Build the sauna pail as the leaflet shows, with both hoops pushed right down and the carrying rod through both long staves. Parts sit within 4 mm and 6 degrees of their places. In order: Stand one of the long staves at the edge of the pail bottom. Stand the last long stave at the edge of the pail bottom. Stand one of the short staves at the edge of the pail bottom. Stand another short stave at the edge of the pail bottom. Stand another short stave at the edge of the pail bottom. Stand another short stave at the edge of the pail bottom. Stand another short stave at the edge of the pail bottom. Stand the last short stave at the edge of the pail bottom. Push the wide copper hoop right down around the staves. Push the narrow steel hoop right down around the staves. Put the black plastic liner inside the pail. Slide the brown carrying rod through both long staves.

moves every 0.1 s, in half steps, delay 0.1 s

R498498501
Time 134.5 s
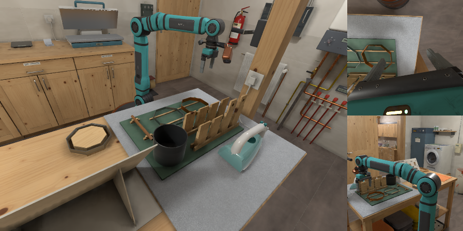C536 R561585492500600500563500578110

B501496500
B502484500
B504468500
B505454500
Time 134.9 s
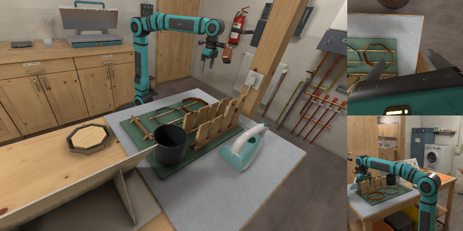C536 R559585490500600500563501578110

B506444500
B507438500
B507438500
B507443500
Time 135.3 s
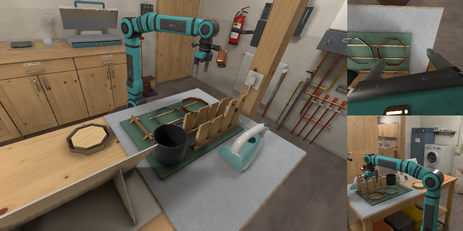C536 R547585470500600500563500578110

B506453499
B504467499
B502484500
hold
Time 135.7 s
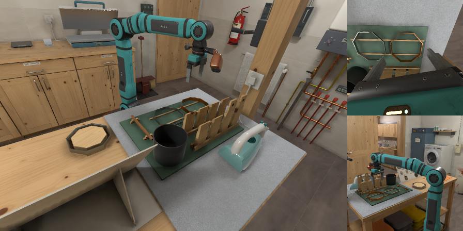C536 R537585455500600500563500578110

hold
hold
hold
hold
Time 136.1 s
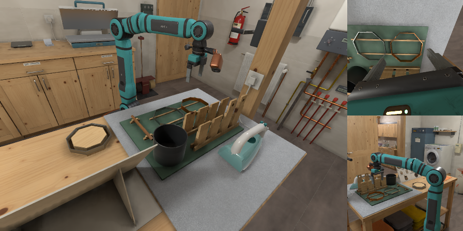C536 R538585455500600500563500578110

hold
E505502
E526509
E559520
E593531
E616539
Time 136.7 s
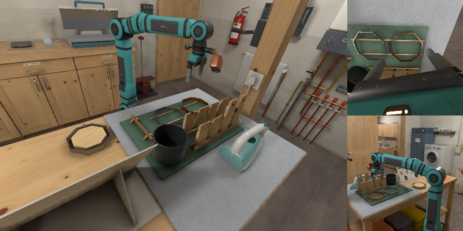C536 R538585455500600500563500578110

E622541
E607537
E575526
hold
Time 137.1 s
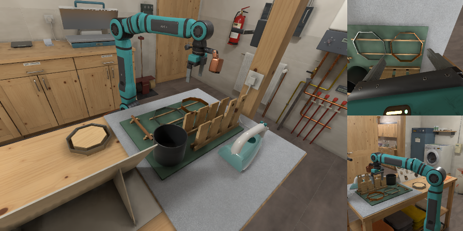C536 R538585455500600500563500578110

hold
hold
hold
hold
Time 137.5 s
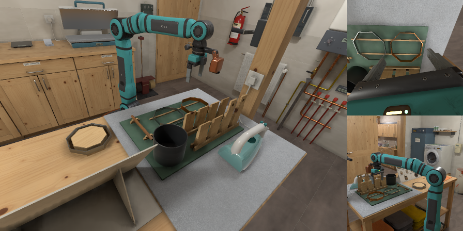C536 R538585455500600500563500578110

hold
R507492489500518500500
R516482475500538500500
R532468448500564500500
R546458426500580500460
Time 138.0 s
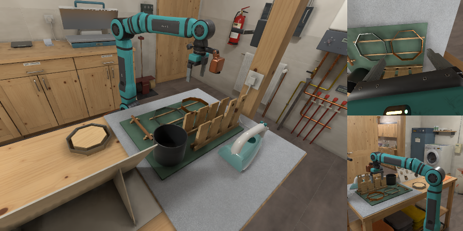C536 R539584453500600500572500569110

R559448405500590500460
R565442392500594500460
R572440384500594500460
R575442379500596500463
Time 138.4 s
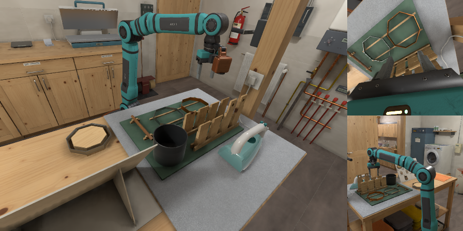C536 R549575437500600500597500524055

R576448377500596500500
R576456376498596500500
R571472381498596500500
R568492389498594501500
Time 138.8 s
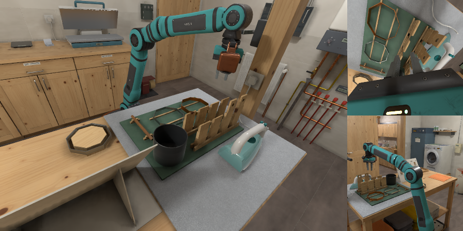C536 R562567416500600500595500468028

R557520407500586500500
R545544427500576500500
R528556455500554500500
R516554476500532500500
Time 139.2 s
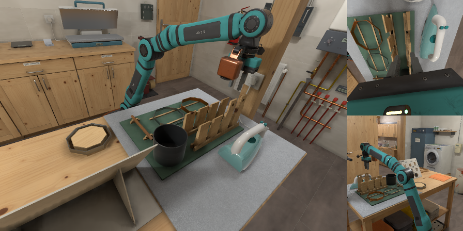C536 R572571400500600500568500426028

R506534492500514500500
R501516498
hold
hold
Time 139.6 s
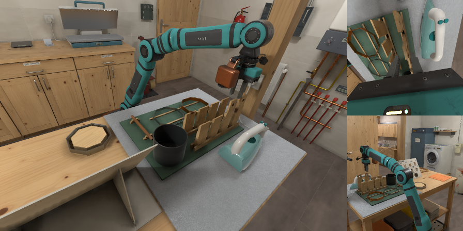C536 R573577398500600500560500420028

hold
hold
hold
R498496503
R498494503
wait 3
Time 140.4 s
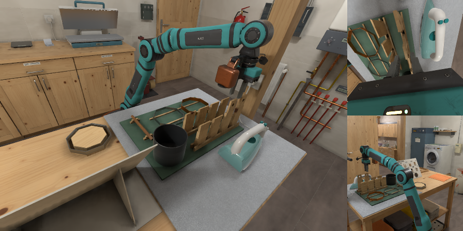C536 R573577398500600500560500420028

R499518502
R499538502
R499556502
R498560503
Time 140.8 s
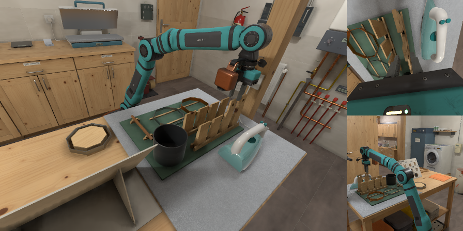C536 R573581398500600500560500420028

R498550503
R499536502
R499518502
hold
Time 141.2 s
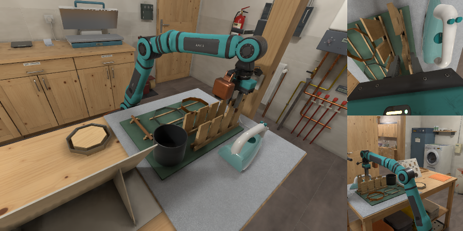C536 R573589398500600500560500420028

hold
R499496502500500500472
hold
R499498502
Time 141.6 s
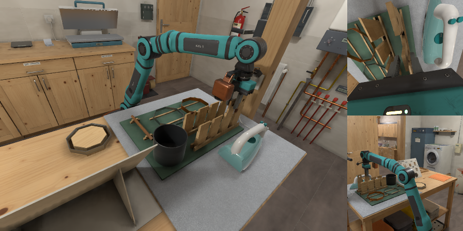C536 R573590398500600500560500420018

hold
hold
hold
R498472503
R498442503
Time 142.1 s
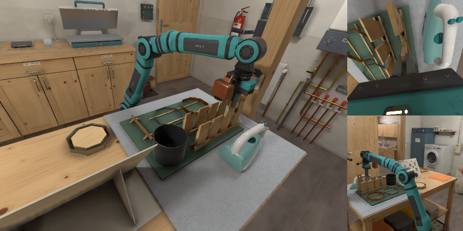C536 R573590398500600500560500420008

R494400505
R486374509
R468358519
R447356527
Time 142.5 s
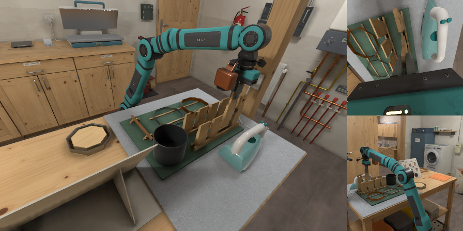C536 R573577399500600500560500420008

R417366540
R393384549
R371410555
R357436557
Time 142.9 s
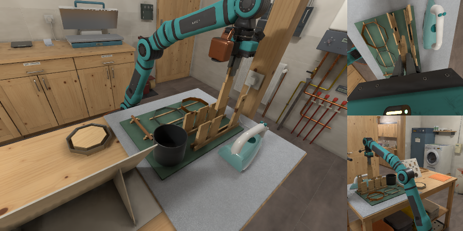C536 R561554404500600500560500420008

R345460549
R339476534
R336490511499498502500
R337502487499496502500
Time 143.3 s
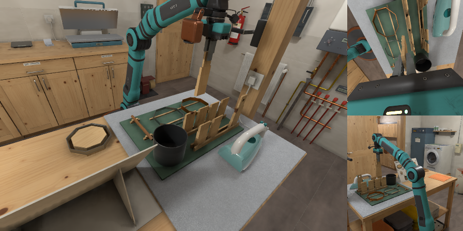C536 R536546412501600500560500420008

R339510464499488502500
R343514448499480502500
R344514440499470502500
R343512440499460502500
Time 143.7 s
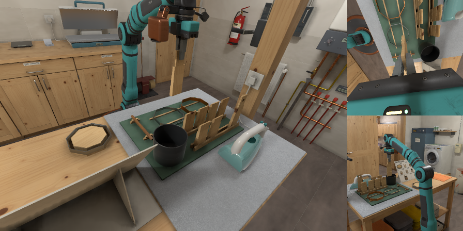C536 R509547408501600501565500424008

R341510445499450501500
R340508451499442501500
R340508456498436501500
R338510458498432501500
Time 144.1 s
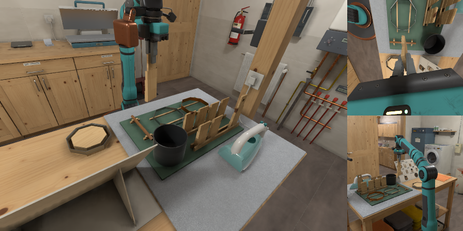C536 R482549398501600501583500444008

R337512457498430501500
R338514456498428501500
R340518451498426501500
R344524445498424502500
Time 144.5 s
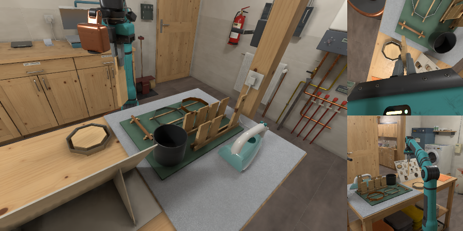C536 R455552391501600501598499481008

R348536439498426502500
R354546432500428502500
R362560429500432502500
R375574428500436502500
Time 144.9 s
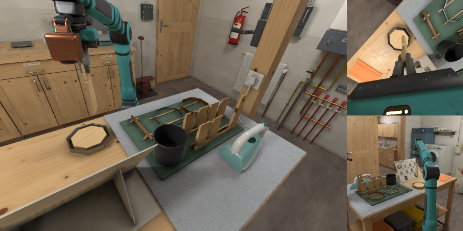C536 R429557381501600500597499524008

R397594436499446502500
R421604448500458500500
R451598465500474500500
R474578481
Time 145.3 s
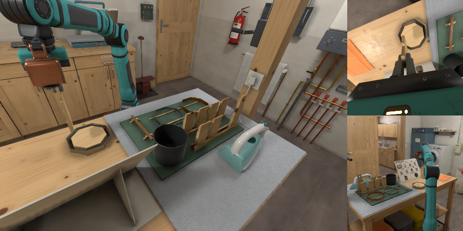C536 R411572369500600501584499554008

R492546494497494500500
R497520500
hold
R499498502500500500500
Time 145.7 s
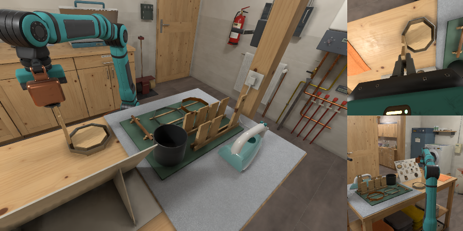C536 R407583367500600500580500560008

R500496503
hold
R499498504
R500510503
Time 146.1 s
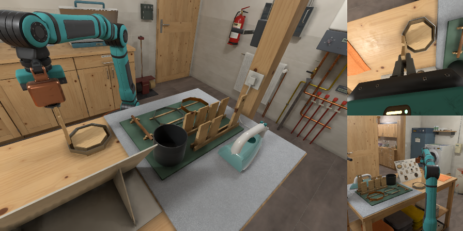C536 R407583367500600500580500560008

R500522503
R502532504
R502534504
R500532503
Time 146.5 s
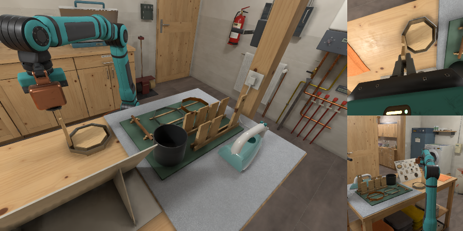C536 R407586367500600501580500560008

R500526503
R498516503
R499506504
hold
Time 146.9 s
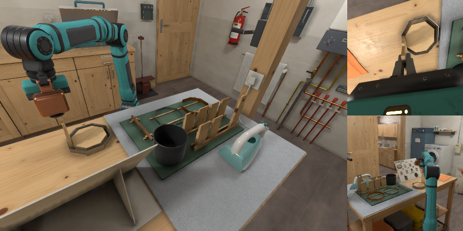C536 R408592367500600500580500560008

hold
hold
R499496502500500500514
hold
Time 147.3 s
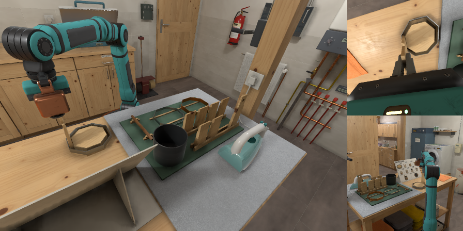C536 R408592367500600500580500560008

hold
R500498503
hold
hold
hold
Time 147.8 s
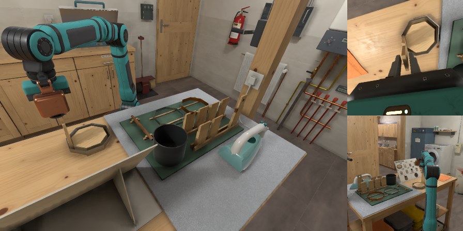C536 R408592367500600500580500560022

R499472504
R500446503
R506416505
R518404506500498500500
R550400513500490500500
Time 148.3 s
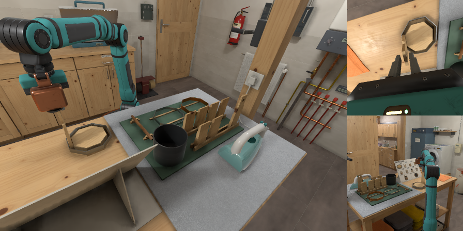C536 R408585367500600500580500560022

R584402520500480500500
R619418528500468500500
R637436535500462500506
R649458537500456500500
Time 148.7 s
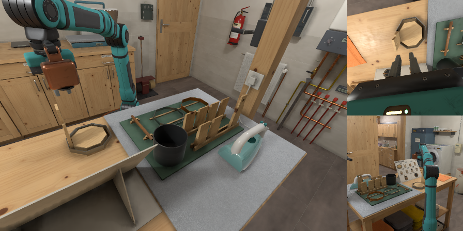C536 R420569369500600500574500567022

R654472539499454499500
R657482541499452498500
R657490542500452497500
R658494541502452499500
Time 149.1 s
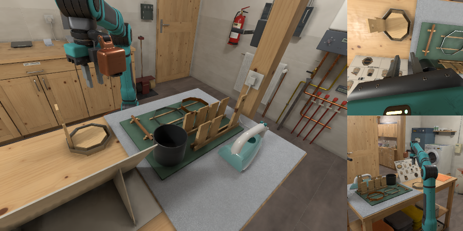C536 R445563375499600500554501584028

R657498541502450499500
R658498542499450498500
R657498544499448498500
R656498542499448498500
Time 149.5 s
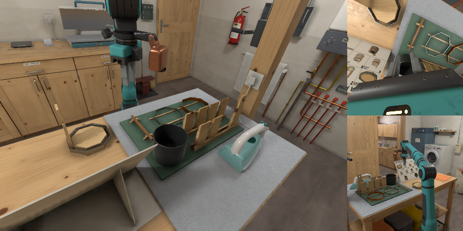C536 R472563382499600500528500596028

R658496540502448498500
R659496540502448498500
R658492540502450498500
R657492542500454498500
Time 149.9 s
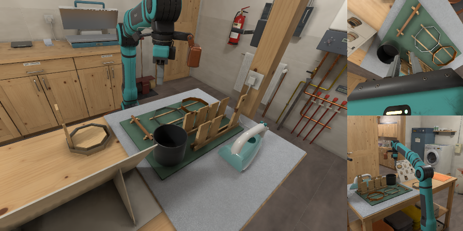C536 R498562388499600500498500600028

R659492542500456498500
R659494541500462498500
R659496541500464498500
R660500539501470498500
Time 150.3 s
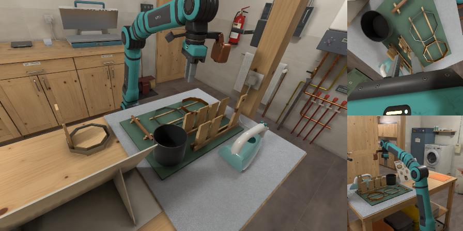C536 R525561395500600500472500596028

R658502540501472498500
R658506540500474500500
R657512540500476500500
R657520540500478500500
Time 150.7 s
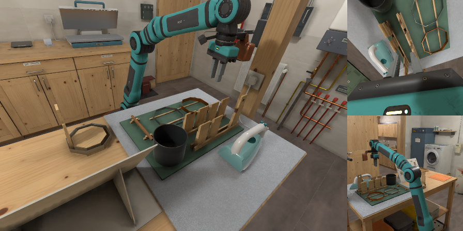C536 R552561401500600500456500590028

R652530539501478498500
R639544535501480498500
R620558530501484498500
R584562523501490498500
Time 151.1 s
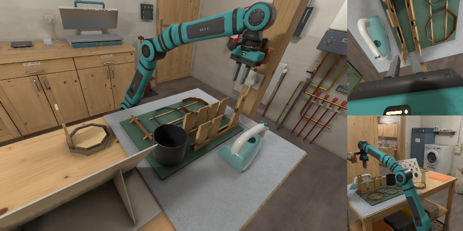C536 R578566408499600500444500583028

R548556515501494498500
R519536509
R505518504
hold
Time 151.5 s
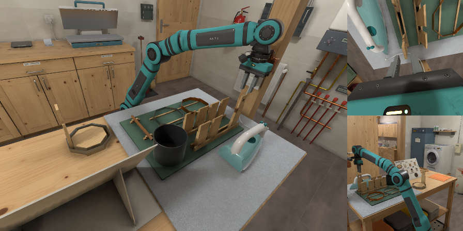C536 R589576410500600500440500580028

hold
hold
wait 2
R497516500
R498538499
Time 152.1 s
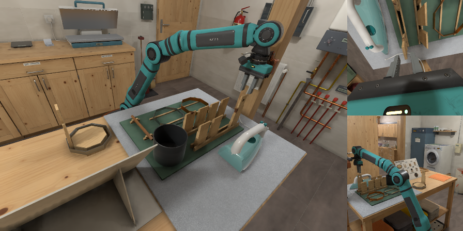C536 R590577411500600500440500580028

R498556499
R497560500
R496548502
R498534503
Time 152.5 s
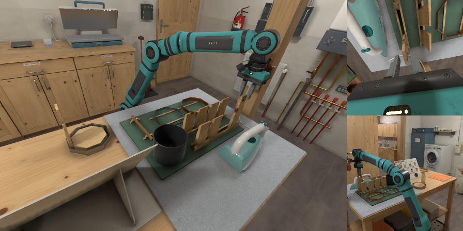C536 R590585410500600500440500580028

R499518502
hold
hold
R497496500500498500472
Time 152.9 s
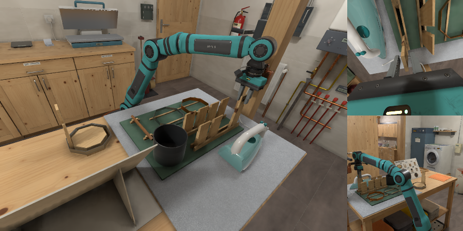C536 R590590410500600500440500580028

hold
hold
R499498502
hold
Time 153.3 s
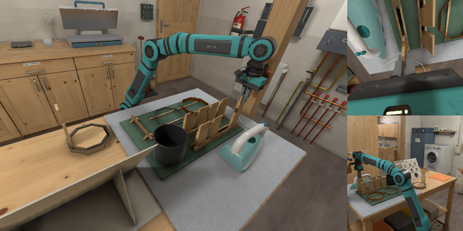C536 R590590410500600500439500580008

hold
R499472502
R497442500
R487402498
R470378493
R441370485498502499500
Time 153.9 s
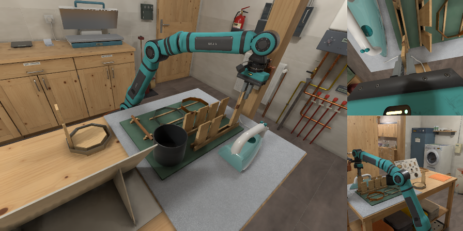C536 R589582410500600500439500580008

R410374477
R381392468500504500500
R362408464500506500500
R350428460499508502500
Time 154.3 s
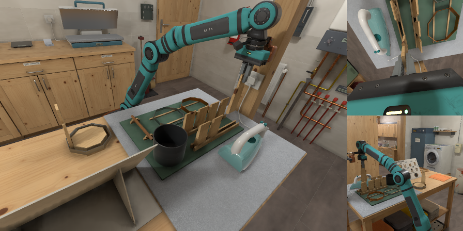C536 R577561407501600500440500580008

R345444461499510502500
R340456462499512502500
R340464464499516502500
R336470468499522502500
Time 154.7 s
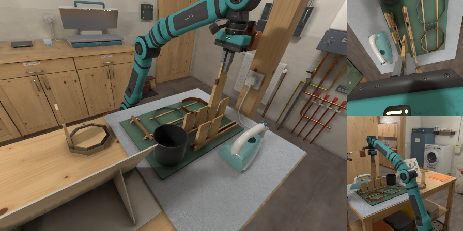C536 R552551400501600500445500583008

R335474473499528502500
R334480479500538500500
R333484486500548500500
R333490493500560500500
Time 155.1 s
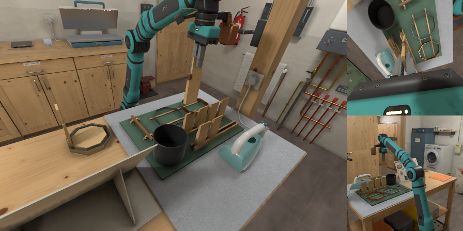C536 R524547394500600500458500591008

R332498498499572502500
R334508501499586502500
R334520498500594502500
R336530493500596502500
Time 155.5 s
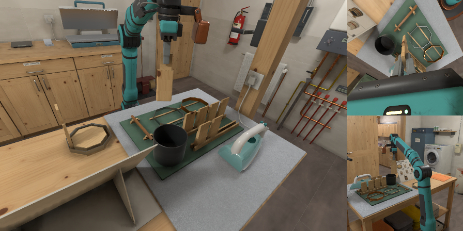C536 R496546393501600500496500600008

R338542487500594502500
R343552482499588502500
R349564479499580503500
R356578480498568501500
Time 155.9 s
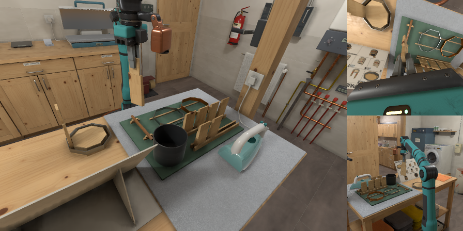C536 R468553391501600501549499587008

R365592485498556501500
R380604492499540501500
R400608498499526501500
R431598502499514502500
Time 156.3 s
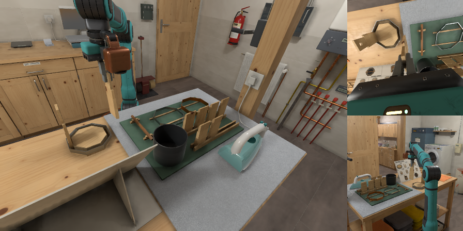C536 R445568387501600500576499565008

R458576505
R484546505
hold
hold
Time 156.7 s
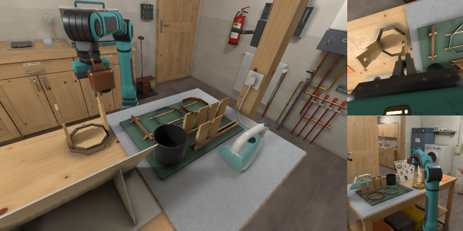C536 R436582388501600500580500560008

hold
hold
R499510504
R499524504
R499534504
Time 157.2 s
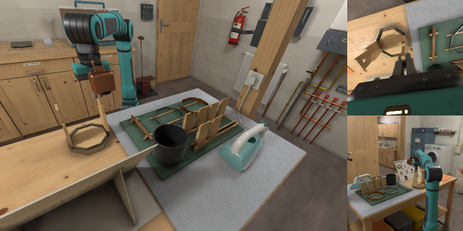C536 R436583388500600500580500560008

R500534503
R500532503
R500528503499502502500
hold
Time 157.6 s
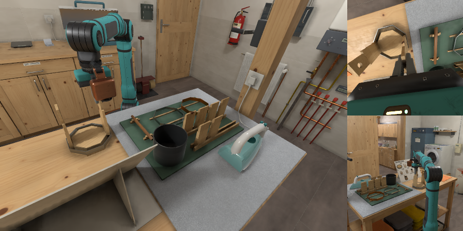C536 R436590388500600500580500560008

R500508503
R499498502500500500500
hold
hold
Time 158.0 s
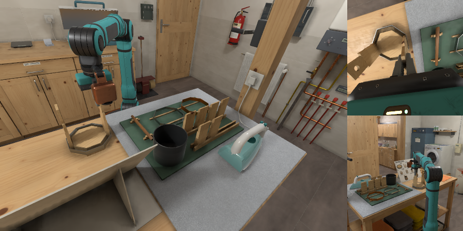C536 R436592388500600500581500559008

R499498504500500500514
hold
hold
hold
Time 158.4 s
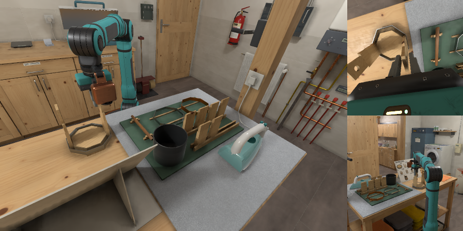C536 R436592388500600500581500559022

hold
hold
hold
hold
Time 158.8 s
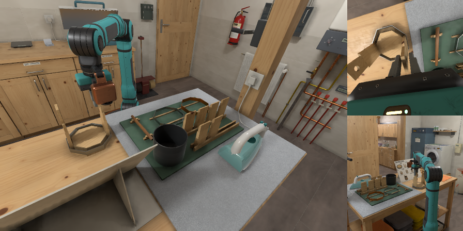C536 R436592388500600500581500559022

hold
hold
hold
R499470502
R502444501
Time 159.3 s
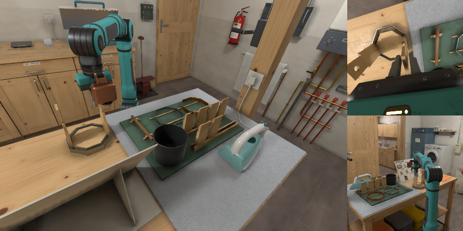C536 R436592388500600500581500559022

R508414503500502500500
R521404505500506500500
R555398506500520500500
R594404506500536500506
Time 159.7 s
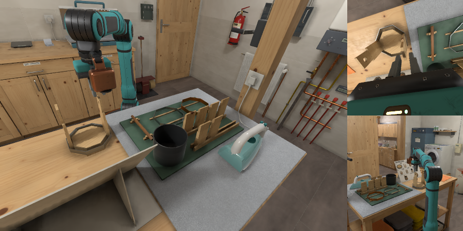C536 R438579388500600500582500558022

R631432507500558500500
R654462508500576500500
R663492508500588500500
R666508509500594500500
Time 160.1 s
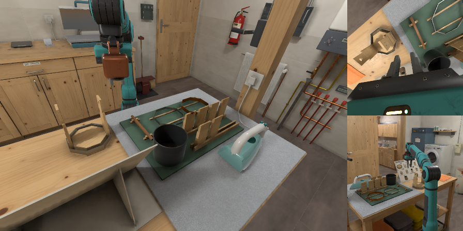C536 R459568388499600500596501527028

R666518508500598498500
R666522509500600498500
R665524509500596498500
R665528511500592498500
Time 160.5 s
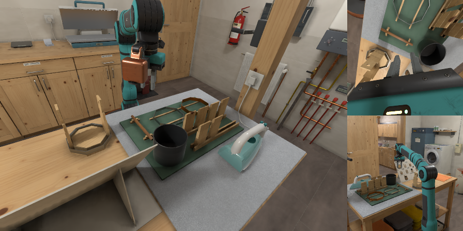C536 R487571389499600500595501470028

R663536511499582498500
R656548509499570498500
R643564509502554499500
R621576506501540499500
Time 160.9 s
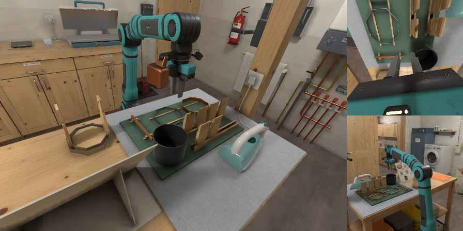C536 R514578390499600500571500430028

R585576506501524499500
R550566506498512499500
R519542505
R505520504498502499500
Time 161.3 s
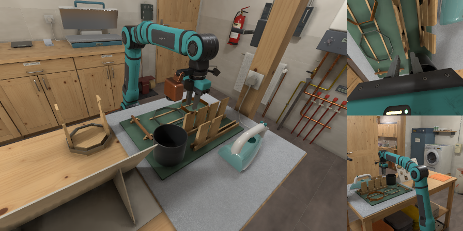C536 R529590391499600500560500420028

hold
hold
hold
R500524503
R500550503
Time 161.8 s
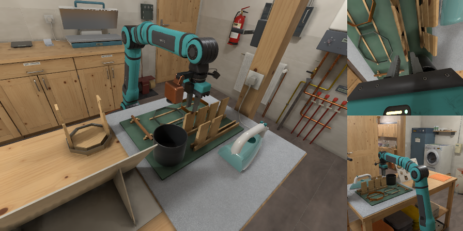C536 R529592391500600500560500420028

R500564503
R500554503
R499530504
hold
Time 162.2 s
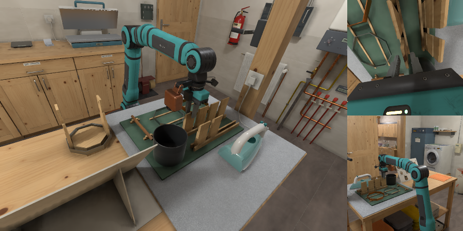C536 R529601391500600500560500420028

hold
R499498502500500500472
hold
hold
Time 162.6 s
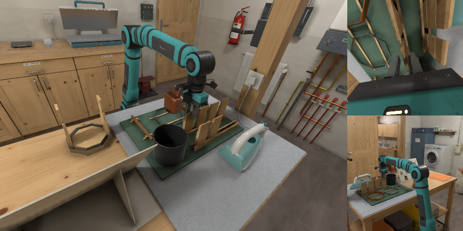C536 R529603391500600500560500420020

hold
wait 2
R500470503
R496442502500496500500
R476406502500488500500
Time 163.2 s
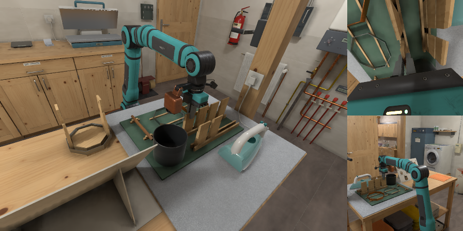C536 R529602391500600500560500420007

R448392499500474500500
R408396494500452500500
R375416486500430500500
R350446476500412500500
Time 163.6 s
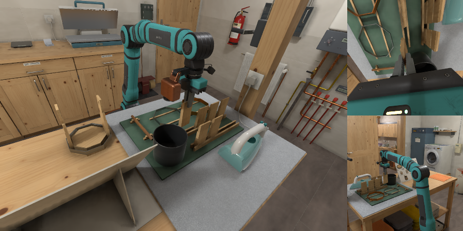C536 R522586391500600500570500428007

R338472470500404500500
R334490464500400500500
R335500460499398503500
R335502455499398502500
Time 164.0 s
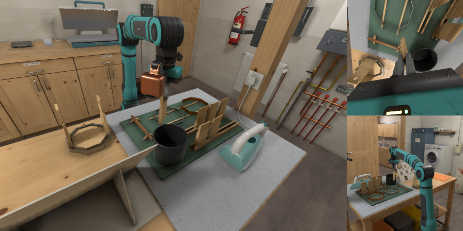C536 R496579386501600501597500475007

R336502453498398502500
R336498448498398502500
R338496443500398502500
R340496438499398502500
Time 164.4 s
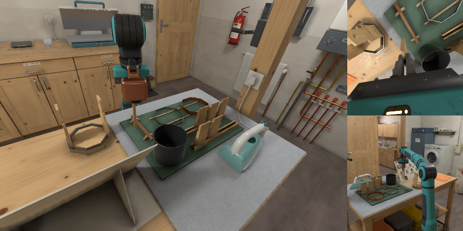C536 R468580377500600500594500534007

R341502436499400502500
R343516436499402502500
R349530437499406501500
R364550443498418501500
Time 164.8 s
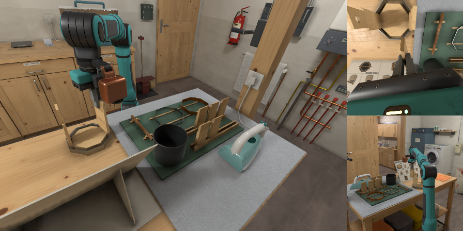C536 R441581366500600500559500581007

R388566451500432500500
R424572469501454502500
R458566483501474502500
R483542495498488502500
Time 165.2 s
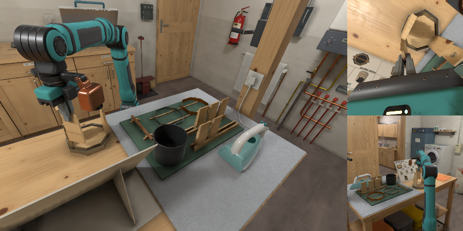C536 R421590357500600500520500598007

R494518501
R498502502
hold
hold
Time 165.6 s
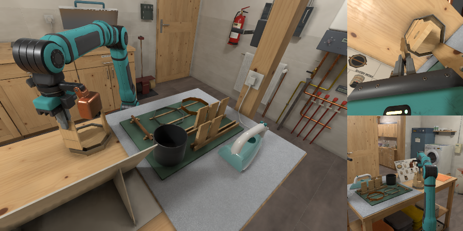C536 R418596357499600499514501599007

hold
R502502514
R501508522
R502516526
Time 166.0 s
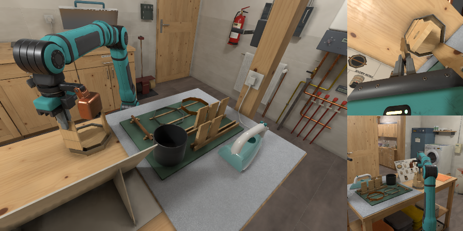C536 R419597357499600499515501599007

R501522520
R501528510
R501528506
R501526504
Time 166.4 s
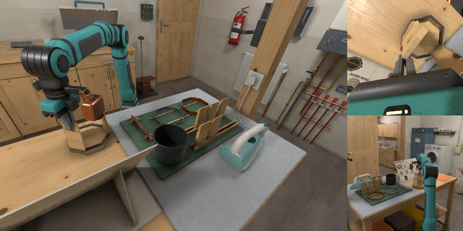C536 R419601360499600499515501599007

R501524504500500498500
R500516502
hold
hold
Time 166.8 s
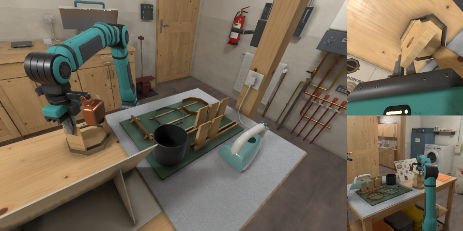C536 R419605360500600499515501599007

hold
R498498502500500500515
hold
hold
hold
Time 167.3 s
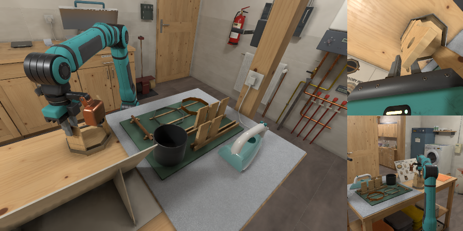C536 R419606360500600499515501599022

R501496504
hold
hold
hold
R500472502
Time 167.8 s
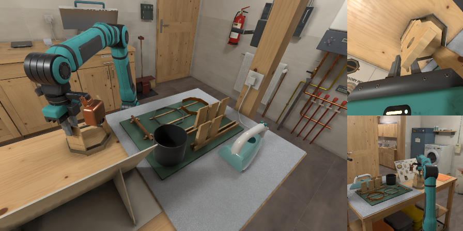C536 R419605360500600499515501599022

R503446504500502500500
R511416508500504500500
R528400514500510500500
R561398525500524500500
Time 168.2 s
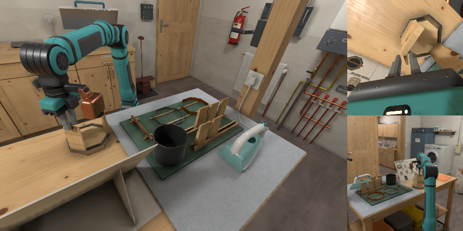C536 R420597360500600499516501599022

R595404535500540500506
R623426544500558500500
R638448551500570500500
R645470553500582500500
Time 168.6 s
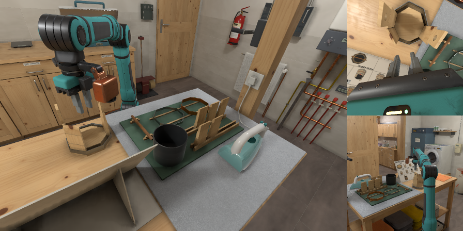C536 R436582366500600499540501592028

R650482555500588500500
R651490554499592498500
R652496553500594497500
R651496555500596497500
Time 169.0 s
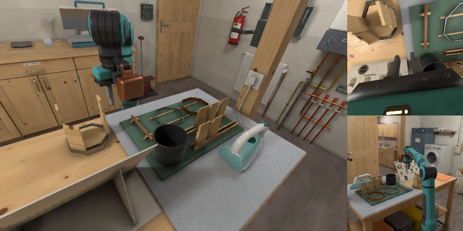C536 R461579374499600500580501560028

R650494555501596498500
R651492555500596500500
R651490554500596500500
R651488555498594498500
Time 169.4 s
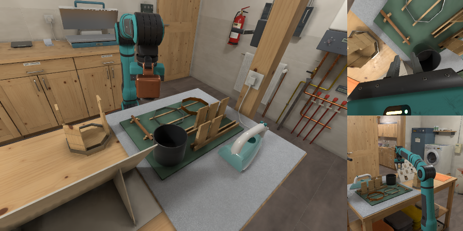C536 R487578383499600500600501508028

R652488555500592498500
R651492557500588498500
R652498554499584498500
R651512554499576498500
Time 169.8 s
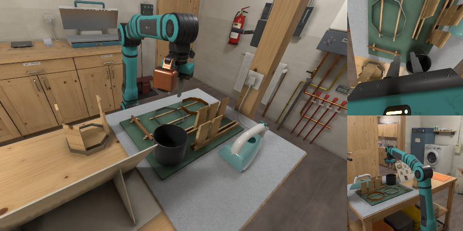C536 R513577392499600500590501456028

R645524553499568498500
R630546548502554499500
R613562541501540499500
R577568529501524499500
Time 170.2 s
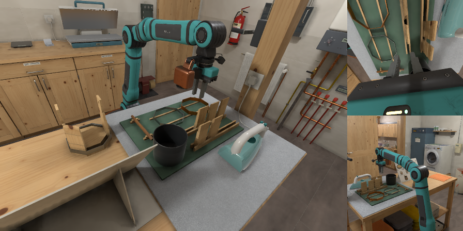C536 R537582400499600500566500425028

R546558517
R517538508
hold
hold
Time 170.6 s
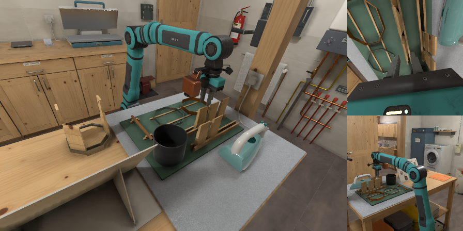C536 R545591403500600500560500420028

hold
R499528502
R499554502
R499566502
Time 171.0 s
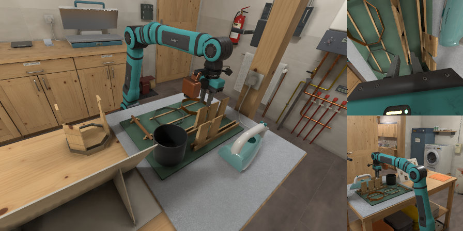C536 R545594403500600500560500420028

R499552502
R499530502
R499512502498502499500
hold
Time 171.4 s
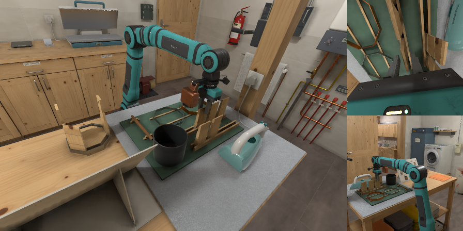C536 R545603403500600500560500420028

R499498502500500500472
R499498502500500500500
hold
hold
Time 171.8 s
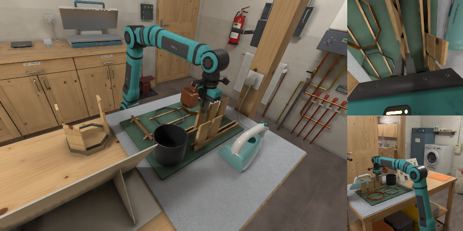C536 R545603403500600500560500420007

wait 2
R499472502
R496442502500496500500
R484406498498482499500
R468388493498464499500
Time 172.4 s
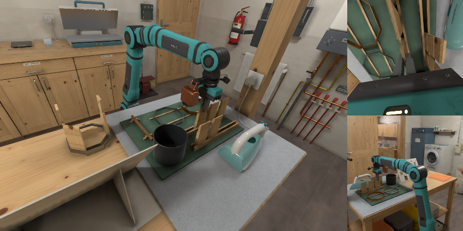C536 R545600403500600500560500420007

R437388483500438500500
R411400474500418500500
R385426465500404500500
R371448460500400500500
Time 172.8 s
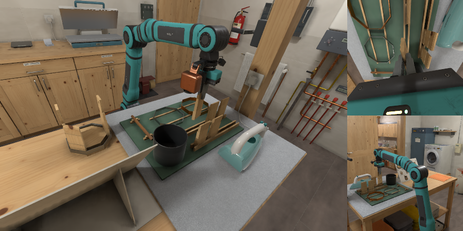C536 R536582400500600500581500442007

R359470458500400500500
R354482454500400500500
R349492452498398502500
R346496448498398502500
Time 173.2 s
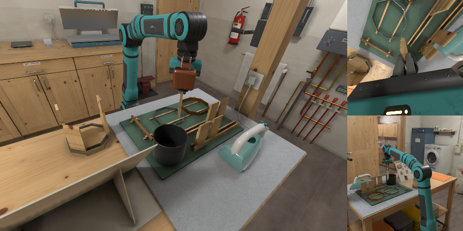C536 R514575393501600501600499497007

R345500447498398502500
R345500444499400502500
R346502443499398502500
R348502440499398502500
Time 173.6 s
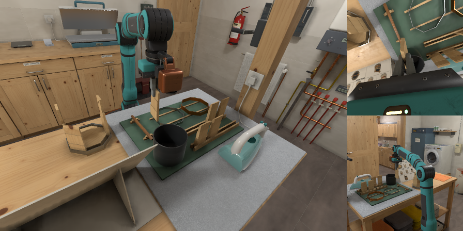C536 R488575384500600500584500554007

R353506440499398502500
R359508440498400501500
R370514443498400501500
R378522447500400500500
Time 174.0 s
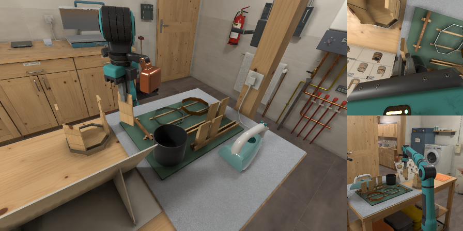C536 R463576373500600500539500592007

R391532454500398502500
R403544460500400502500
R421560468498406502500
R438572473498416502500
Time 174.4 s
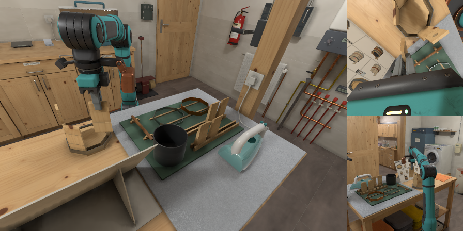C536 R443582364500600500480500598007

R459574484500438500500
R477562493500462500500
R491540499
R498516503499494502500
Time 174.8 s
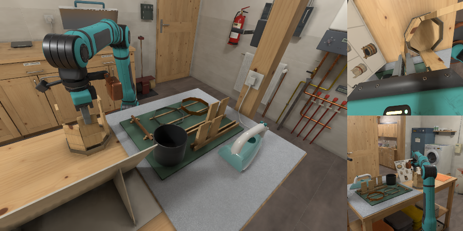C536 R435594360500600500443500582007

hold
hold
hold
R493502510
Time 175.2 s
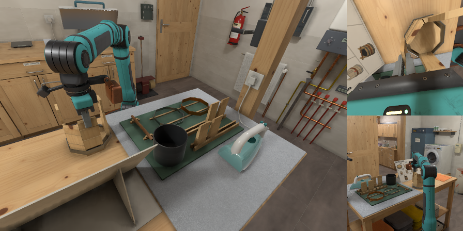C536 R434596360500600499441500580007

R487508518
R485518521
R490522517
R496528509501500498500
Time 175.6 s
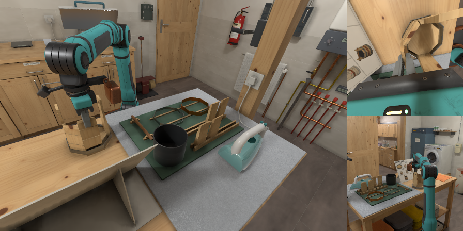C536 R432598363500600499441501581007

R498528506
R499526504
R499524504
R500516503
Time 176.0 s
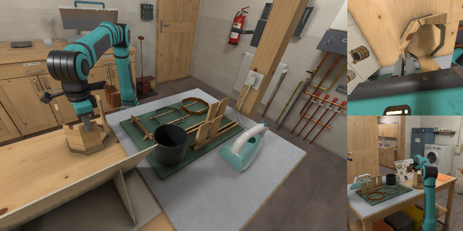C536 R432604363500600500441500581007

hold
hold
R499498502500500500515
hold
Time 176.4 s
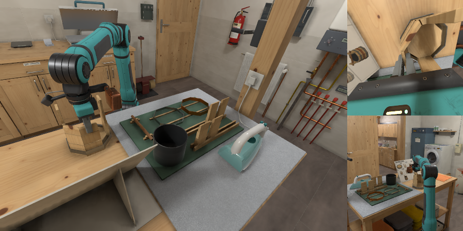C536 R432605363500600500441500581007

hold
hold
hold
hold
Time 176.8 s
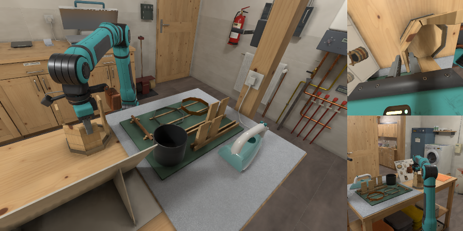C536 R432606363500600500441500581022

hold
R500472503
R502444504
R515412503
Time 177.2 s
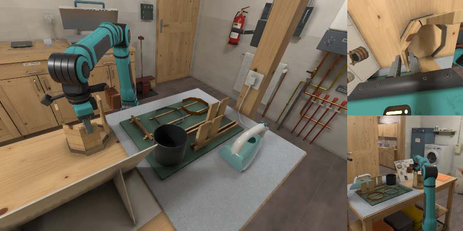C536 R432604363500600500441500581022

R535398506
R571400508
R608410512500500500506
R638432515
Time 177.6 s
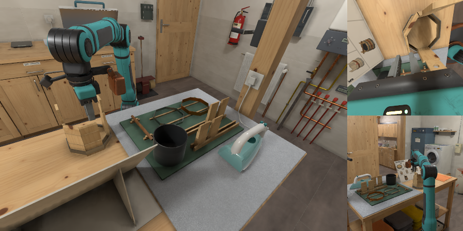C536 R439588364500600500441500581023

R653452518
R659470520
R662480520
R663486521
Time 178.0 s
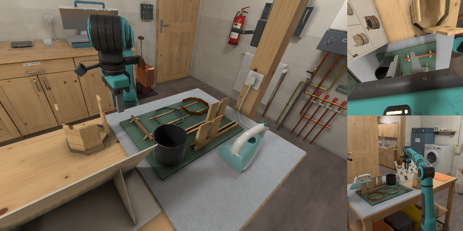C536 R465580366500600500441500581028

R663488521
R663490521
R663490521
R663492521
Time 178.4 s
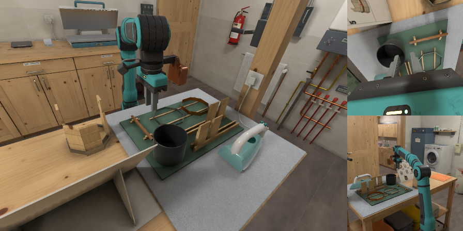C536 R492578369500600500441500581028

R665496519
R663508518
R660522518
R646544518500498500500
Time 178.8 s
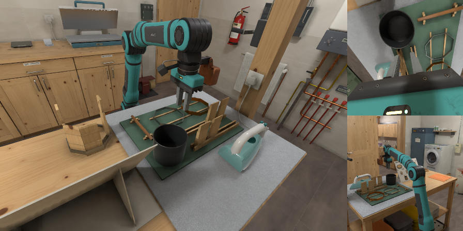C536 R520578372500600500441500581028

R627560516
R590566512
R554560508
R524538505500500497500
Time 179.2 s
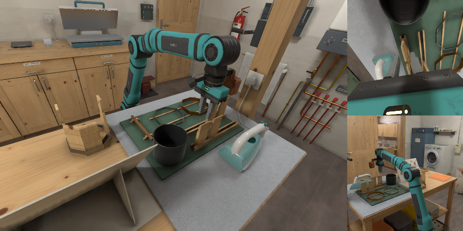C536 R540588374499600500440499580028

R506518505
R500504503
hold
hold
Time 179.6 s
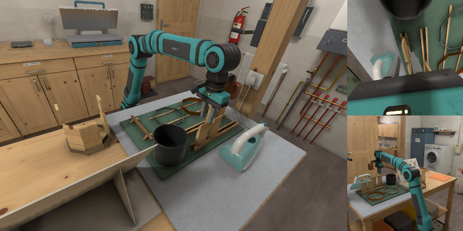C536 R542592374500600500440500580028

R500526503
R500552503
R500564503
R500552503
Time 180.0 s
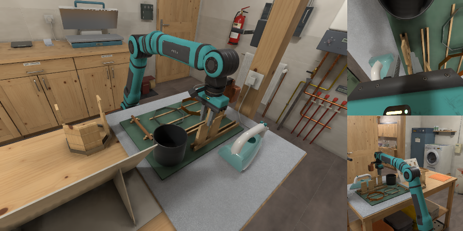C536 R542597374500600500440500580028

R500528503
R499512504
hold
R499498502500500500472
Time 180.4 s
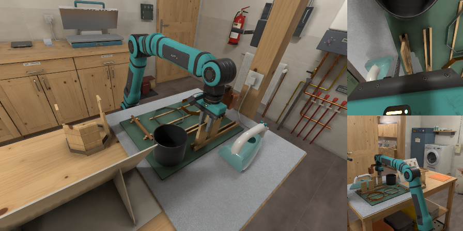C536 R542603374500600500440500580028

R499496502
hold
hold
hold
hold
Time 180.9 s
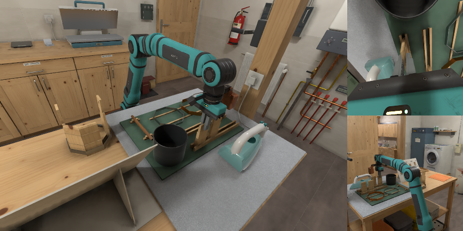C536 R542603374500600500440500580007

R500472503
R498444503500502500500
R486410509498512499500
R467394518498530499500
R434392534500554500500
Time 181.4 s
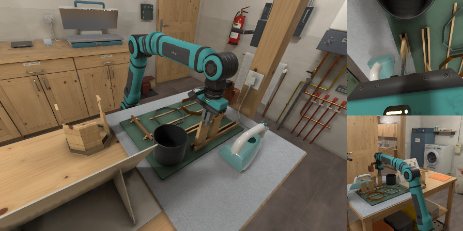C536 R541596374500600500441500581007

R405402546500576500500
R379430551500590500500
R362454548500598500500
R350480542502598500500
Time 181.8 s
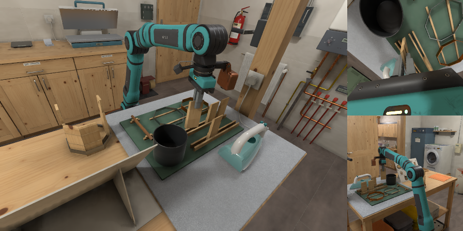C536 R528580380501600500476500597007

R342494531502598502500
R339500519500598502500
R338500506498598502500
R339498490499598503500
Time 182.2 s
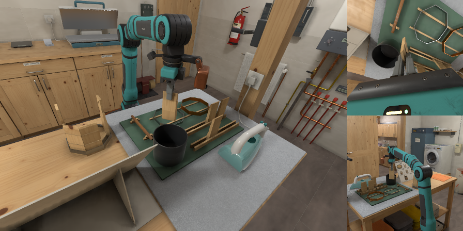C536 R502578386501600501534499594007

R342496476499598503500
R345500466500598500500
R349508462499598501500
R353526463499598502500
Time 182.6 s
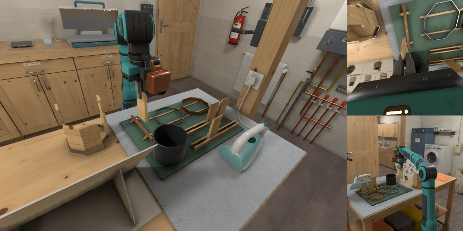C536 R475578382501600501580499560007

R361542466499596502500
R381562472499584502500
R402574478500570502500
R437576487500546502500
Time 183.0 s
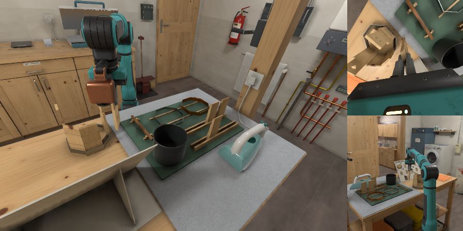C536 R451584376502600500600498507007

R464564495500526502500
R486540499
hold
hold
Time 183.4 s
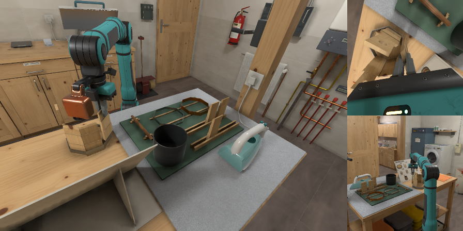C536 R443596374501600500599499486007

R500498502498500500500
hold
hold
R488502504500502500500
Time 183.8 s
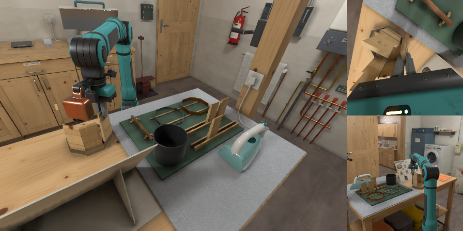C536 R443597374501600500599499486007

R480508505
R477516505
R484522504
R493528505
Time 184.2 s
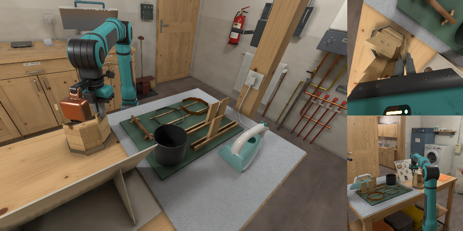C536 R440598374501600500599499485007

R496530503
R498526502
R498524502
hold
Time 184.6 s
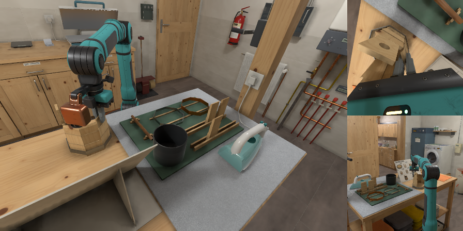C536 R439603375500600500599499485007

hold
hold
hold
R501498504500500500515
hold
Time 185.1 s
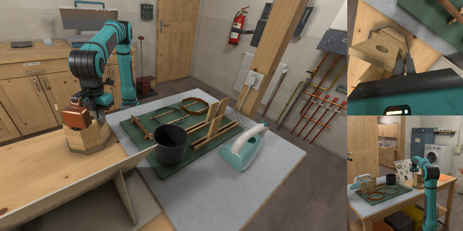C536 R439605375501600500599499485007

hold
hold
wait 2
R498472502
R502446502
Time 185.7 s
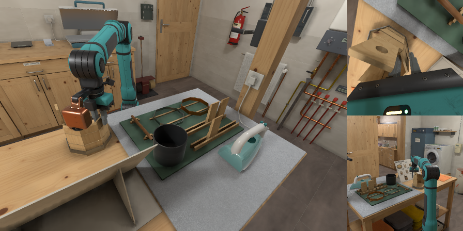C536 R439605375501600500599499485022

R514414500
R534400499498502500500
R568398497498506500500
R603406498496510501506
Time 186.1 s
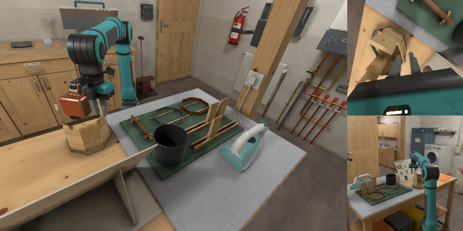C536 R442592374500600499599499484022

R632428502494516501500
R648448507492522501500
R656468515492528502500
R657480520492530502500
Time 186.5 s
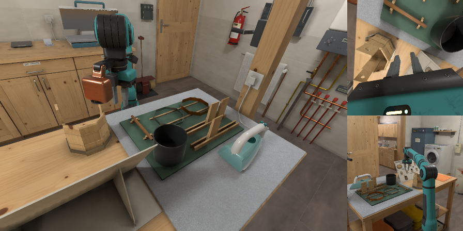C536 R464580374499600496597500474028

R658488521490532503500
R658490522489534504500
R658490524489536504500
R657488526489538505500
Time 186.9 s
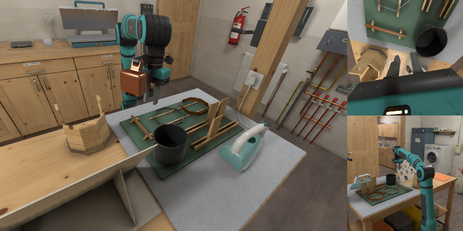C536 R491578377495599491590500456028

R657490524489538506500
R654490525490538506500
R657494524490538507500
R655500525490536507500
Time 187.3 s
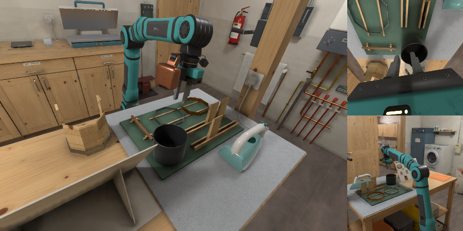C536 R517577381488598486578500437028

R656512525492532507500
R651526521494528506500
R638546520496522504500
R616562516497516503500
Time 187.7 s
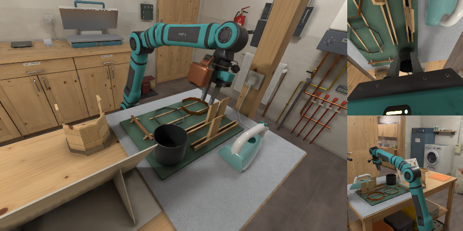C536 R544579384481597484564500423028

R580566513
R547560508
R518538503
hold
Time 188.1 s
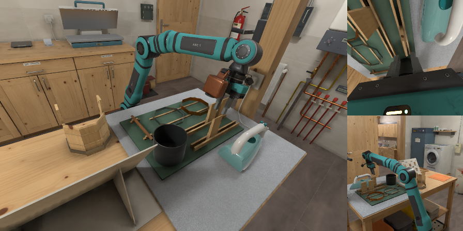C536 R557590386479597484560500420028

R499502502500500500500
hold
hold
R500526503
R500552503
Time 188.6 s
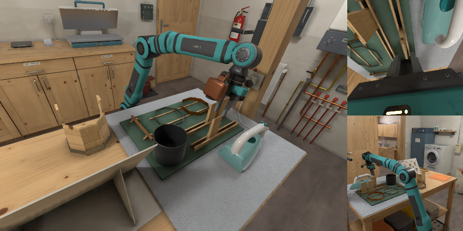C536 R558592386479597484560500420028

R499564502
R499554502
R498530503
hold
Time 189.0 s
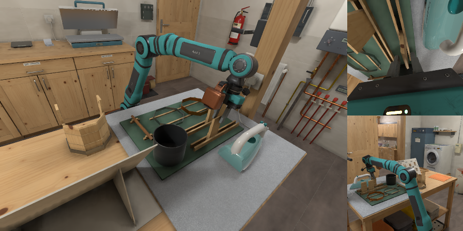C536 R558602386479597485560500420028

hold
R499498502498500499472
hold
hold
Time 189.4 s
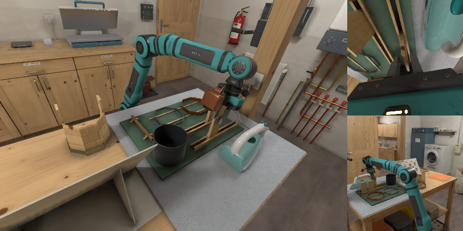C536 R558603386479597484560500420016

hold
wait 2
R499470502
R496442502
R478412506
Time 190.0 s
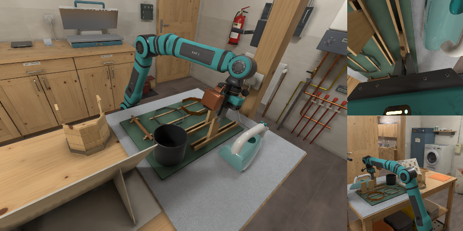C536 R558601386479597484560500420007

R453402512500500500500
R413404522
R382416531500498500500
R355436536500496500500
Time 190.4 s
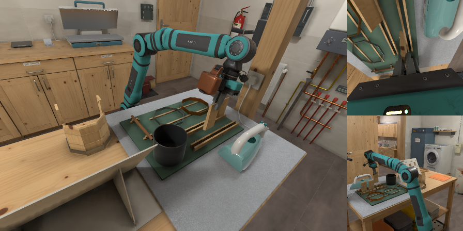C536 R549586388480597484560500420007

R345452539500494500500
R341466539500492500500
R340476539500490503500
R339482540500486503500
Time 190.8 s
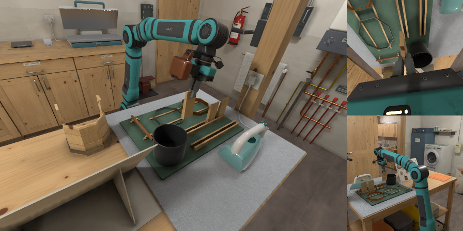C536 R523578394481597484563499423007

R339488538499484502500
R340492539500480500500
R338496539500476500500
R338500538499472501500
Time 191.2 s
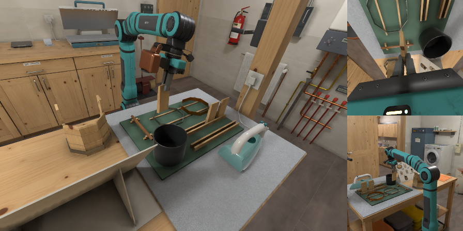C536 R496577400482597482571500429007

R338502536499470501500
R339504535498470501500
R339506532500468503500
R338504529500468503500
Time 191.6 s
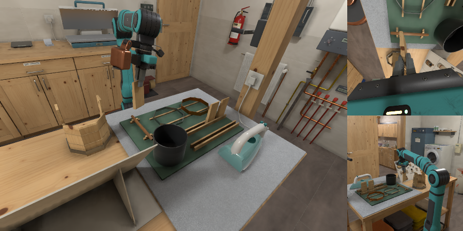C536 R468578406486597479582500443007

R337504522499466503500
R336502506498468501500
R339506483498470501500
R348512454499472503500
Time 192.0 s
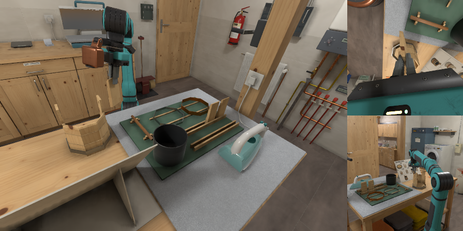C536 R441579409490597476592500460007

R357518427499474503500
R368528406499476503500
R376536395501478502500
R390550396501480502500
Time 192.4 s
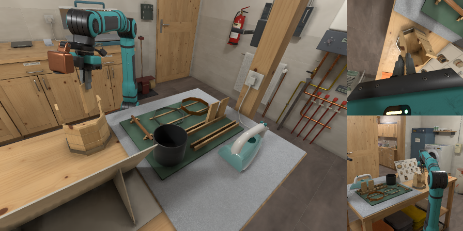C536 R417582397493597475597500475007

R407560406499482502500
R434564432498488500500
R462558458498492500500
R483538483
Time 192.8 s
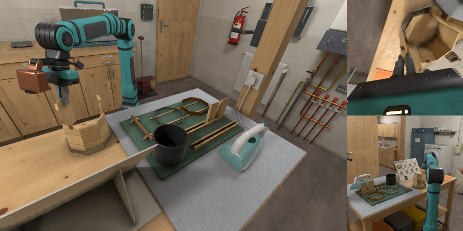C536 R402593382495597475599500484007

hold
hold
hold
R510502499
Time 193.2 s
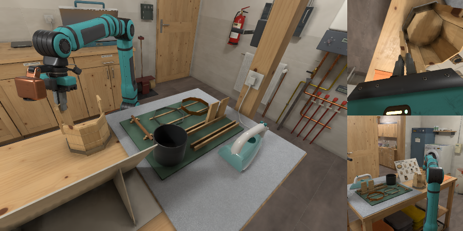C536 R401596381496597474599501485007

R518508497
R522518499
R516524502
R509528503
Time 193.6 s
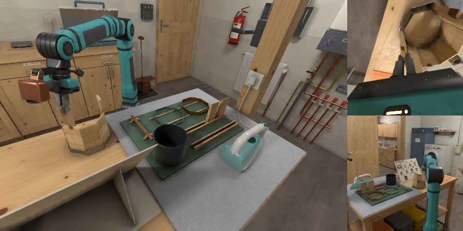C536 R404599380495597474599501485007

R502528502
R500528502
R500524502
R499516504
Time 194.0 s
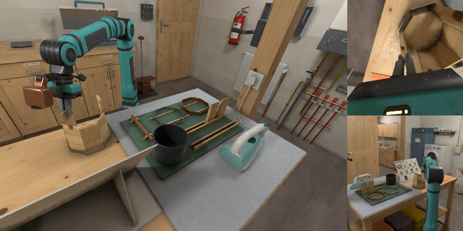C536 R404604380496597475599501485007

hold
hold
R500498502
R500498502
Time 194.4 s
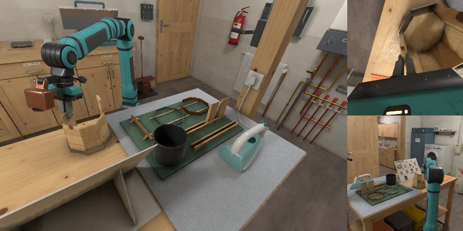C536 R404606380496597474599500485007

hold
hold
R500498502500500500515
hold
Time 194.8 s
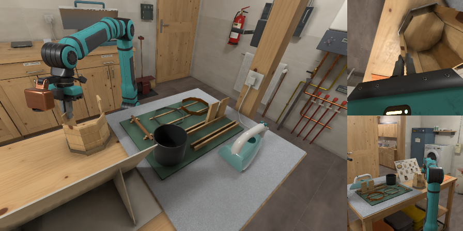C536 R404606380496597474599501485008

hold
hold
hold
hold
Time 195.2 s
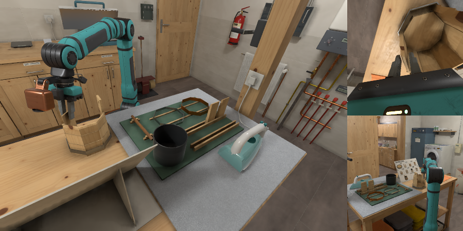C536 R404606380495597475599501485022

R499472504
R501446504
R511414506
R528400508500504500500
R561392515502508500500
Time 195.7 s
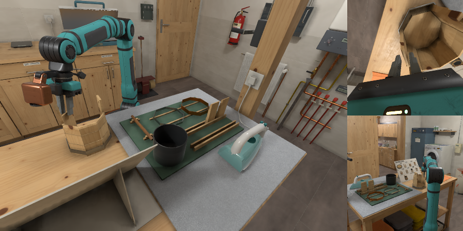C536 R405599380495597475599501485022

R593396522504512499500
R620412528506516499500
R637432533506518497506
R646454534505520497500
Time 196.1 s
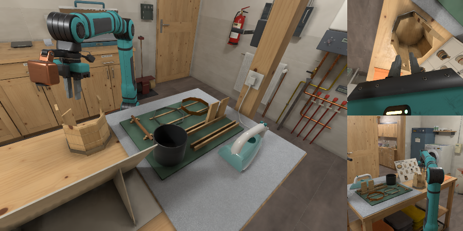C536 R418582383494597477598501479022

R652470539507522496500
R654484538507524496500
R657494539509524495500
R658500539509524495500
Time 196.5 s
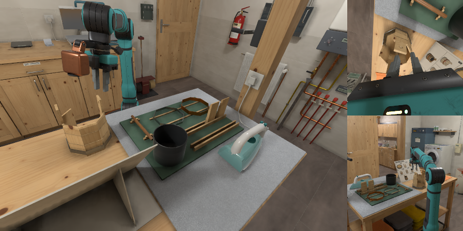C536 R443575388492598481594501467028

R657502539509526494500
R659500540508526494500
R659500539508528494500
R659498539508526494500
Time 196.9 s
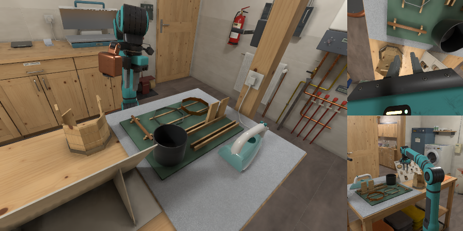C536 R470575395492599486588501453028

R658498540509528492500
R658498539509526492500
R658498538507526493500
R659502537508524494500
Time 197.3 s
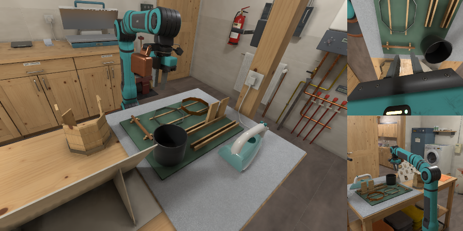C536 R496575401494599492580500439028

R660506537508522494500
R658512537507522493500
R659518537504520493500
R657524538504518493500
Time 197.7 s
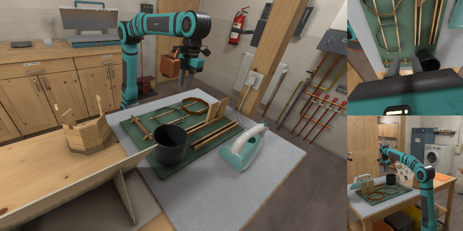C536 R523576407495600496571501429028

R654534537504516493500
R641548534505514494500
R622560530504512495500
R586564521503508497500
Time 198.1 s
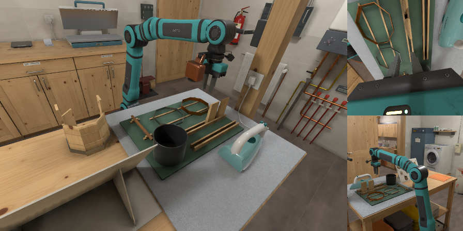C536 R549581413498600499563500422028

R550560511
R521540506
hold
hold
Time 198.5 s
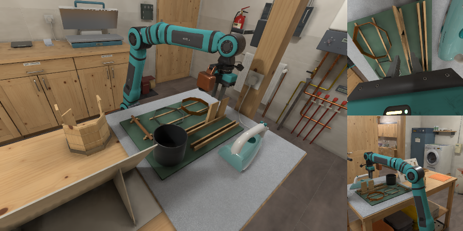C536 R561591415499600500560500420028

hold
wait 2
R499526502
R499552502
R499564502
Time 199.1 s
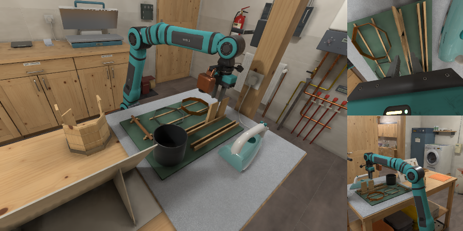C536 R561592415499600500560500420028

R497554500
R497530500
hold
hold
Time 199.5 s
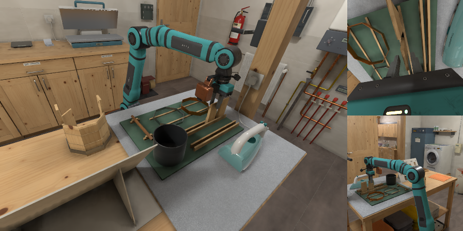C536 R561602415499600500560500420028

R499498502501500498472
hold
hold
hold
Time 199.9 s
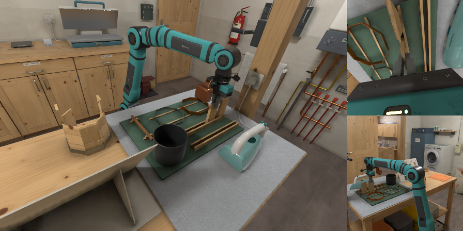C536 R561603415500600500560500420007

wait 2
R499472502
R496446502
R474412501
R448398499
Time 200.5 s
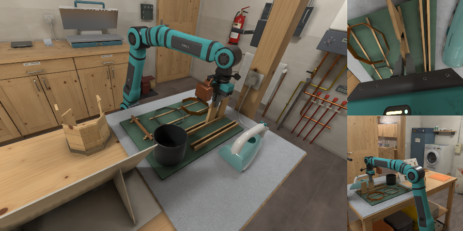C536 R561600415500600501560501420007

R408402496
R378418493
R353442492
R342460491499502502500
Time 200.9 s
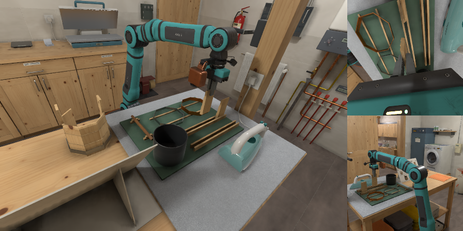C536 R549584414501600501560500420007

R338478493
R336490492
R336498493
R336500493
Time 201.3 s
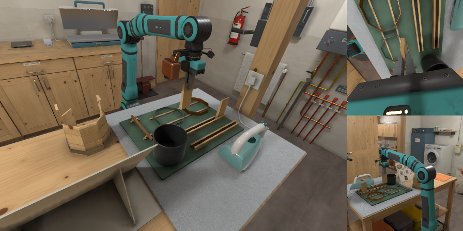C536 R522579413501600500560500420007

R336502493
R336502493
R335502495
R334502496
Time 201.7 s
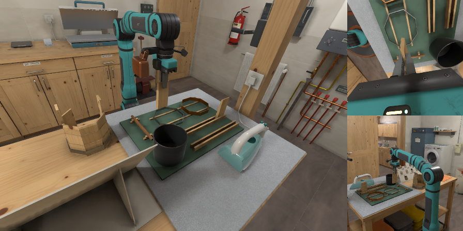C536 R494579411501600500560500420007

R335500497500500503500
R335498494
R337498489
R336500483
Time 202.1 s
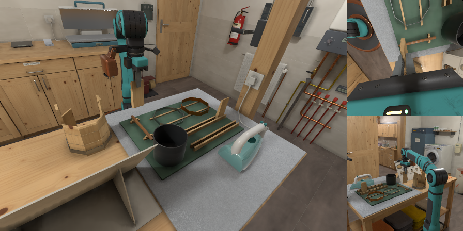C536 R466580410501600501560500420007

R337506474
R340512464
R343522453
R349534448
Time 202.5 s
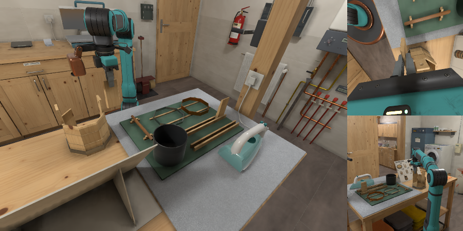C536 R439580406501600501560500420007

R362550448
R381562452
R417566464
R451560479
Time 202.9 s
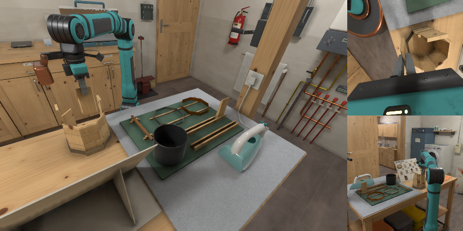C536 R415588397500600501560501420007

R479540492
hold
hold
hold
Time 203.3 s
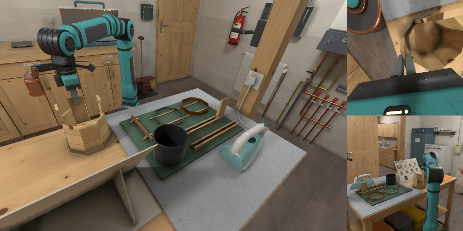C536 R409596394500600501560501420007

R508504493
R512510487
R514518485
R508524489
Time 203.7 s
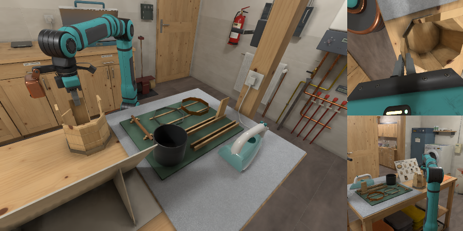C536 R410597393499600501560501420007

R504528495
R503530500
R500528503
R500524503
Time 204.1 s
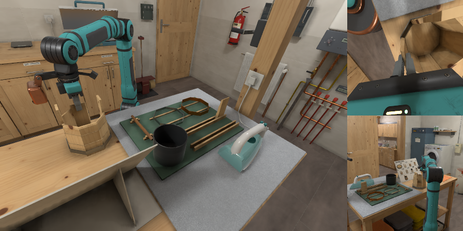C536 R411603391500600501560501420007

hold
R500506503
hold
hold
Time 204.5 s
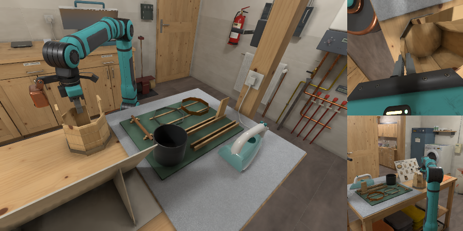C536 R411605391500600501560501420007

hold
R499498502500500500515
hold
hold
hold
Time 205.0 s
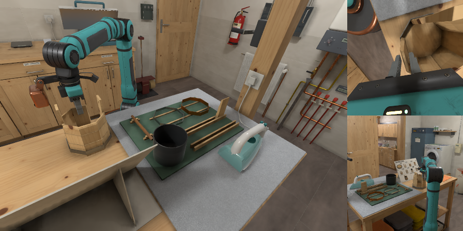C536 R411605391500600501560501420022

hold
hold
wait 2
R500470503
R502442504
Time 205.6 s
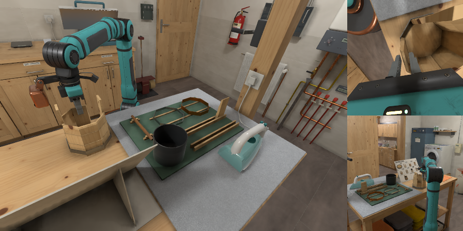C536 R411605391500600501560501420022

R508404506
R522386511
R556378519
R591384528
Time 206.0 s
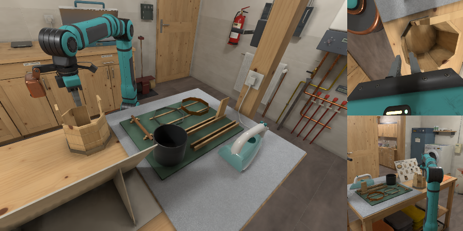C536 R412593392499600501559501420022

R624406537
R643428541500500500506
R656454545
R663470546
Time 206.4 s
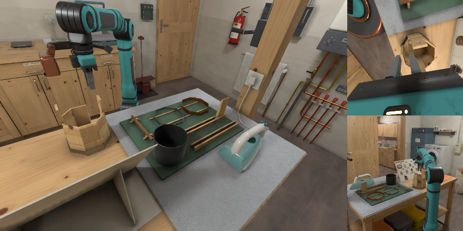C536 R430576396499600500559501420028

R666484545
R667492543
R666498541
R668504539
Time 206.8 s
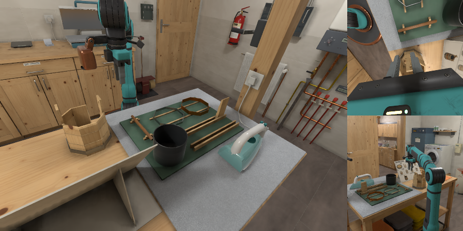C536 R458572403498600500559501420028

R669508537
R669510537
R669508537
R667504536501500496500
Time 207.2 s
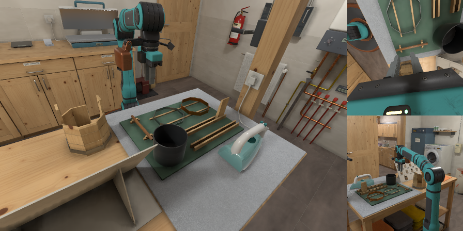C536 R486573409498600500559501420028

R669502537
R668504535
R670506536500498497500
R668510535
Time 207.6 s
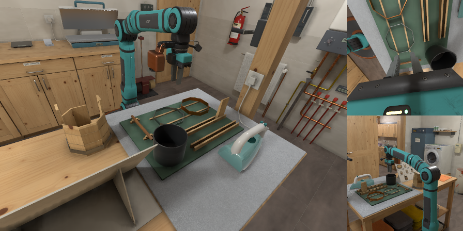C536 R514574415499600500559501420028

R668514535
R668518536
R666526535
R664534535
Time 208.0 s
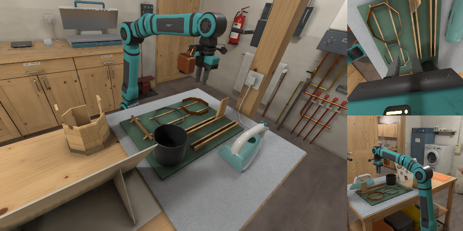C536 R543576420499600500560500420028

R653548532
R636562529
R597566520
R558562513
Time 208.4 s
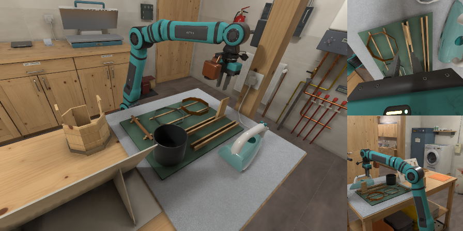C536 R569583426499600500560500420028

R525542506
R508520503
hold
hold
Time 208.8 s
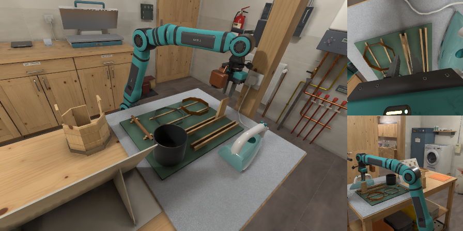C536 R577592427500600500560500420028

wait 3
R498498499
hold
hold
R497526500
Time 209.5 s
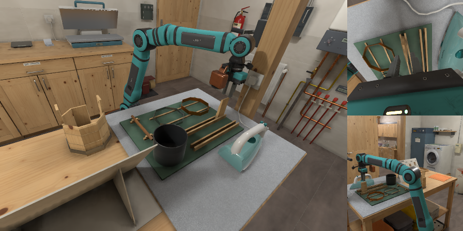C536 R577592427500600500560500420028

R497552500
R497566500
R499554502
R499530502
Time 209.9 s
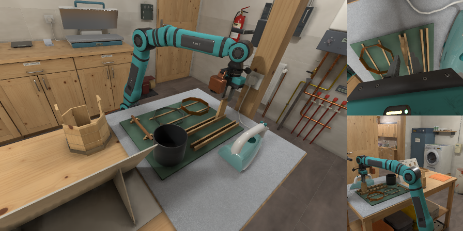C536 R577599427500600500560500420028

hold
hold
R497496500500500500472
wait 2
R499498502
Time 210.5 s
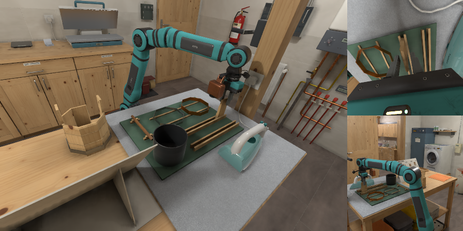C536 R577603427500600500560500420028

hold
hold
hold
hold
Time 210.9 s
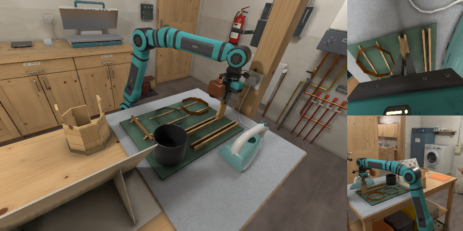C536 R577603427500600500560500420007

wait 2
R499472502
R494442501
R475408496498504499500
R447394490498508499500
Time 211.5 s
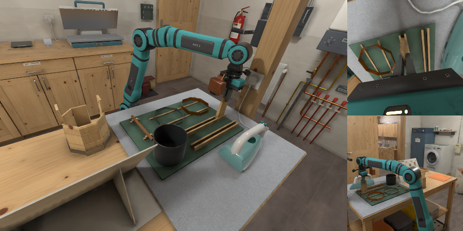C536 R577598427500600501560501420007

R408398484500512500500
R376412477500516500500
R352440475502520501500
R340460473500524500500
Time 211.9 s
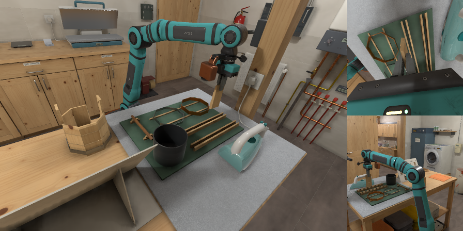C536 R561582424501600500554500416007

R335478474499524502500
R333486474499526502500
R333492474499524502500
R332496476501526503500
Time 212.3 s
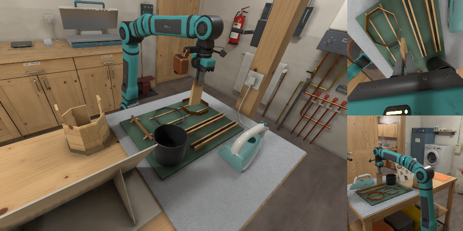C536 R534578419501600500541500409007

R333498474499524502500
R333498476499526502500
R333496476499524502500
R333496478499524502500
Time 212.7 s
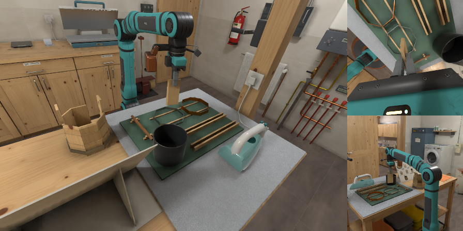C536 R506578415501600501527500404007

R332494476499524502500
R333494478500524502500
R332494476499526504500
R332496476499524504500
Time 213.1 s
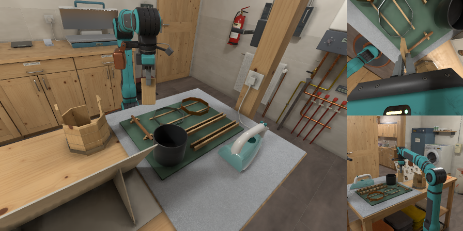C536 R478577411502600501514501401007

R332500472500526504500
R334508471500524502500
R337524467500524502500
R346542463500524502500
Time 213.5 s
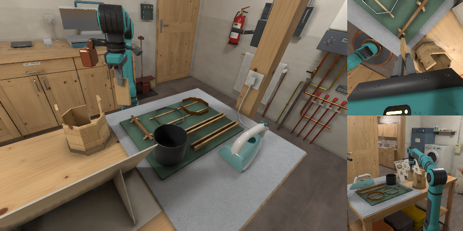C536 R450577406501600501499501400007

R365566460500522502500
R390584463500518502500
R427586473500512502500
R458574485
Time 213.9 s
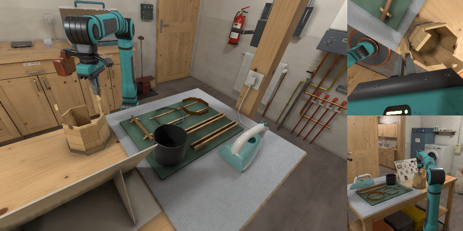C536 R428589399502600501487501401007

R483546496
R494522501
hold
hold
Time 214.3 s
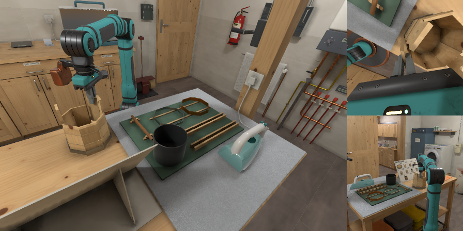C536 R424597398501600501485501401007

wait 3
R501496504
hold
hold
R499502494
R500510484
R499518480
R498524486
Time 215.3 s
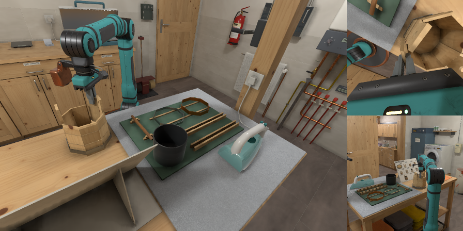C536 R424597397501600501485501401007

R499528494
R498528500
R500528502498500502500
R498524502
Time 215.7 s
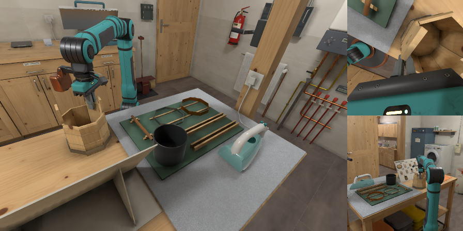C536 R424602395501600501485501401007

R501514504
hold
hold
hold
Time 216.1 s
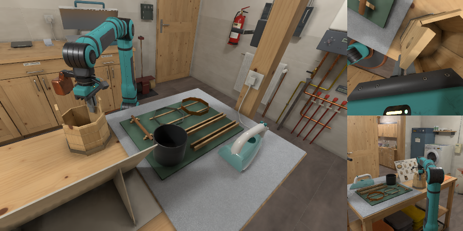C536 R424606395500600500485500401007

R500498502500500500515
hold
hold
hold
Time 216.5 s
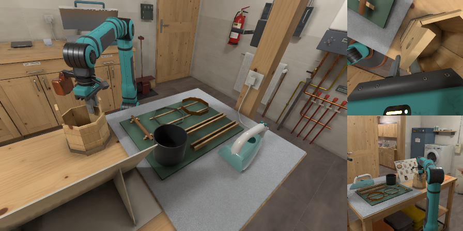C536 R424606395500600501485501401022

hold
hold
hold
R499474504
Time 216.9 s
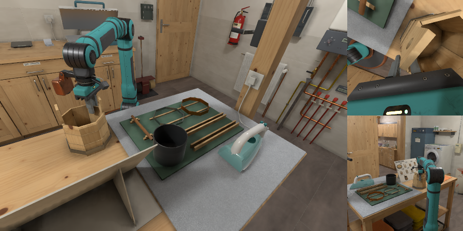C536 R424606395500600501485501401022

R499446504
R503412504
R509390507500496498500
R525374516500488498500
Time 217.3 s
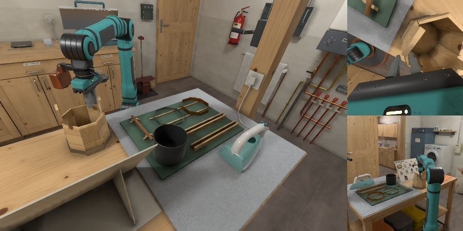C536 R425596395500600500485500401022

R547368528500478500503
R577382546500464500500
R604408558500450500500
R623446570500438500500
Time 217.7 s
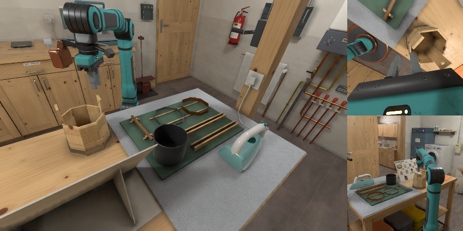C536 R433576399500600500499500400025

R634478578500432500500
R637508582500428498500
R637528581500428498500
R636542578501426498500
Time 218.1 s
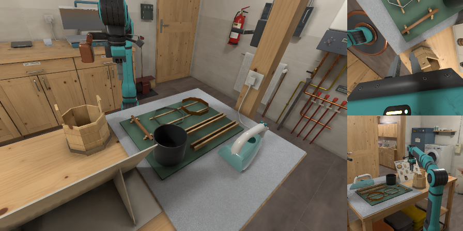C536 R455572412499600500538500407025

R633552578501428498500
R631556577501428498500
R630558577500432497500
R632558575500434497500
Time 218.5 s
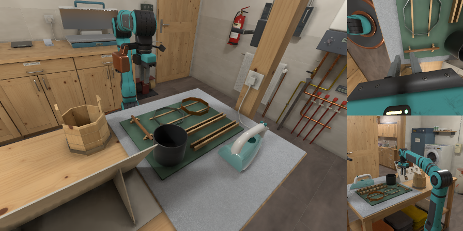C536 R478581424499600500572501431025

R632560576500438497500
R630562577500444497500
R628566576501452497500
R624574574501458497500
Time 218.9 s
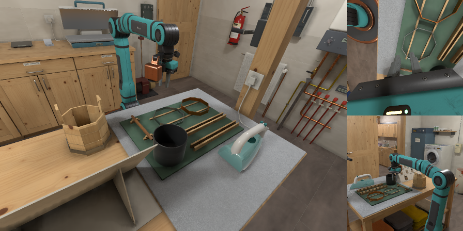C536 R500591436499600500592501461025

R618582572501464497500
R605592565501470497500
R587594556501476498500
R560586538500484498500
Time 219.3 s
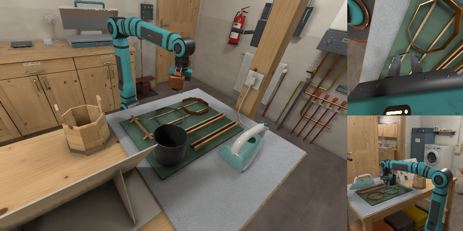C536 R520605448499600500598501480025

R533572524
R512544512
hold
R500504502
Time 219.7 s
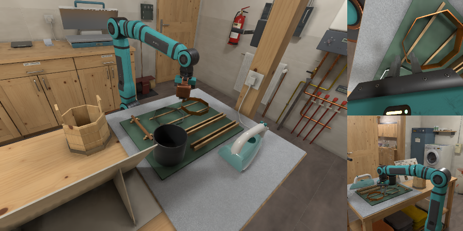C536 R526616452500600499599500486025

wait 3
R498498500
hold
R498498498
hold
R498498500
hold
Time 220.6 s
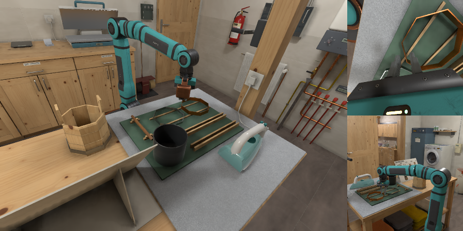C536 R526617451500600500599500486025

hold
R496518503
R496534503502498500500
R496542501
R498534500
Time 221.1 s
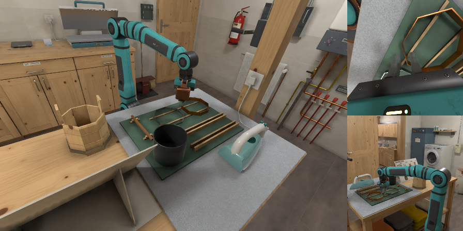C536 R525620452500600500599500486025

R498520500
hold
hold
R498498502500500500475
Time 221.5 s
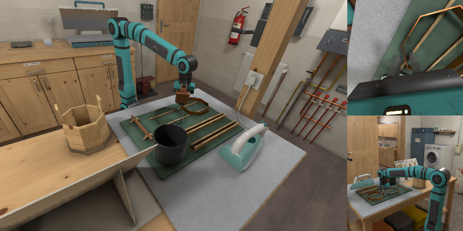C536 R525624452500600501599500486025

hold
hold
hold
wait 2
R494470499
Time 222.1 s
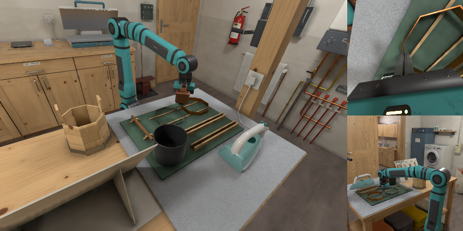C536 R525624452500600501599500486002

R483438492498504500500
R455406478498508498500
R424392462500514498500
R397396447500520498500
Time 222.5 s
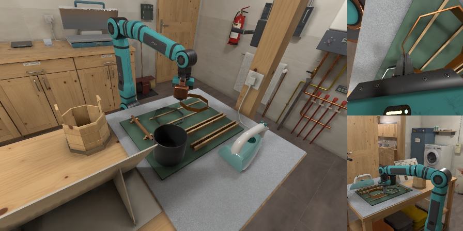C536 R521614450500600500599500484002

R381406438500524500500
R372418433498526500500
R367426430498526500500
R365432431498528501500
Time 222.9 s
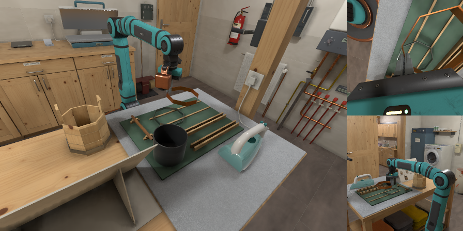C536 R502599439501600500595499470002

R365434429500528500500
R362436430500530500500
R361436429497532499500
R361438432498534501500
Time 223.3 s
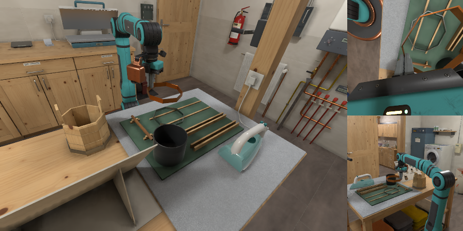C536 R479588427502600501589499455002

R361438432498534501500
R360438431498532501500
R359440432498530501500
R358442432498528501500
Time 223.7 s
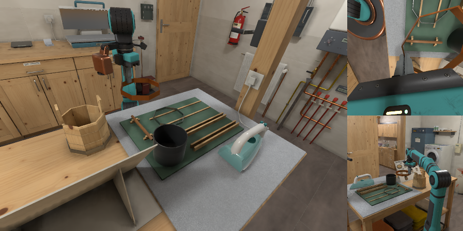C536 R456578415502600500578498438002

R357448431498528501500
R354460430499528501500
R354474430497526500500
R361502435497522500500
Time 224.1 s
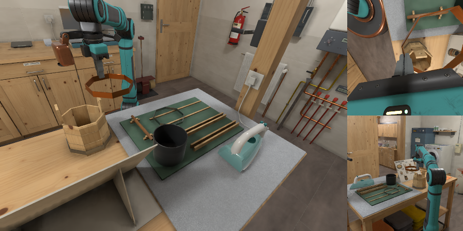C536 R431570403502600499567498426002

R377528440499518502500
R410546458
R445552473
R476536489
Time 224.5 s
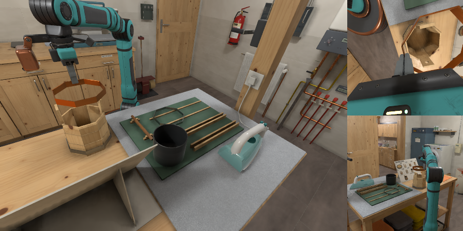C536 R412574394502600499560498420002

hold
R497502500498500499500
hold
hold
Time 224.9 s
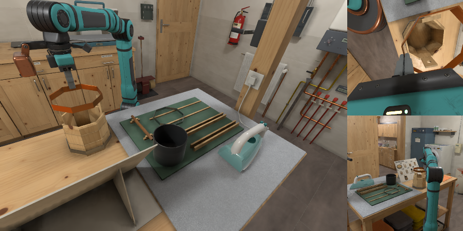C536 R410578393501600499560498420002

R499512502498500499500
R499526502
R500548503497500498500
R500560503
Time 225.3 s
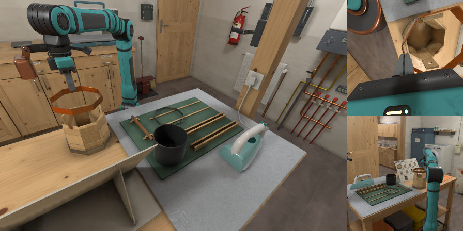C536 R410581393502600499559498420002

R500570503
R500572503
R500564503
R499548504
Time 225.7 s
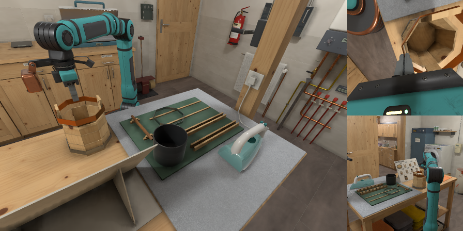C536 R410593393502600498559497420002

R499526504
hold
hold
hold
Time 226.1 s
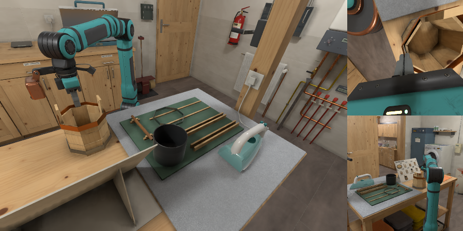C536 R410599393502600498559497420002

hold
hold
R500496503
R502496504
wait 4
R499496502500500500515
R500496503500500500514
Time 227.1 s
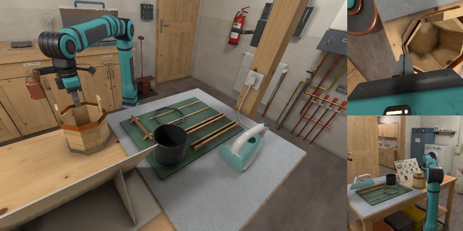C536 R410599393502600498559497420002

hold
hold
R500498500500500503500
R504496495502500504500
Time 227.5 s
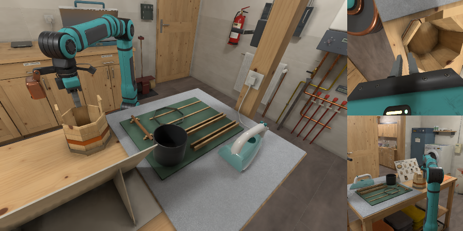C536 R410598393502600498559497420016

R506496492
hold
R503498500502500501500
hold
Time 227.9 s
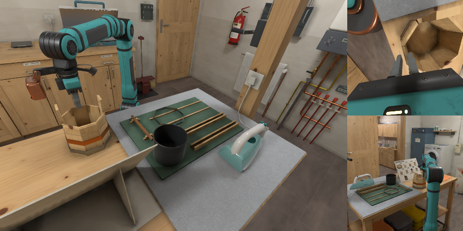C536 R411598392501600499560499420016

hold
hold
R499522504
R498546503
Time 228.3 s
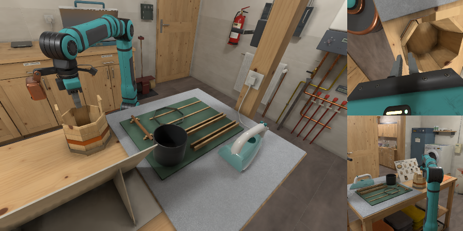C536 R411598392500600500560500420016

R498568503
R499570502
R502558501
R502542501
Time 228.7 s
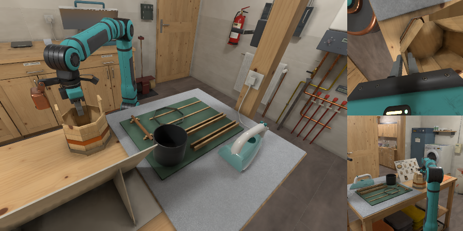C536 R411609392500600500560500420016

R502524501
R502514501
R502506501
hold
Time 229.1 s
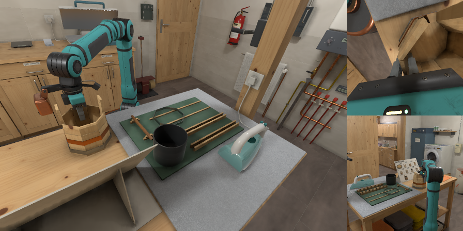C536 R411614391500600500560500420016

hold
R499474502
R499446502
R500418503
R501406506
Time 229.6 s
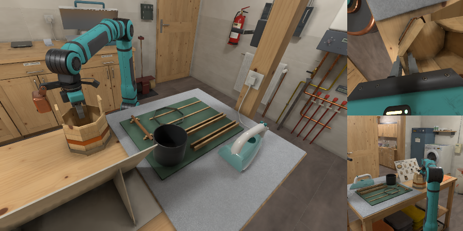C536 R411609391500600500560500420016

R508400513
R520398527
R550404557
R580420584500500500508
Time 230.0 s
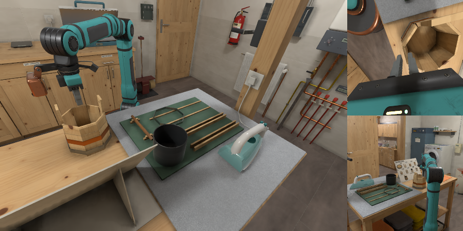C536 R413593393500600500559500420016

R609452601
R627486601
R641516589
R648532579501498498500
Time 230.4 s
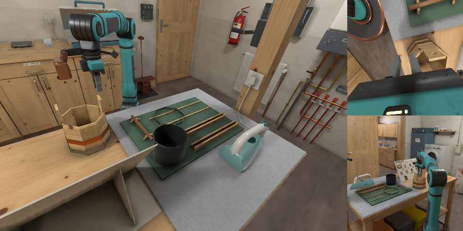C536 R431586409499600500559500420024

R651540569
R652546563
R652552561
R650558560
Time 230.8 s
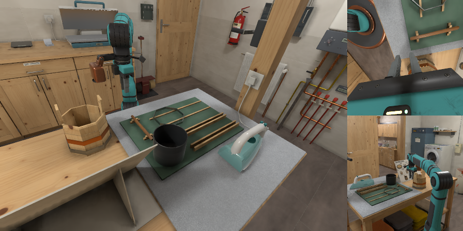C536 R457593420499600500560500420024

R647564561
R643570560
R634580555
R616588549
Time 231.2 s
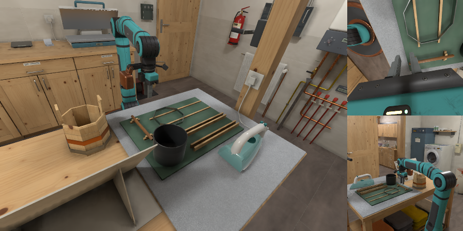C536 R481603430499600500560500420024

R582584534
R549572522
R522546511
hold
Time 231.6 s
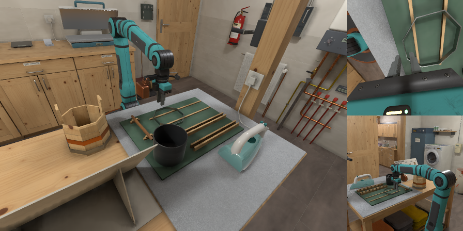C536 R495617436500600500560500420024

hold
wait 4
R497500500
hold
hold
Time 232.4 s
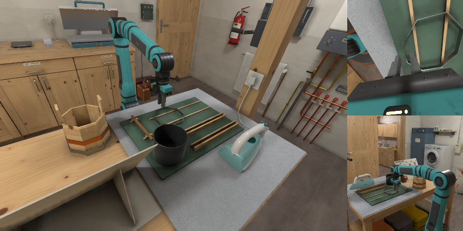C536 R496619436500600500560500420024

hold
R499514502
R499530502
R499538502
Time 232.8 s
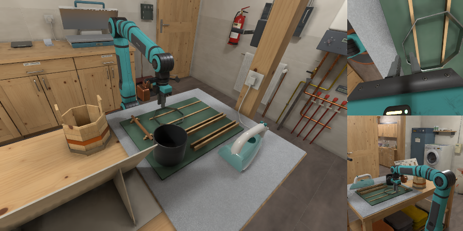C536 R495620436500600500560500420024

R499532502
R499518502
hold
hold
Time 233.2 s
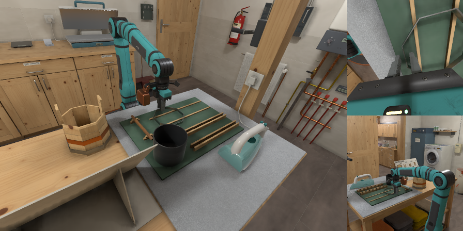C536 R495626436500600500560500420024

R499498502500500500476
hold
hold
hold
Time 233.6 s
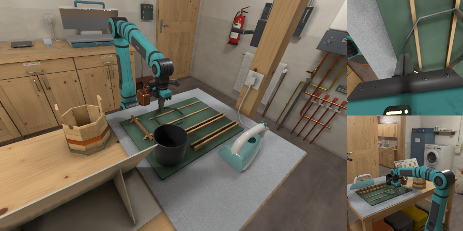C536 R495626436500600500560500420002

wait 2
R494468498
R485436494
R462398481498500499500
R436380469500500497500
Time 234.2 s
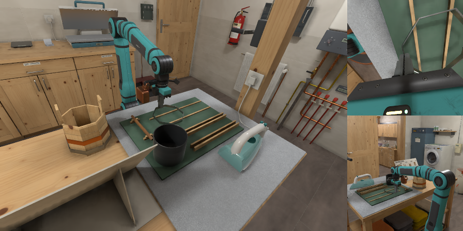C536 R494620435500600500560500420002

R411376455
R394382448501500496500
R384392445501500496500
R379396444499500494500
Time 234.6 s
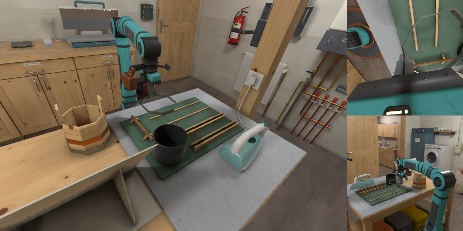C536 R480600428503600501560499420002

R378400443501502496500
R375404441501502496500
R371408438
R369414438500500497500
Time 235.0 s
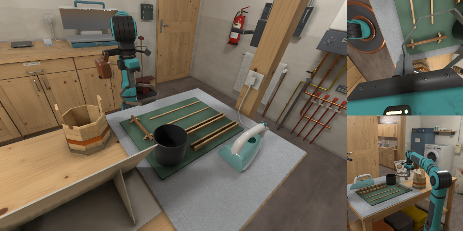C536 R459583418506600502559498420002

R366420436500500497500
R363432433500500497500
R358450430
R356472426501500498500
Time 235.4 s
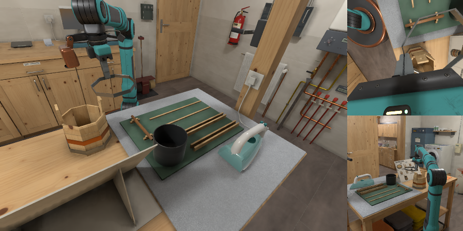C536 R437570406509600502559496420002

R363504429
R376532436
R412552455
R445554474
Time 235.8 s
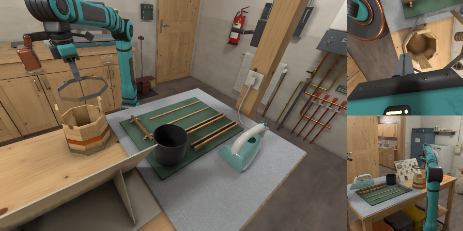C536 R414571394510599503559497420002

R477538491
R491520498
hold
hold
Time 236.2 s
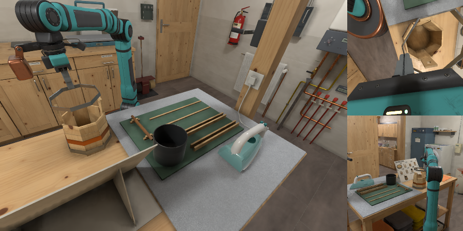C536 R410578392509600503559497420002

R499498502498500499500
hold
R500498503
R502506504
R504514505
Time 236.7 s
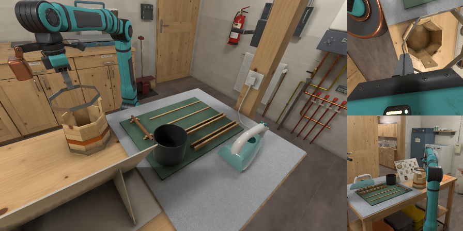C536 R409578392509600502559496420002

R505520506
R505516506
R507510508497500500500
R508506509496500502500
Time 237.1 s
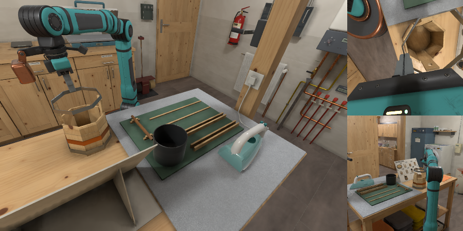C536 R410581392509600502559496420002

R507506508491500508500
R504508505488500513500
hold
hold
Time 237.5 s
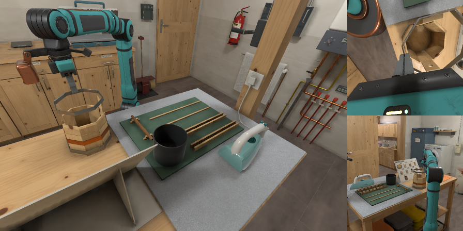C536 R411583393505600499559496420002

hold
hold
R499498504
hold
R498508503
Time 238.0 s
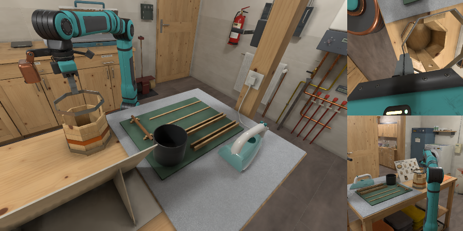C536 R411584393503600497560496420002

R494520501
R496540499
R497550500
R499552502499500502500
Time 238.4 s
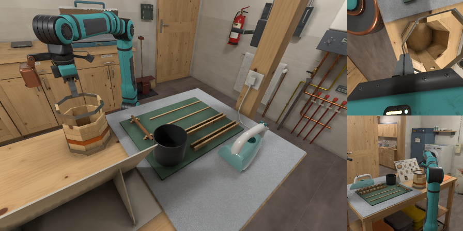C536 R411588393503600497560496420002

R499546504
R500538503
R500530503
R499518502
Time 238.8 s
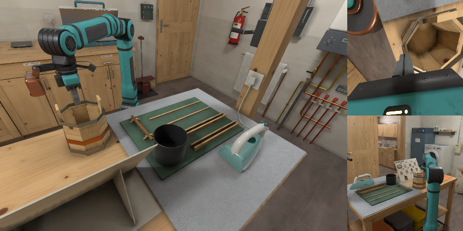C536 R411597393502600497560496420002

hold
hold
R500496503
hold
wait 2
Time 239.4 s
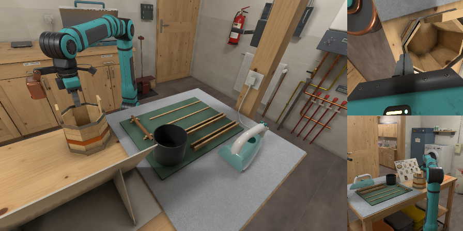C536 R411599393502600497560496420002

R499496504
hold
hold
R500496503500500500514
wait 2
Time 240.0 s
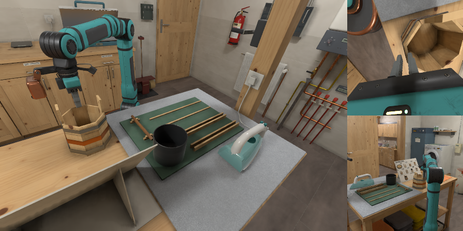C536 R411598393502600497560496420016

hold
R502496501502500501500
R505496496505500504500
R508496493506500505500
hold
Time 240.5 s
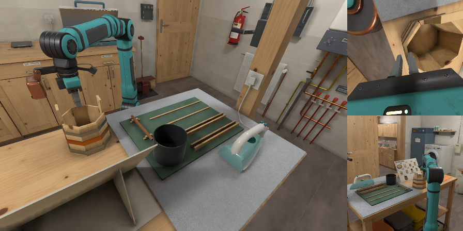C536 R411598392501600498560498420016

hold
hold
hold
R499512502
R500526500
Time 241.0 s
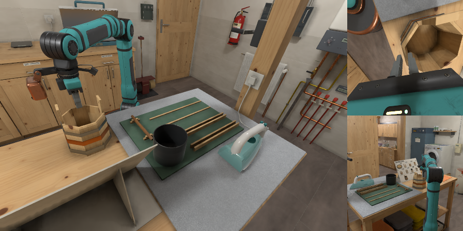C536 R412598391500600500560500420016

R500532500
R501526498
R500516500
R500510500
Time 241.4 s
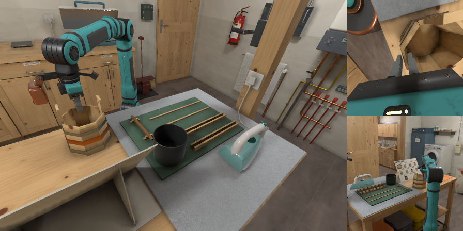C536 R412603391500600500560500420016

hold
hold
hold
R500472503
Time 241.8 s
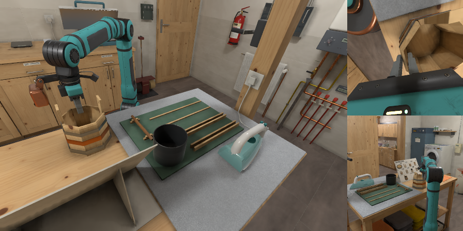C536 R412604391500600500560500420016

R504442501
R519406492
R537388480500500500540
R570386462500500500540
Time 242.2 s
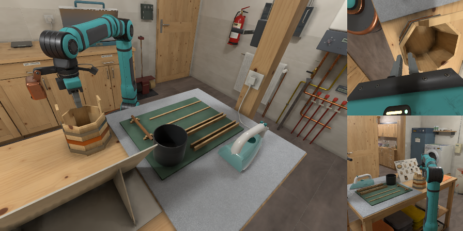C536 R413595390500600500560500420016

R601398451500500500540
R632422443500500500540
R649448444500500500523
R658472448
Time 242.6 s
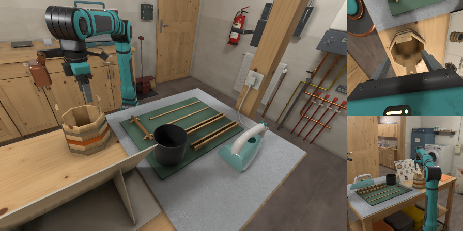C536 R430579381499600500560500420086

R663488452
R665500455500500497500
R667506457
R667514457
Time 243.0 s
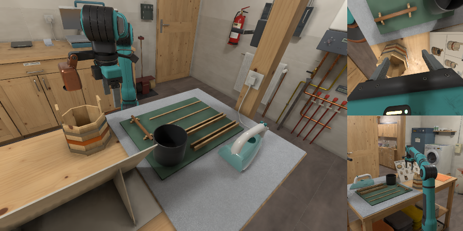C536 R458577372499600500560501420086

R667520457
R664530457
R661542460
R648560465
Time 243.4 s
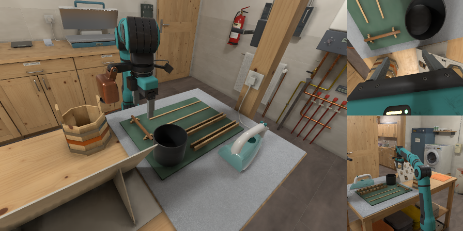C536 R485581365499600500560500420086

R629574474
R592576484
R555566493
R523544499
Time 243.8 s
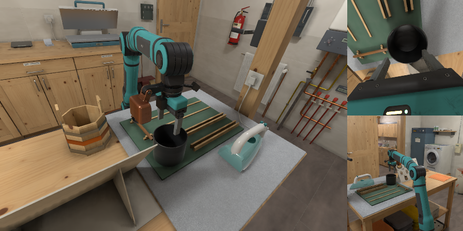C536 R506593360499600500560500420086

hold
hold
hold
R502516501
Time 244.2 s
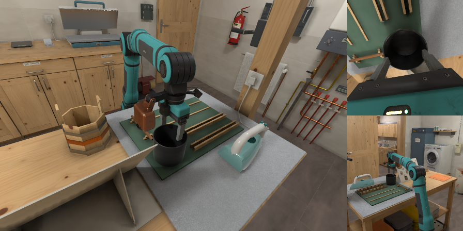C536 R508597360500600500560500420086

R502532501
R500542503
R499534504
R499518504
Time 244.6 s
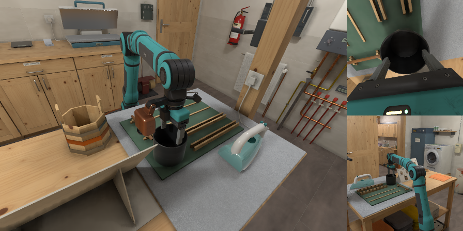C536 R508602360500600500560500420086

R500506503500500500517
hold
hold
hold
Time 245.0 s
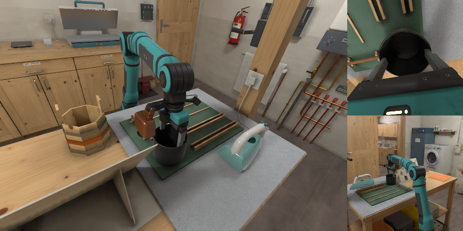C536 R508604360500600500560500420099

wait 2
R495470504
R488440506
R466404512
R440386518
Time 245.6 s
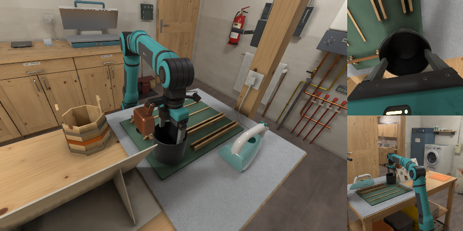C536 R507599360500600500560500420099

R413384523
R397388525
R387396525
R379400525
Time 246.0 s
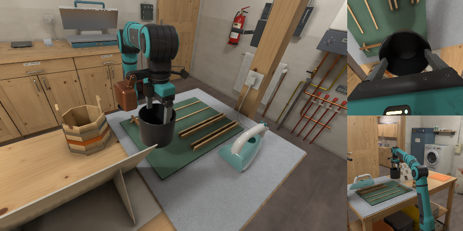C536 R493580363500600500560500420099

R378404524
R373408523
R372410525
R371414523
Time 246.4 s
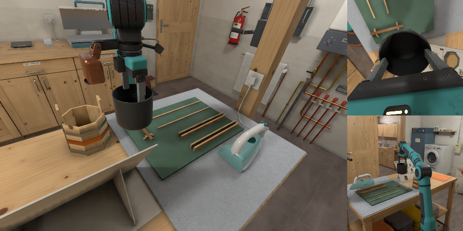C536 R472564367500600500560500420099

R368418527
R364426529
R358442534
R357462536
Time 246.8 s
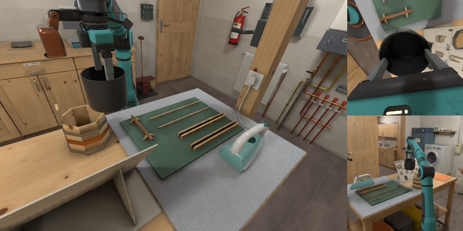C536 R449551371501600500560500420099

R364494536
R378522534
R413542527
R447546518
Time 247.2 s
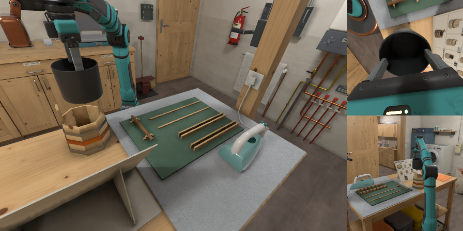C536 R427551376501600500560500420099

R478534509
hold
hold
hold
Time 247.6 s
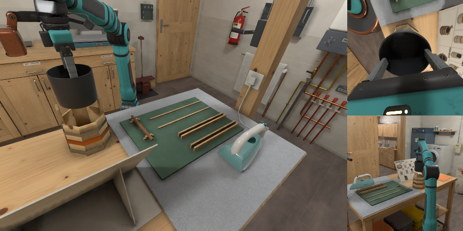C536 R423557377500600500560500420099

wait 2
R499506504
R499514504499500502500
R498524506
R499530504
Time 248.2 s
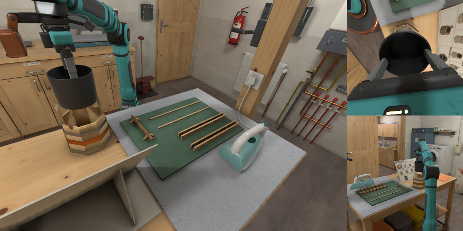C536 R422558377500600500560500420099

R498538503
R497548500
R496552499
R497552500
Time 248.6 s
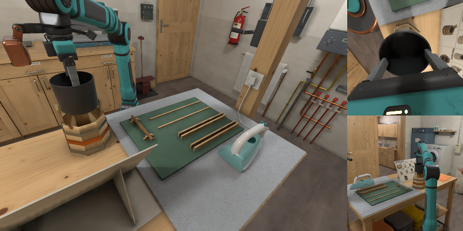C536 R422564378499600500560500420099

R498552503
R499556504
R499570504
R500586503
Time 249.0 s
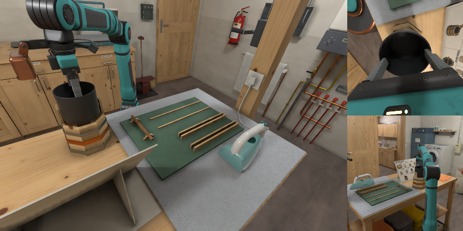C536 R422574377499600500560500420099

R500596503
R500598503
R499584504
R499566504
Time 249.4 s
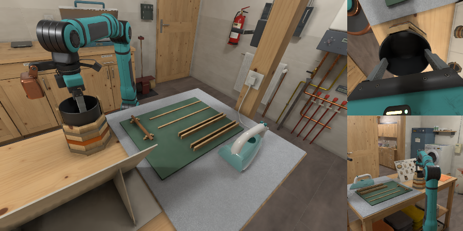C536 R422590377499600500560500420099

R499546504
R500534503
R500520503
hold
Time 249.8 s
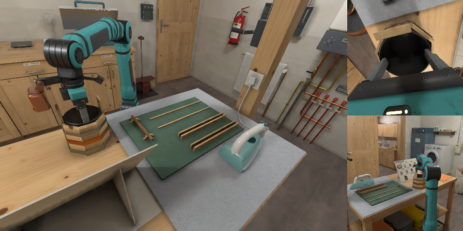C536 R422600377499600500560500420099

hold
R498498503500500500490
R498498503500500500490
R498498503500500500490
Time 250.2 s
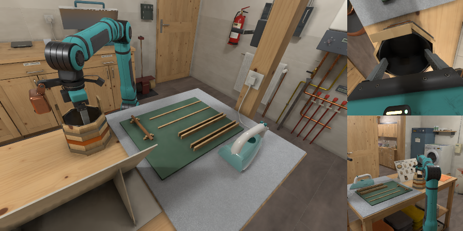C536 R422602377499600500560500420098

R500496503500500500497
hold
hold
hold
hold
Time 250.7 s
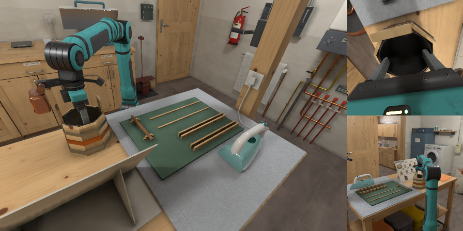C536 R422602377499600500560500420089

hold
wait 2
R500472503
R502442504500496500500
R510402513498484499500
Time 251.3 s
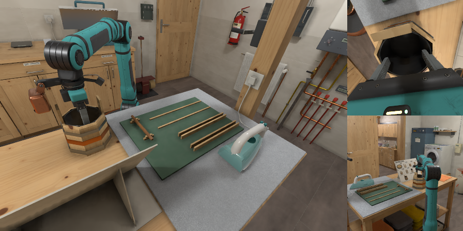C536 R422600377499600500560500420086

R521378526500468500460
R543372546500446500460
R563382565500428500460
R586420584500414500468
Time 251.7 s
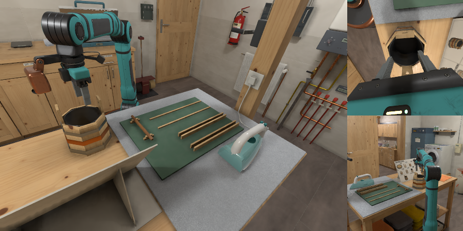C536 R426581382499600500575500434055

R598462596502408499500
R600516599502406499500
R596558594501408497500
R584594584501408498500
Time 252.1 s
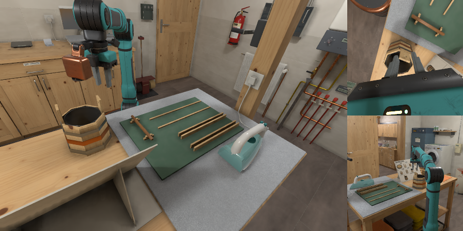C536 R442575397499600500598501482034

R575614574500410498500
R565630561500412498500
R559636554500418498500
R547634541501432498500
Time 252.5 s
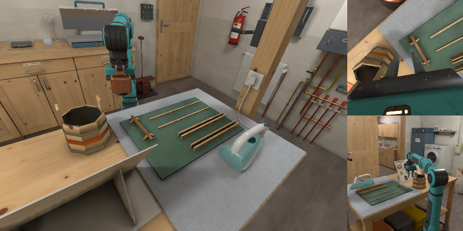C536 R455595409500600500594500534034

R535626530501450498500
R521604519501470498500
R509578511
R504544505
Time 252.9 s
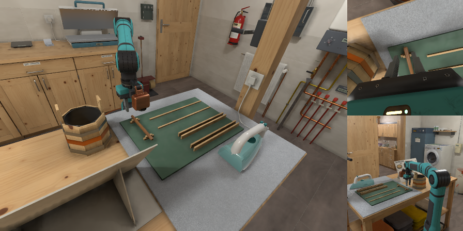C536 R461615413500600500580500559034

hold
R500504503498500499500
hold
hold
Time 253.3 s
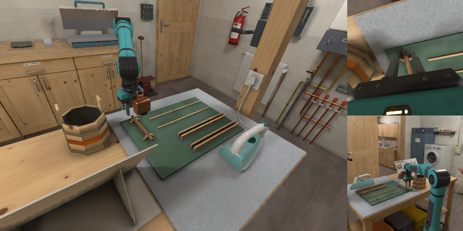C536 R461619413501600500580499560034

R499518504
R498538506
R498548506
R498540503
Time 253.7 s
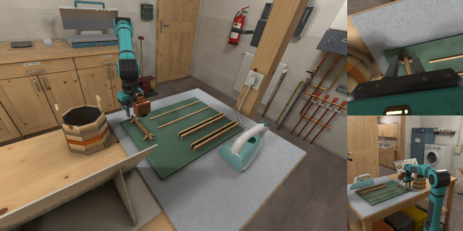C536 R461623414501600500580499560034

R499522502
hold
hold
R499498504499500502466
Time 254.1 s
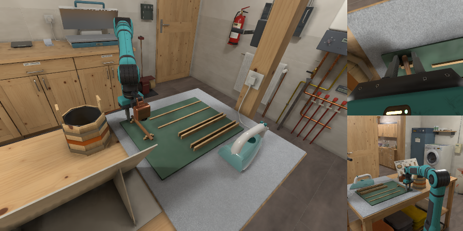C536 R461628414501600500580499560034

hold
hold
hold
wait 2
R502470501
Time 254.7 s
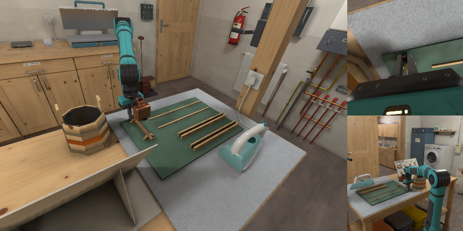C536 R461628414500600500580500560013

R503442502500506500500
R517404508500524500500
R530384513500546500500
R550380520500568500500
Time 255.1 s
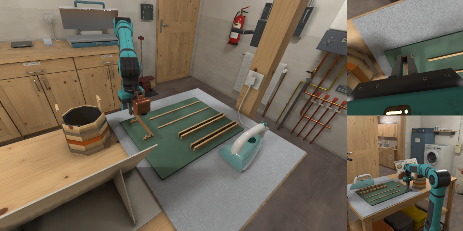C536 R462618415500600500584500554013

R564392526500582500500
R572416535501590498500
R576438540501592498500
R568458540500592498500
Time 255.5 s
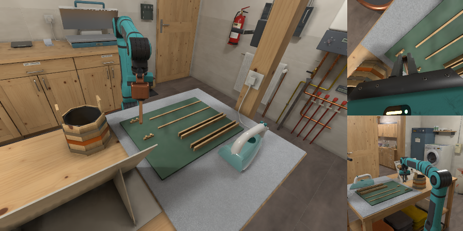C536 R473601419500600500600500509013

R561468534500592500500
R543474523500592500500
R526476512500592500500
R502478495500588500500
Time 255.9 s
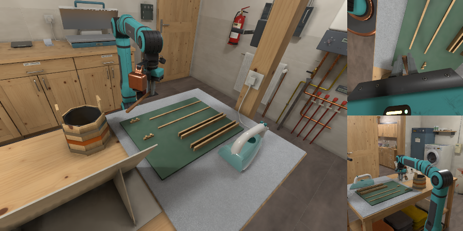C536 R483595424500600500590500456013

R482482480500580500500
R468486472500558500500
R464490471500536500500
R472494481
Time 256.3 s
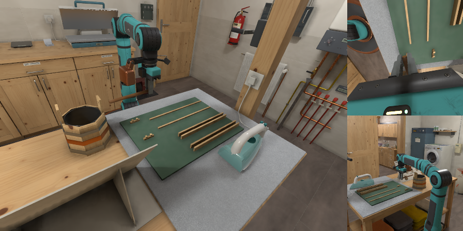C536 R480592421500600500563500422013

hold
hold
R499498502
hold
hold
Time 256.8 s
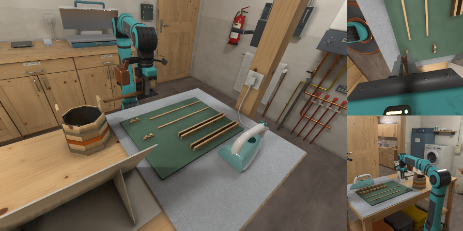C536 R478592418500600500560500420013

R497498498
R494500495
R490500493
R488498493
R488496493
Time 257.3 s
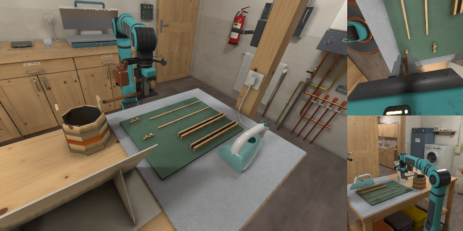C536 R477593417500600500560500420013

R488496493
R488498493
R488498493
hold
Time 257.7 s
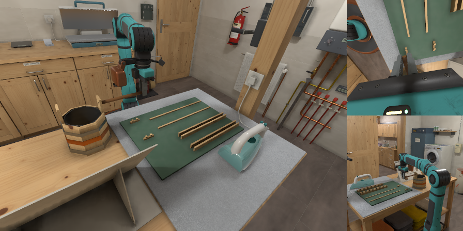C536 R475593416500600500560500420013

hold
hold
hold
R481498488
R461498476
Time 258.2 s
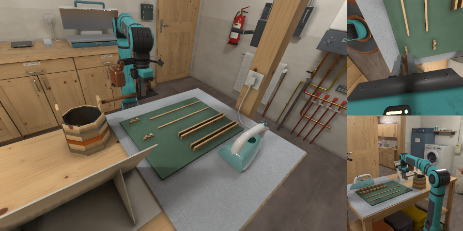C536 R474592415500600500560500420013

R440498460
R432498454
R430498450
R430498450499502502500
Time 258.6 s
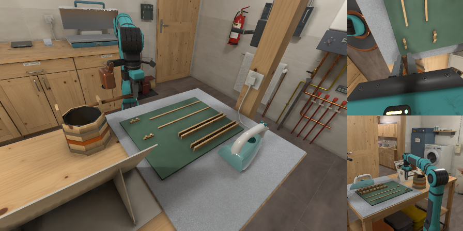C536 R464592408500600500560500420013

R432498451
R433496455
R444498461
R457498471
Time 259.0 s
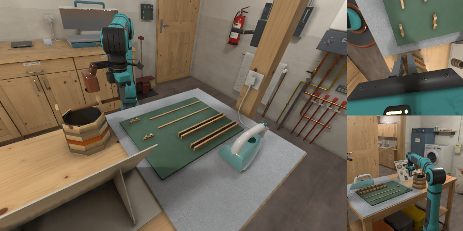C536 R453592400500600500559500419013

R475498484
R488496496
hold
hold
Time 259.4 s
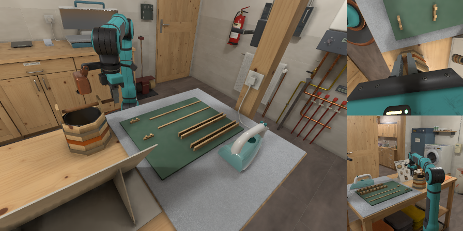C536 R449593397500600500559500419013

hold
R499498502
R496498499
R492498497
R489496495
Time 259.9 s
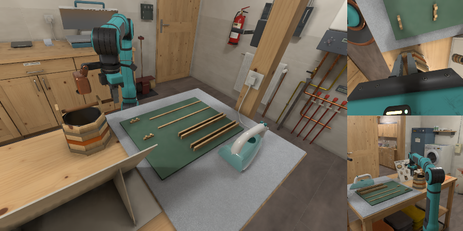C536 R448593396499600500559500419013

R489496495
R489496495500498500500
R488498496
R486498495
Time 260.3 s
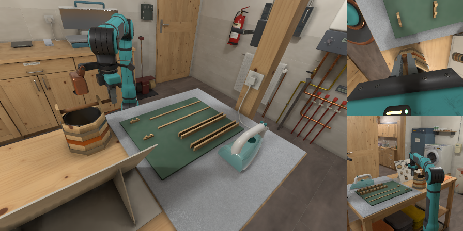C536 R446592395500600500560500420013

R486498495
R488498493
R489498494
R489496494
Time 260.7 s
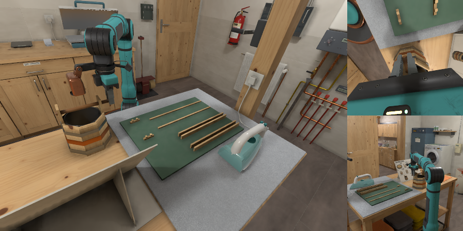C536 R444593394500600500560500420013

R488496496
R486496495
R488498493
R488498493
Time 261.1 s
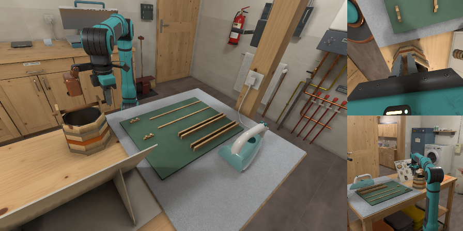C536 R442592392500600500560500420013

R488498493
R491496496
R494496498
hold
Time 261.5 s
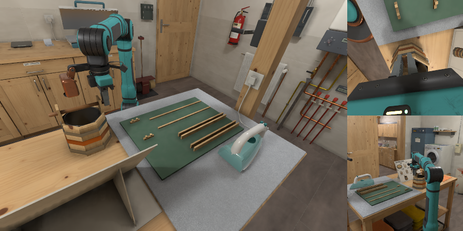C536 R440592391500600500560500420013

hold
R499498504498500499521
hold
hold
R500498503500500500500
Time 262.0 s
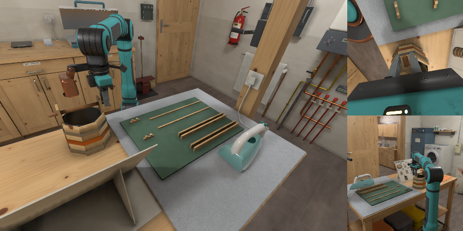C536 R440593391500600499560500420034

hold
R500480503
R500454503
R500422503
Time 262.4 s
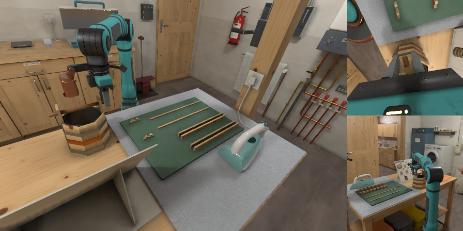C536 R440592391500600500560500420034

R499402502
R499402502
R498416503
R499444504
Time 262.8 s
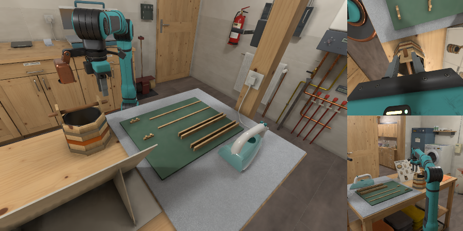C536 R440578391500600499560500420034

R499470504
hold
R500496503
hold
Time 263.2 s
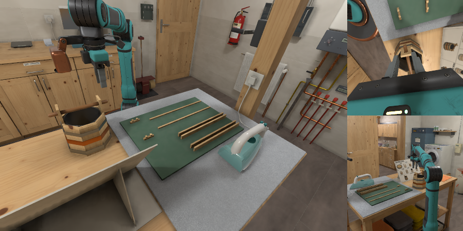C536 R440571391500600500560500420034

hold
hold
hold
hold
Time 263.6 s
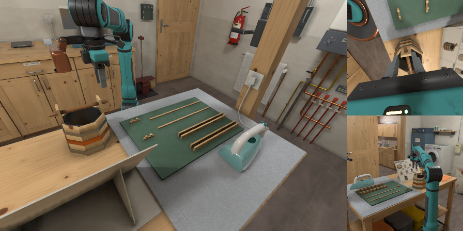C536 R440571391500600500560500420034

hold
hold
hold
hold
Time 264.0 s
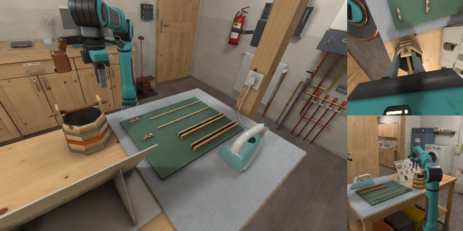C536 R440571391500600500560500420034

done
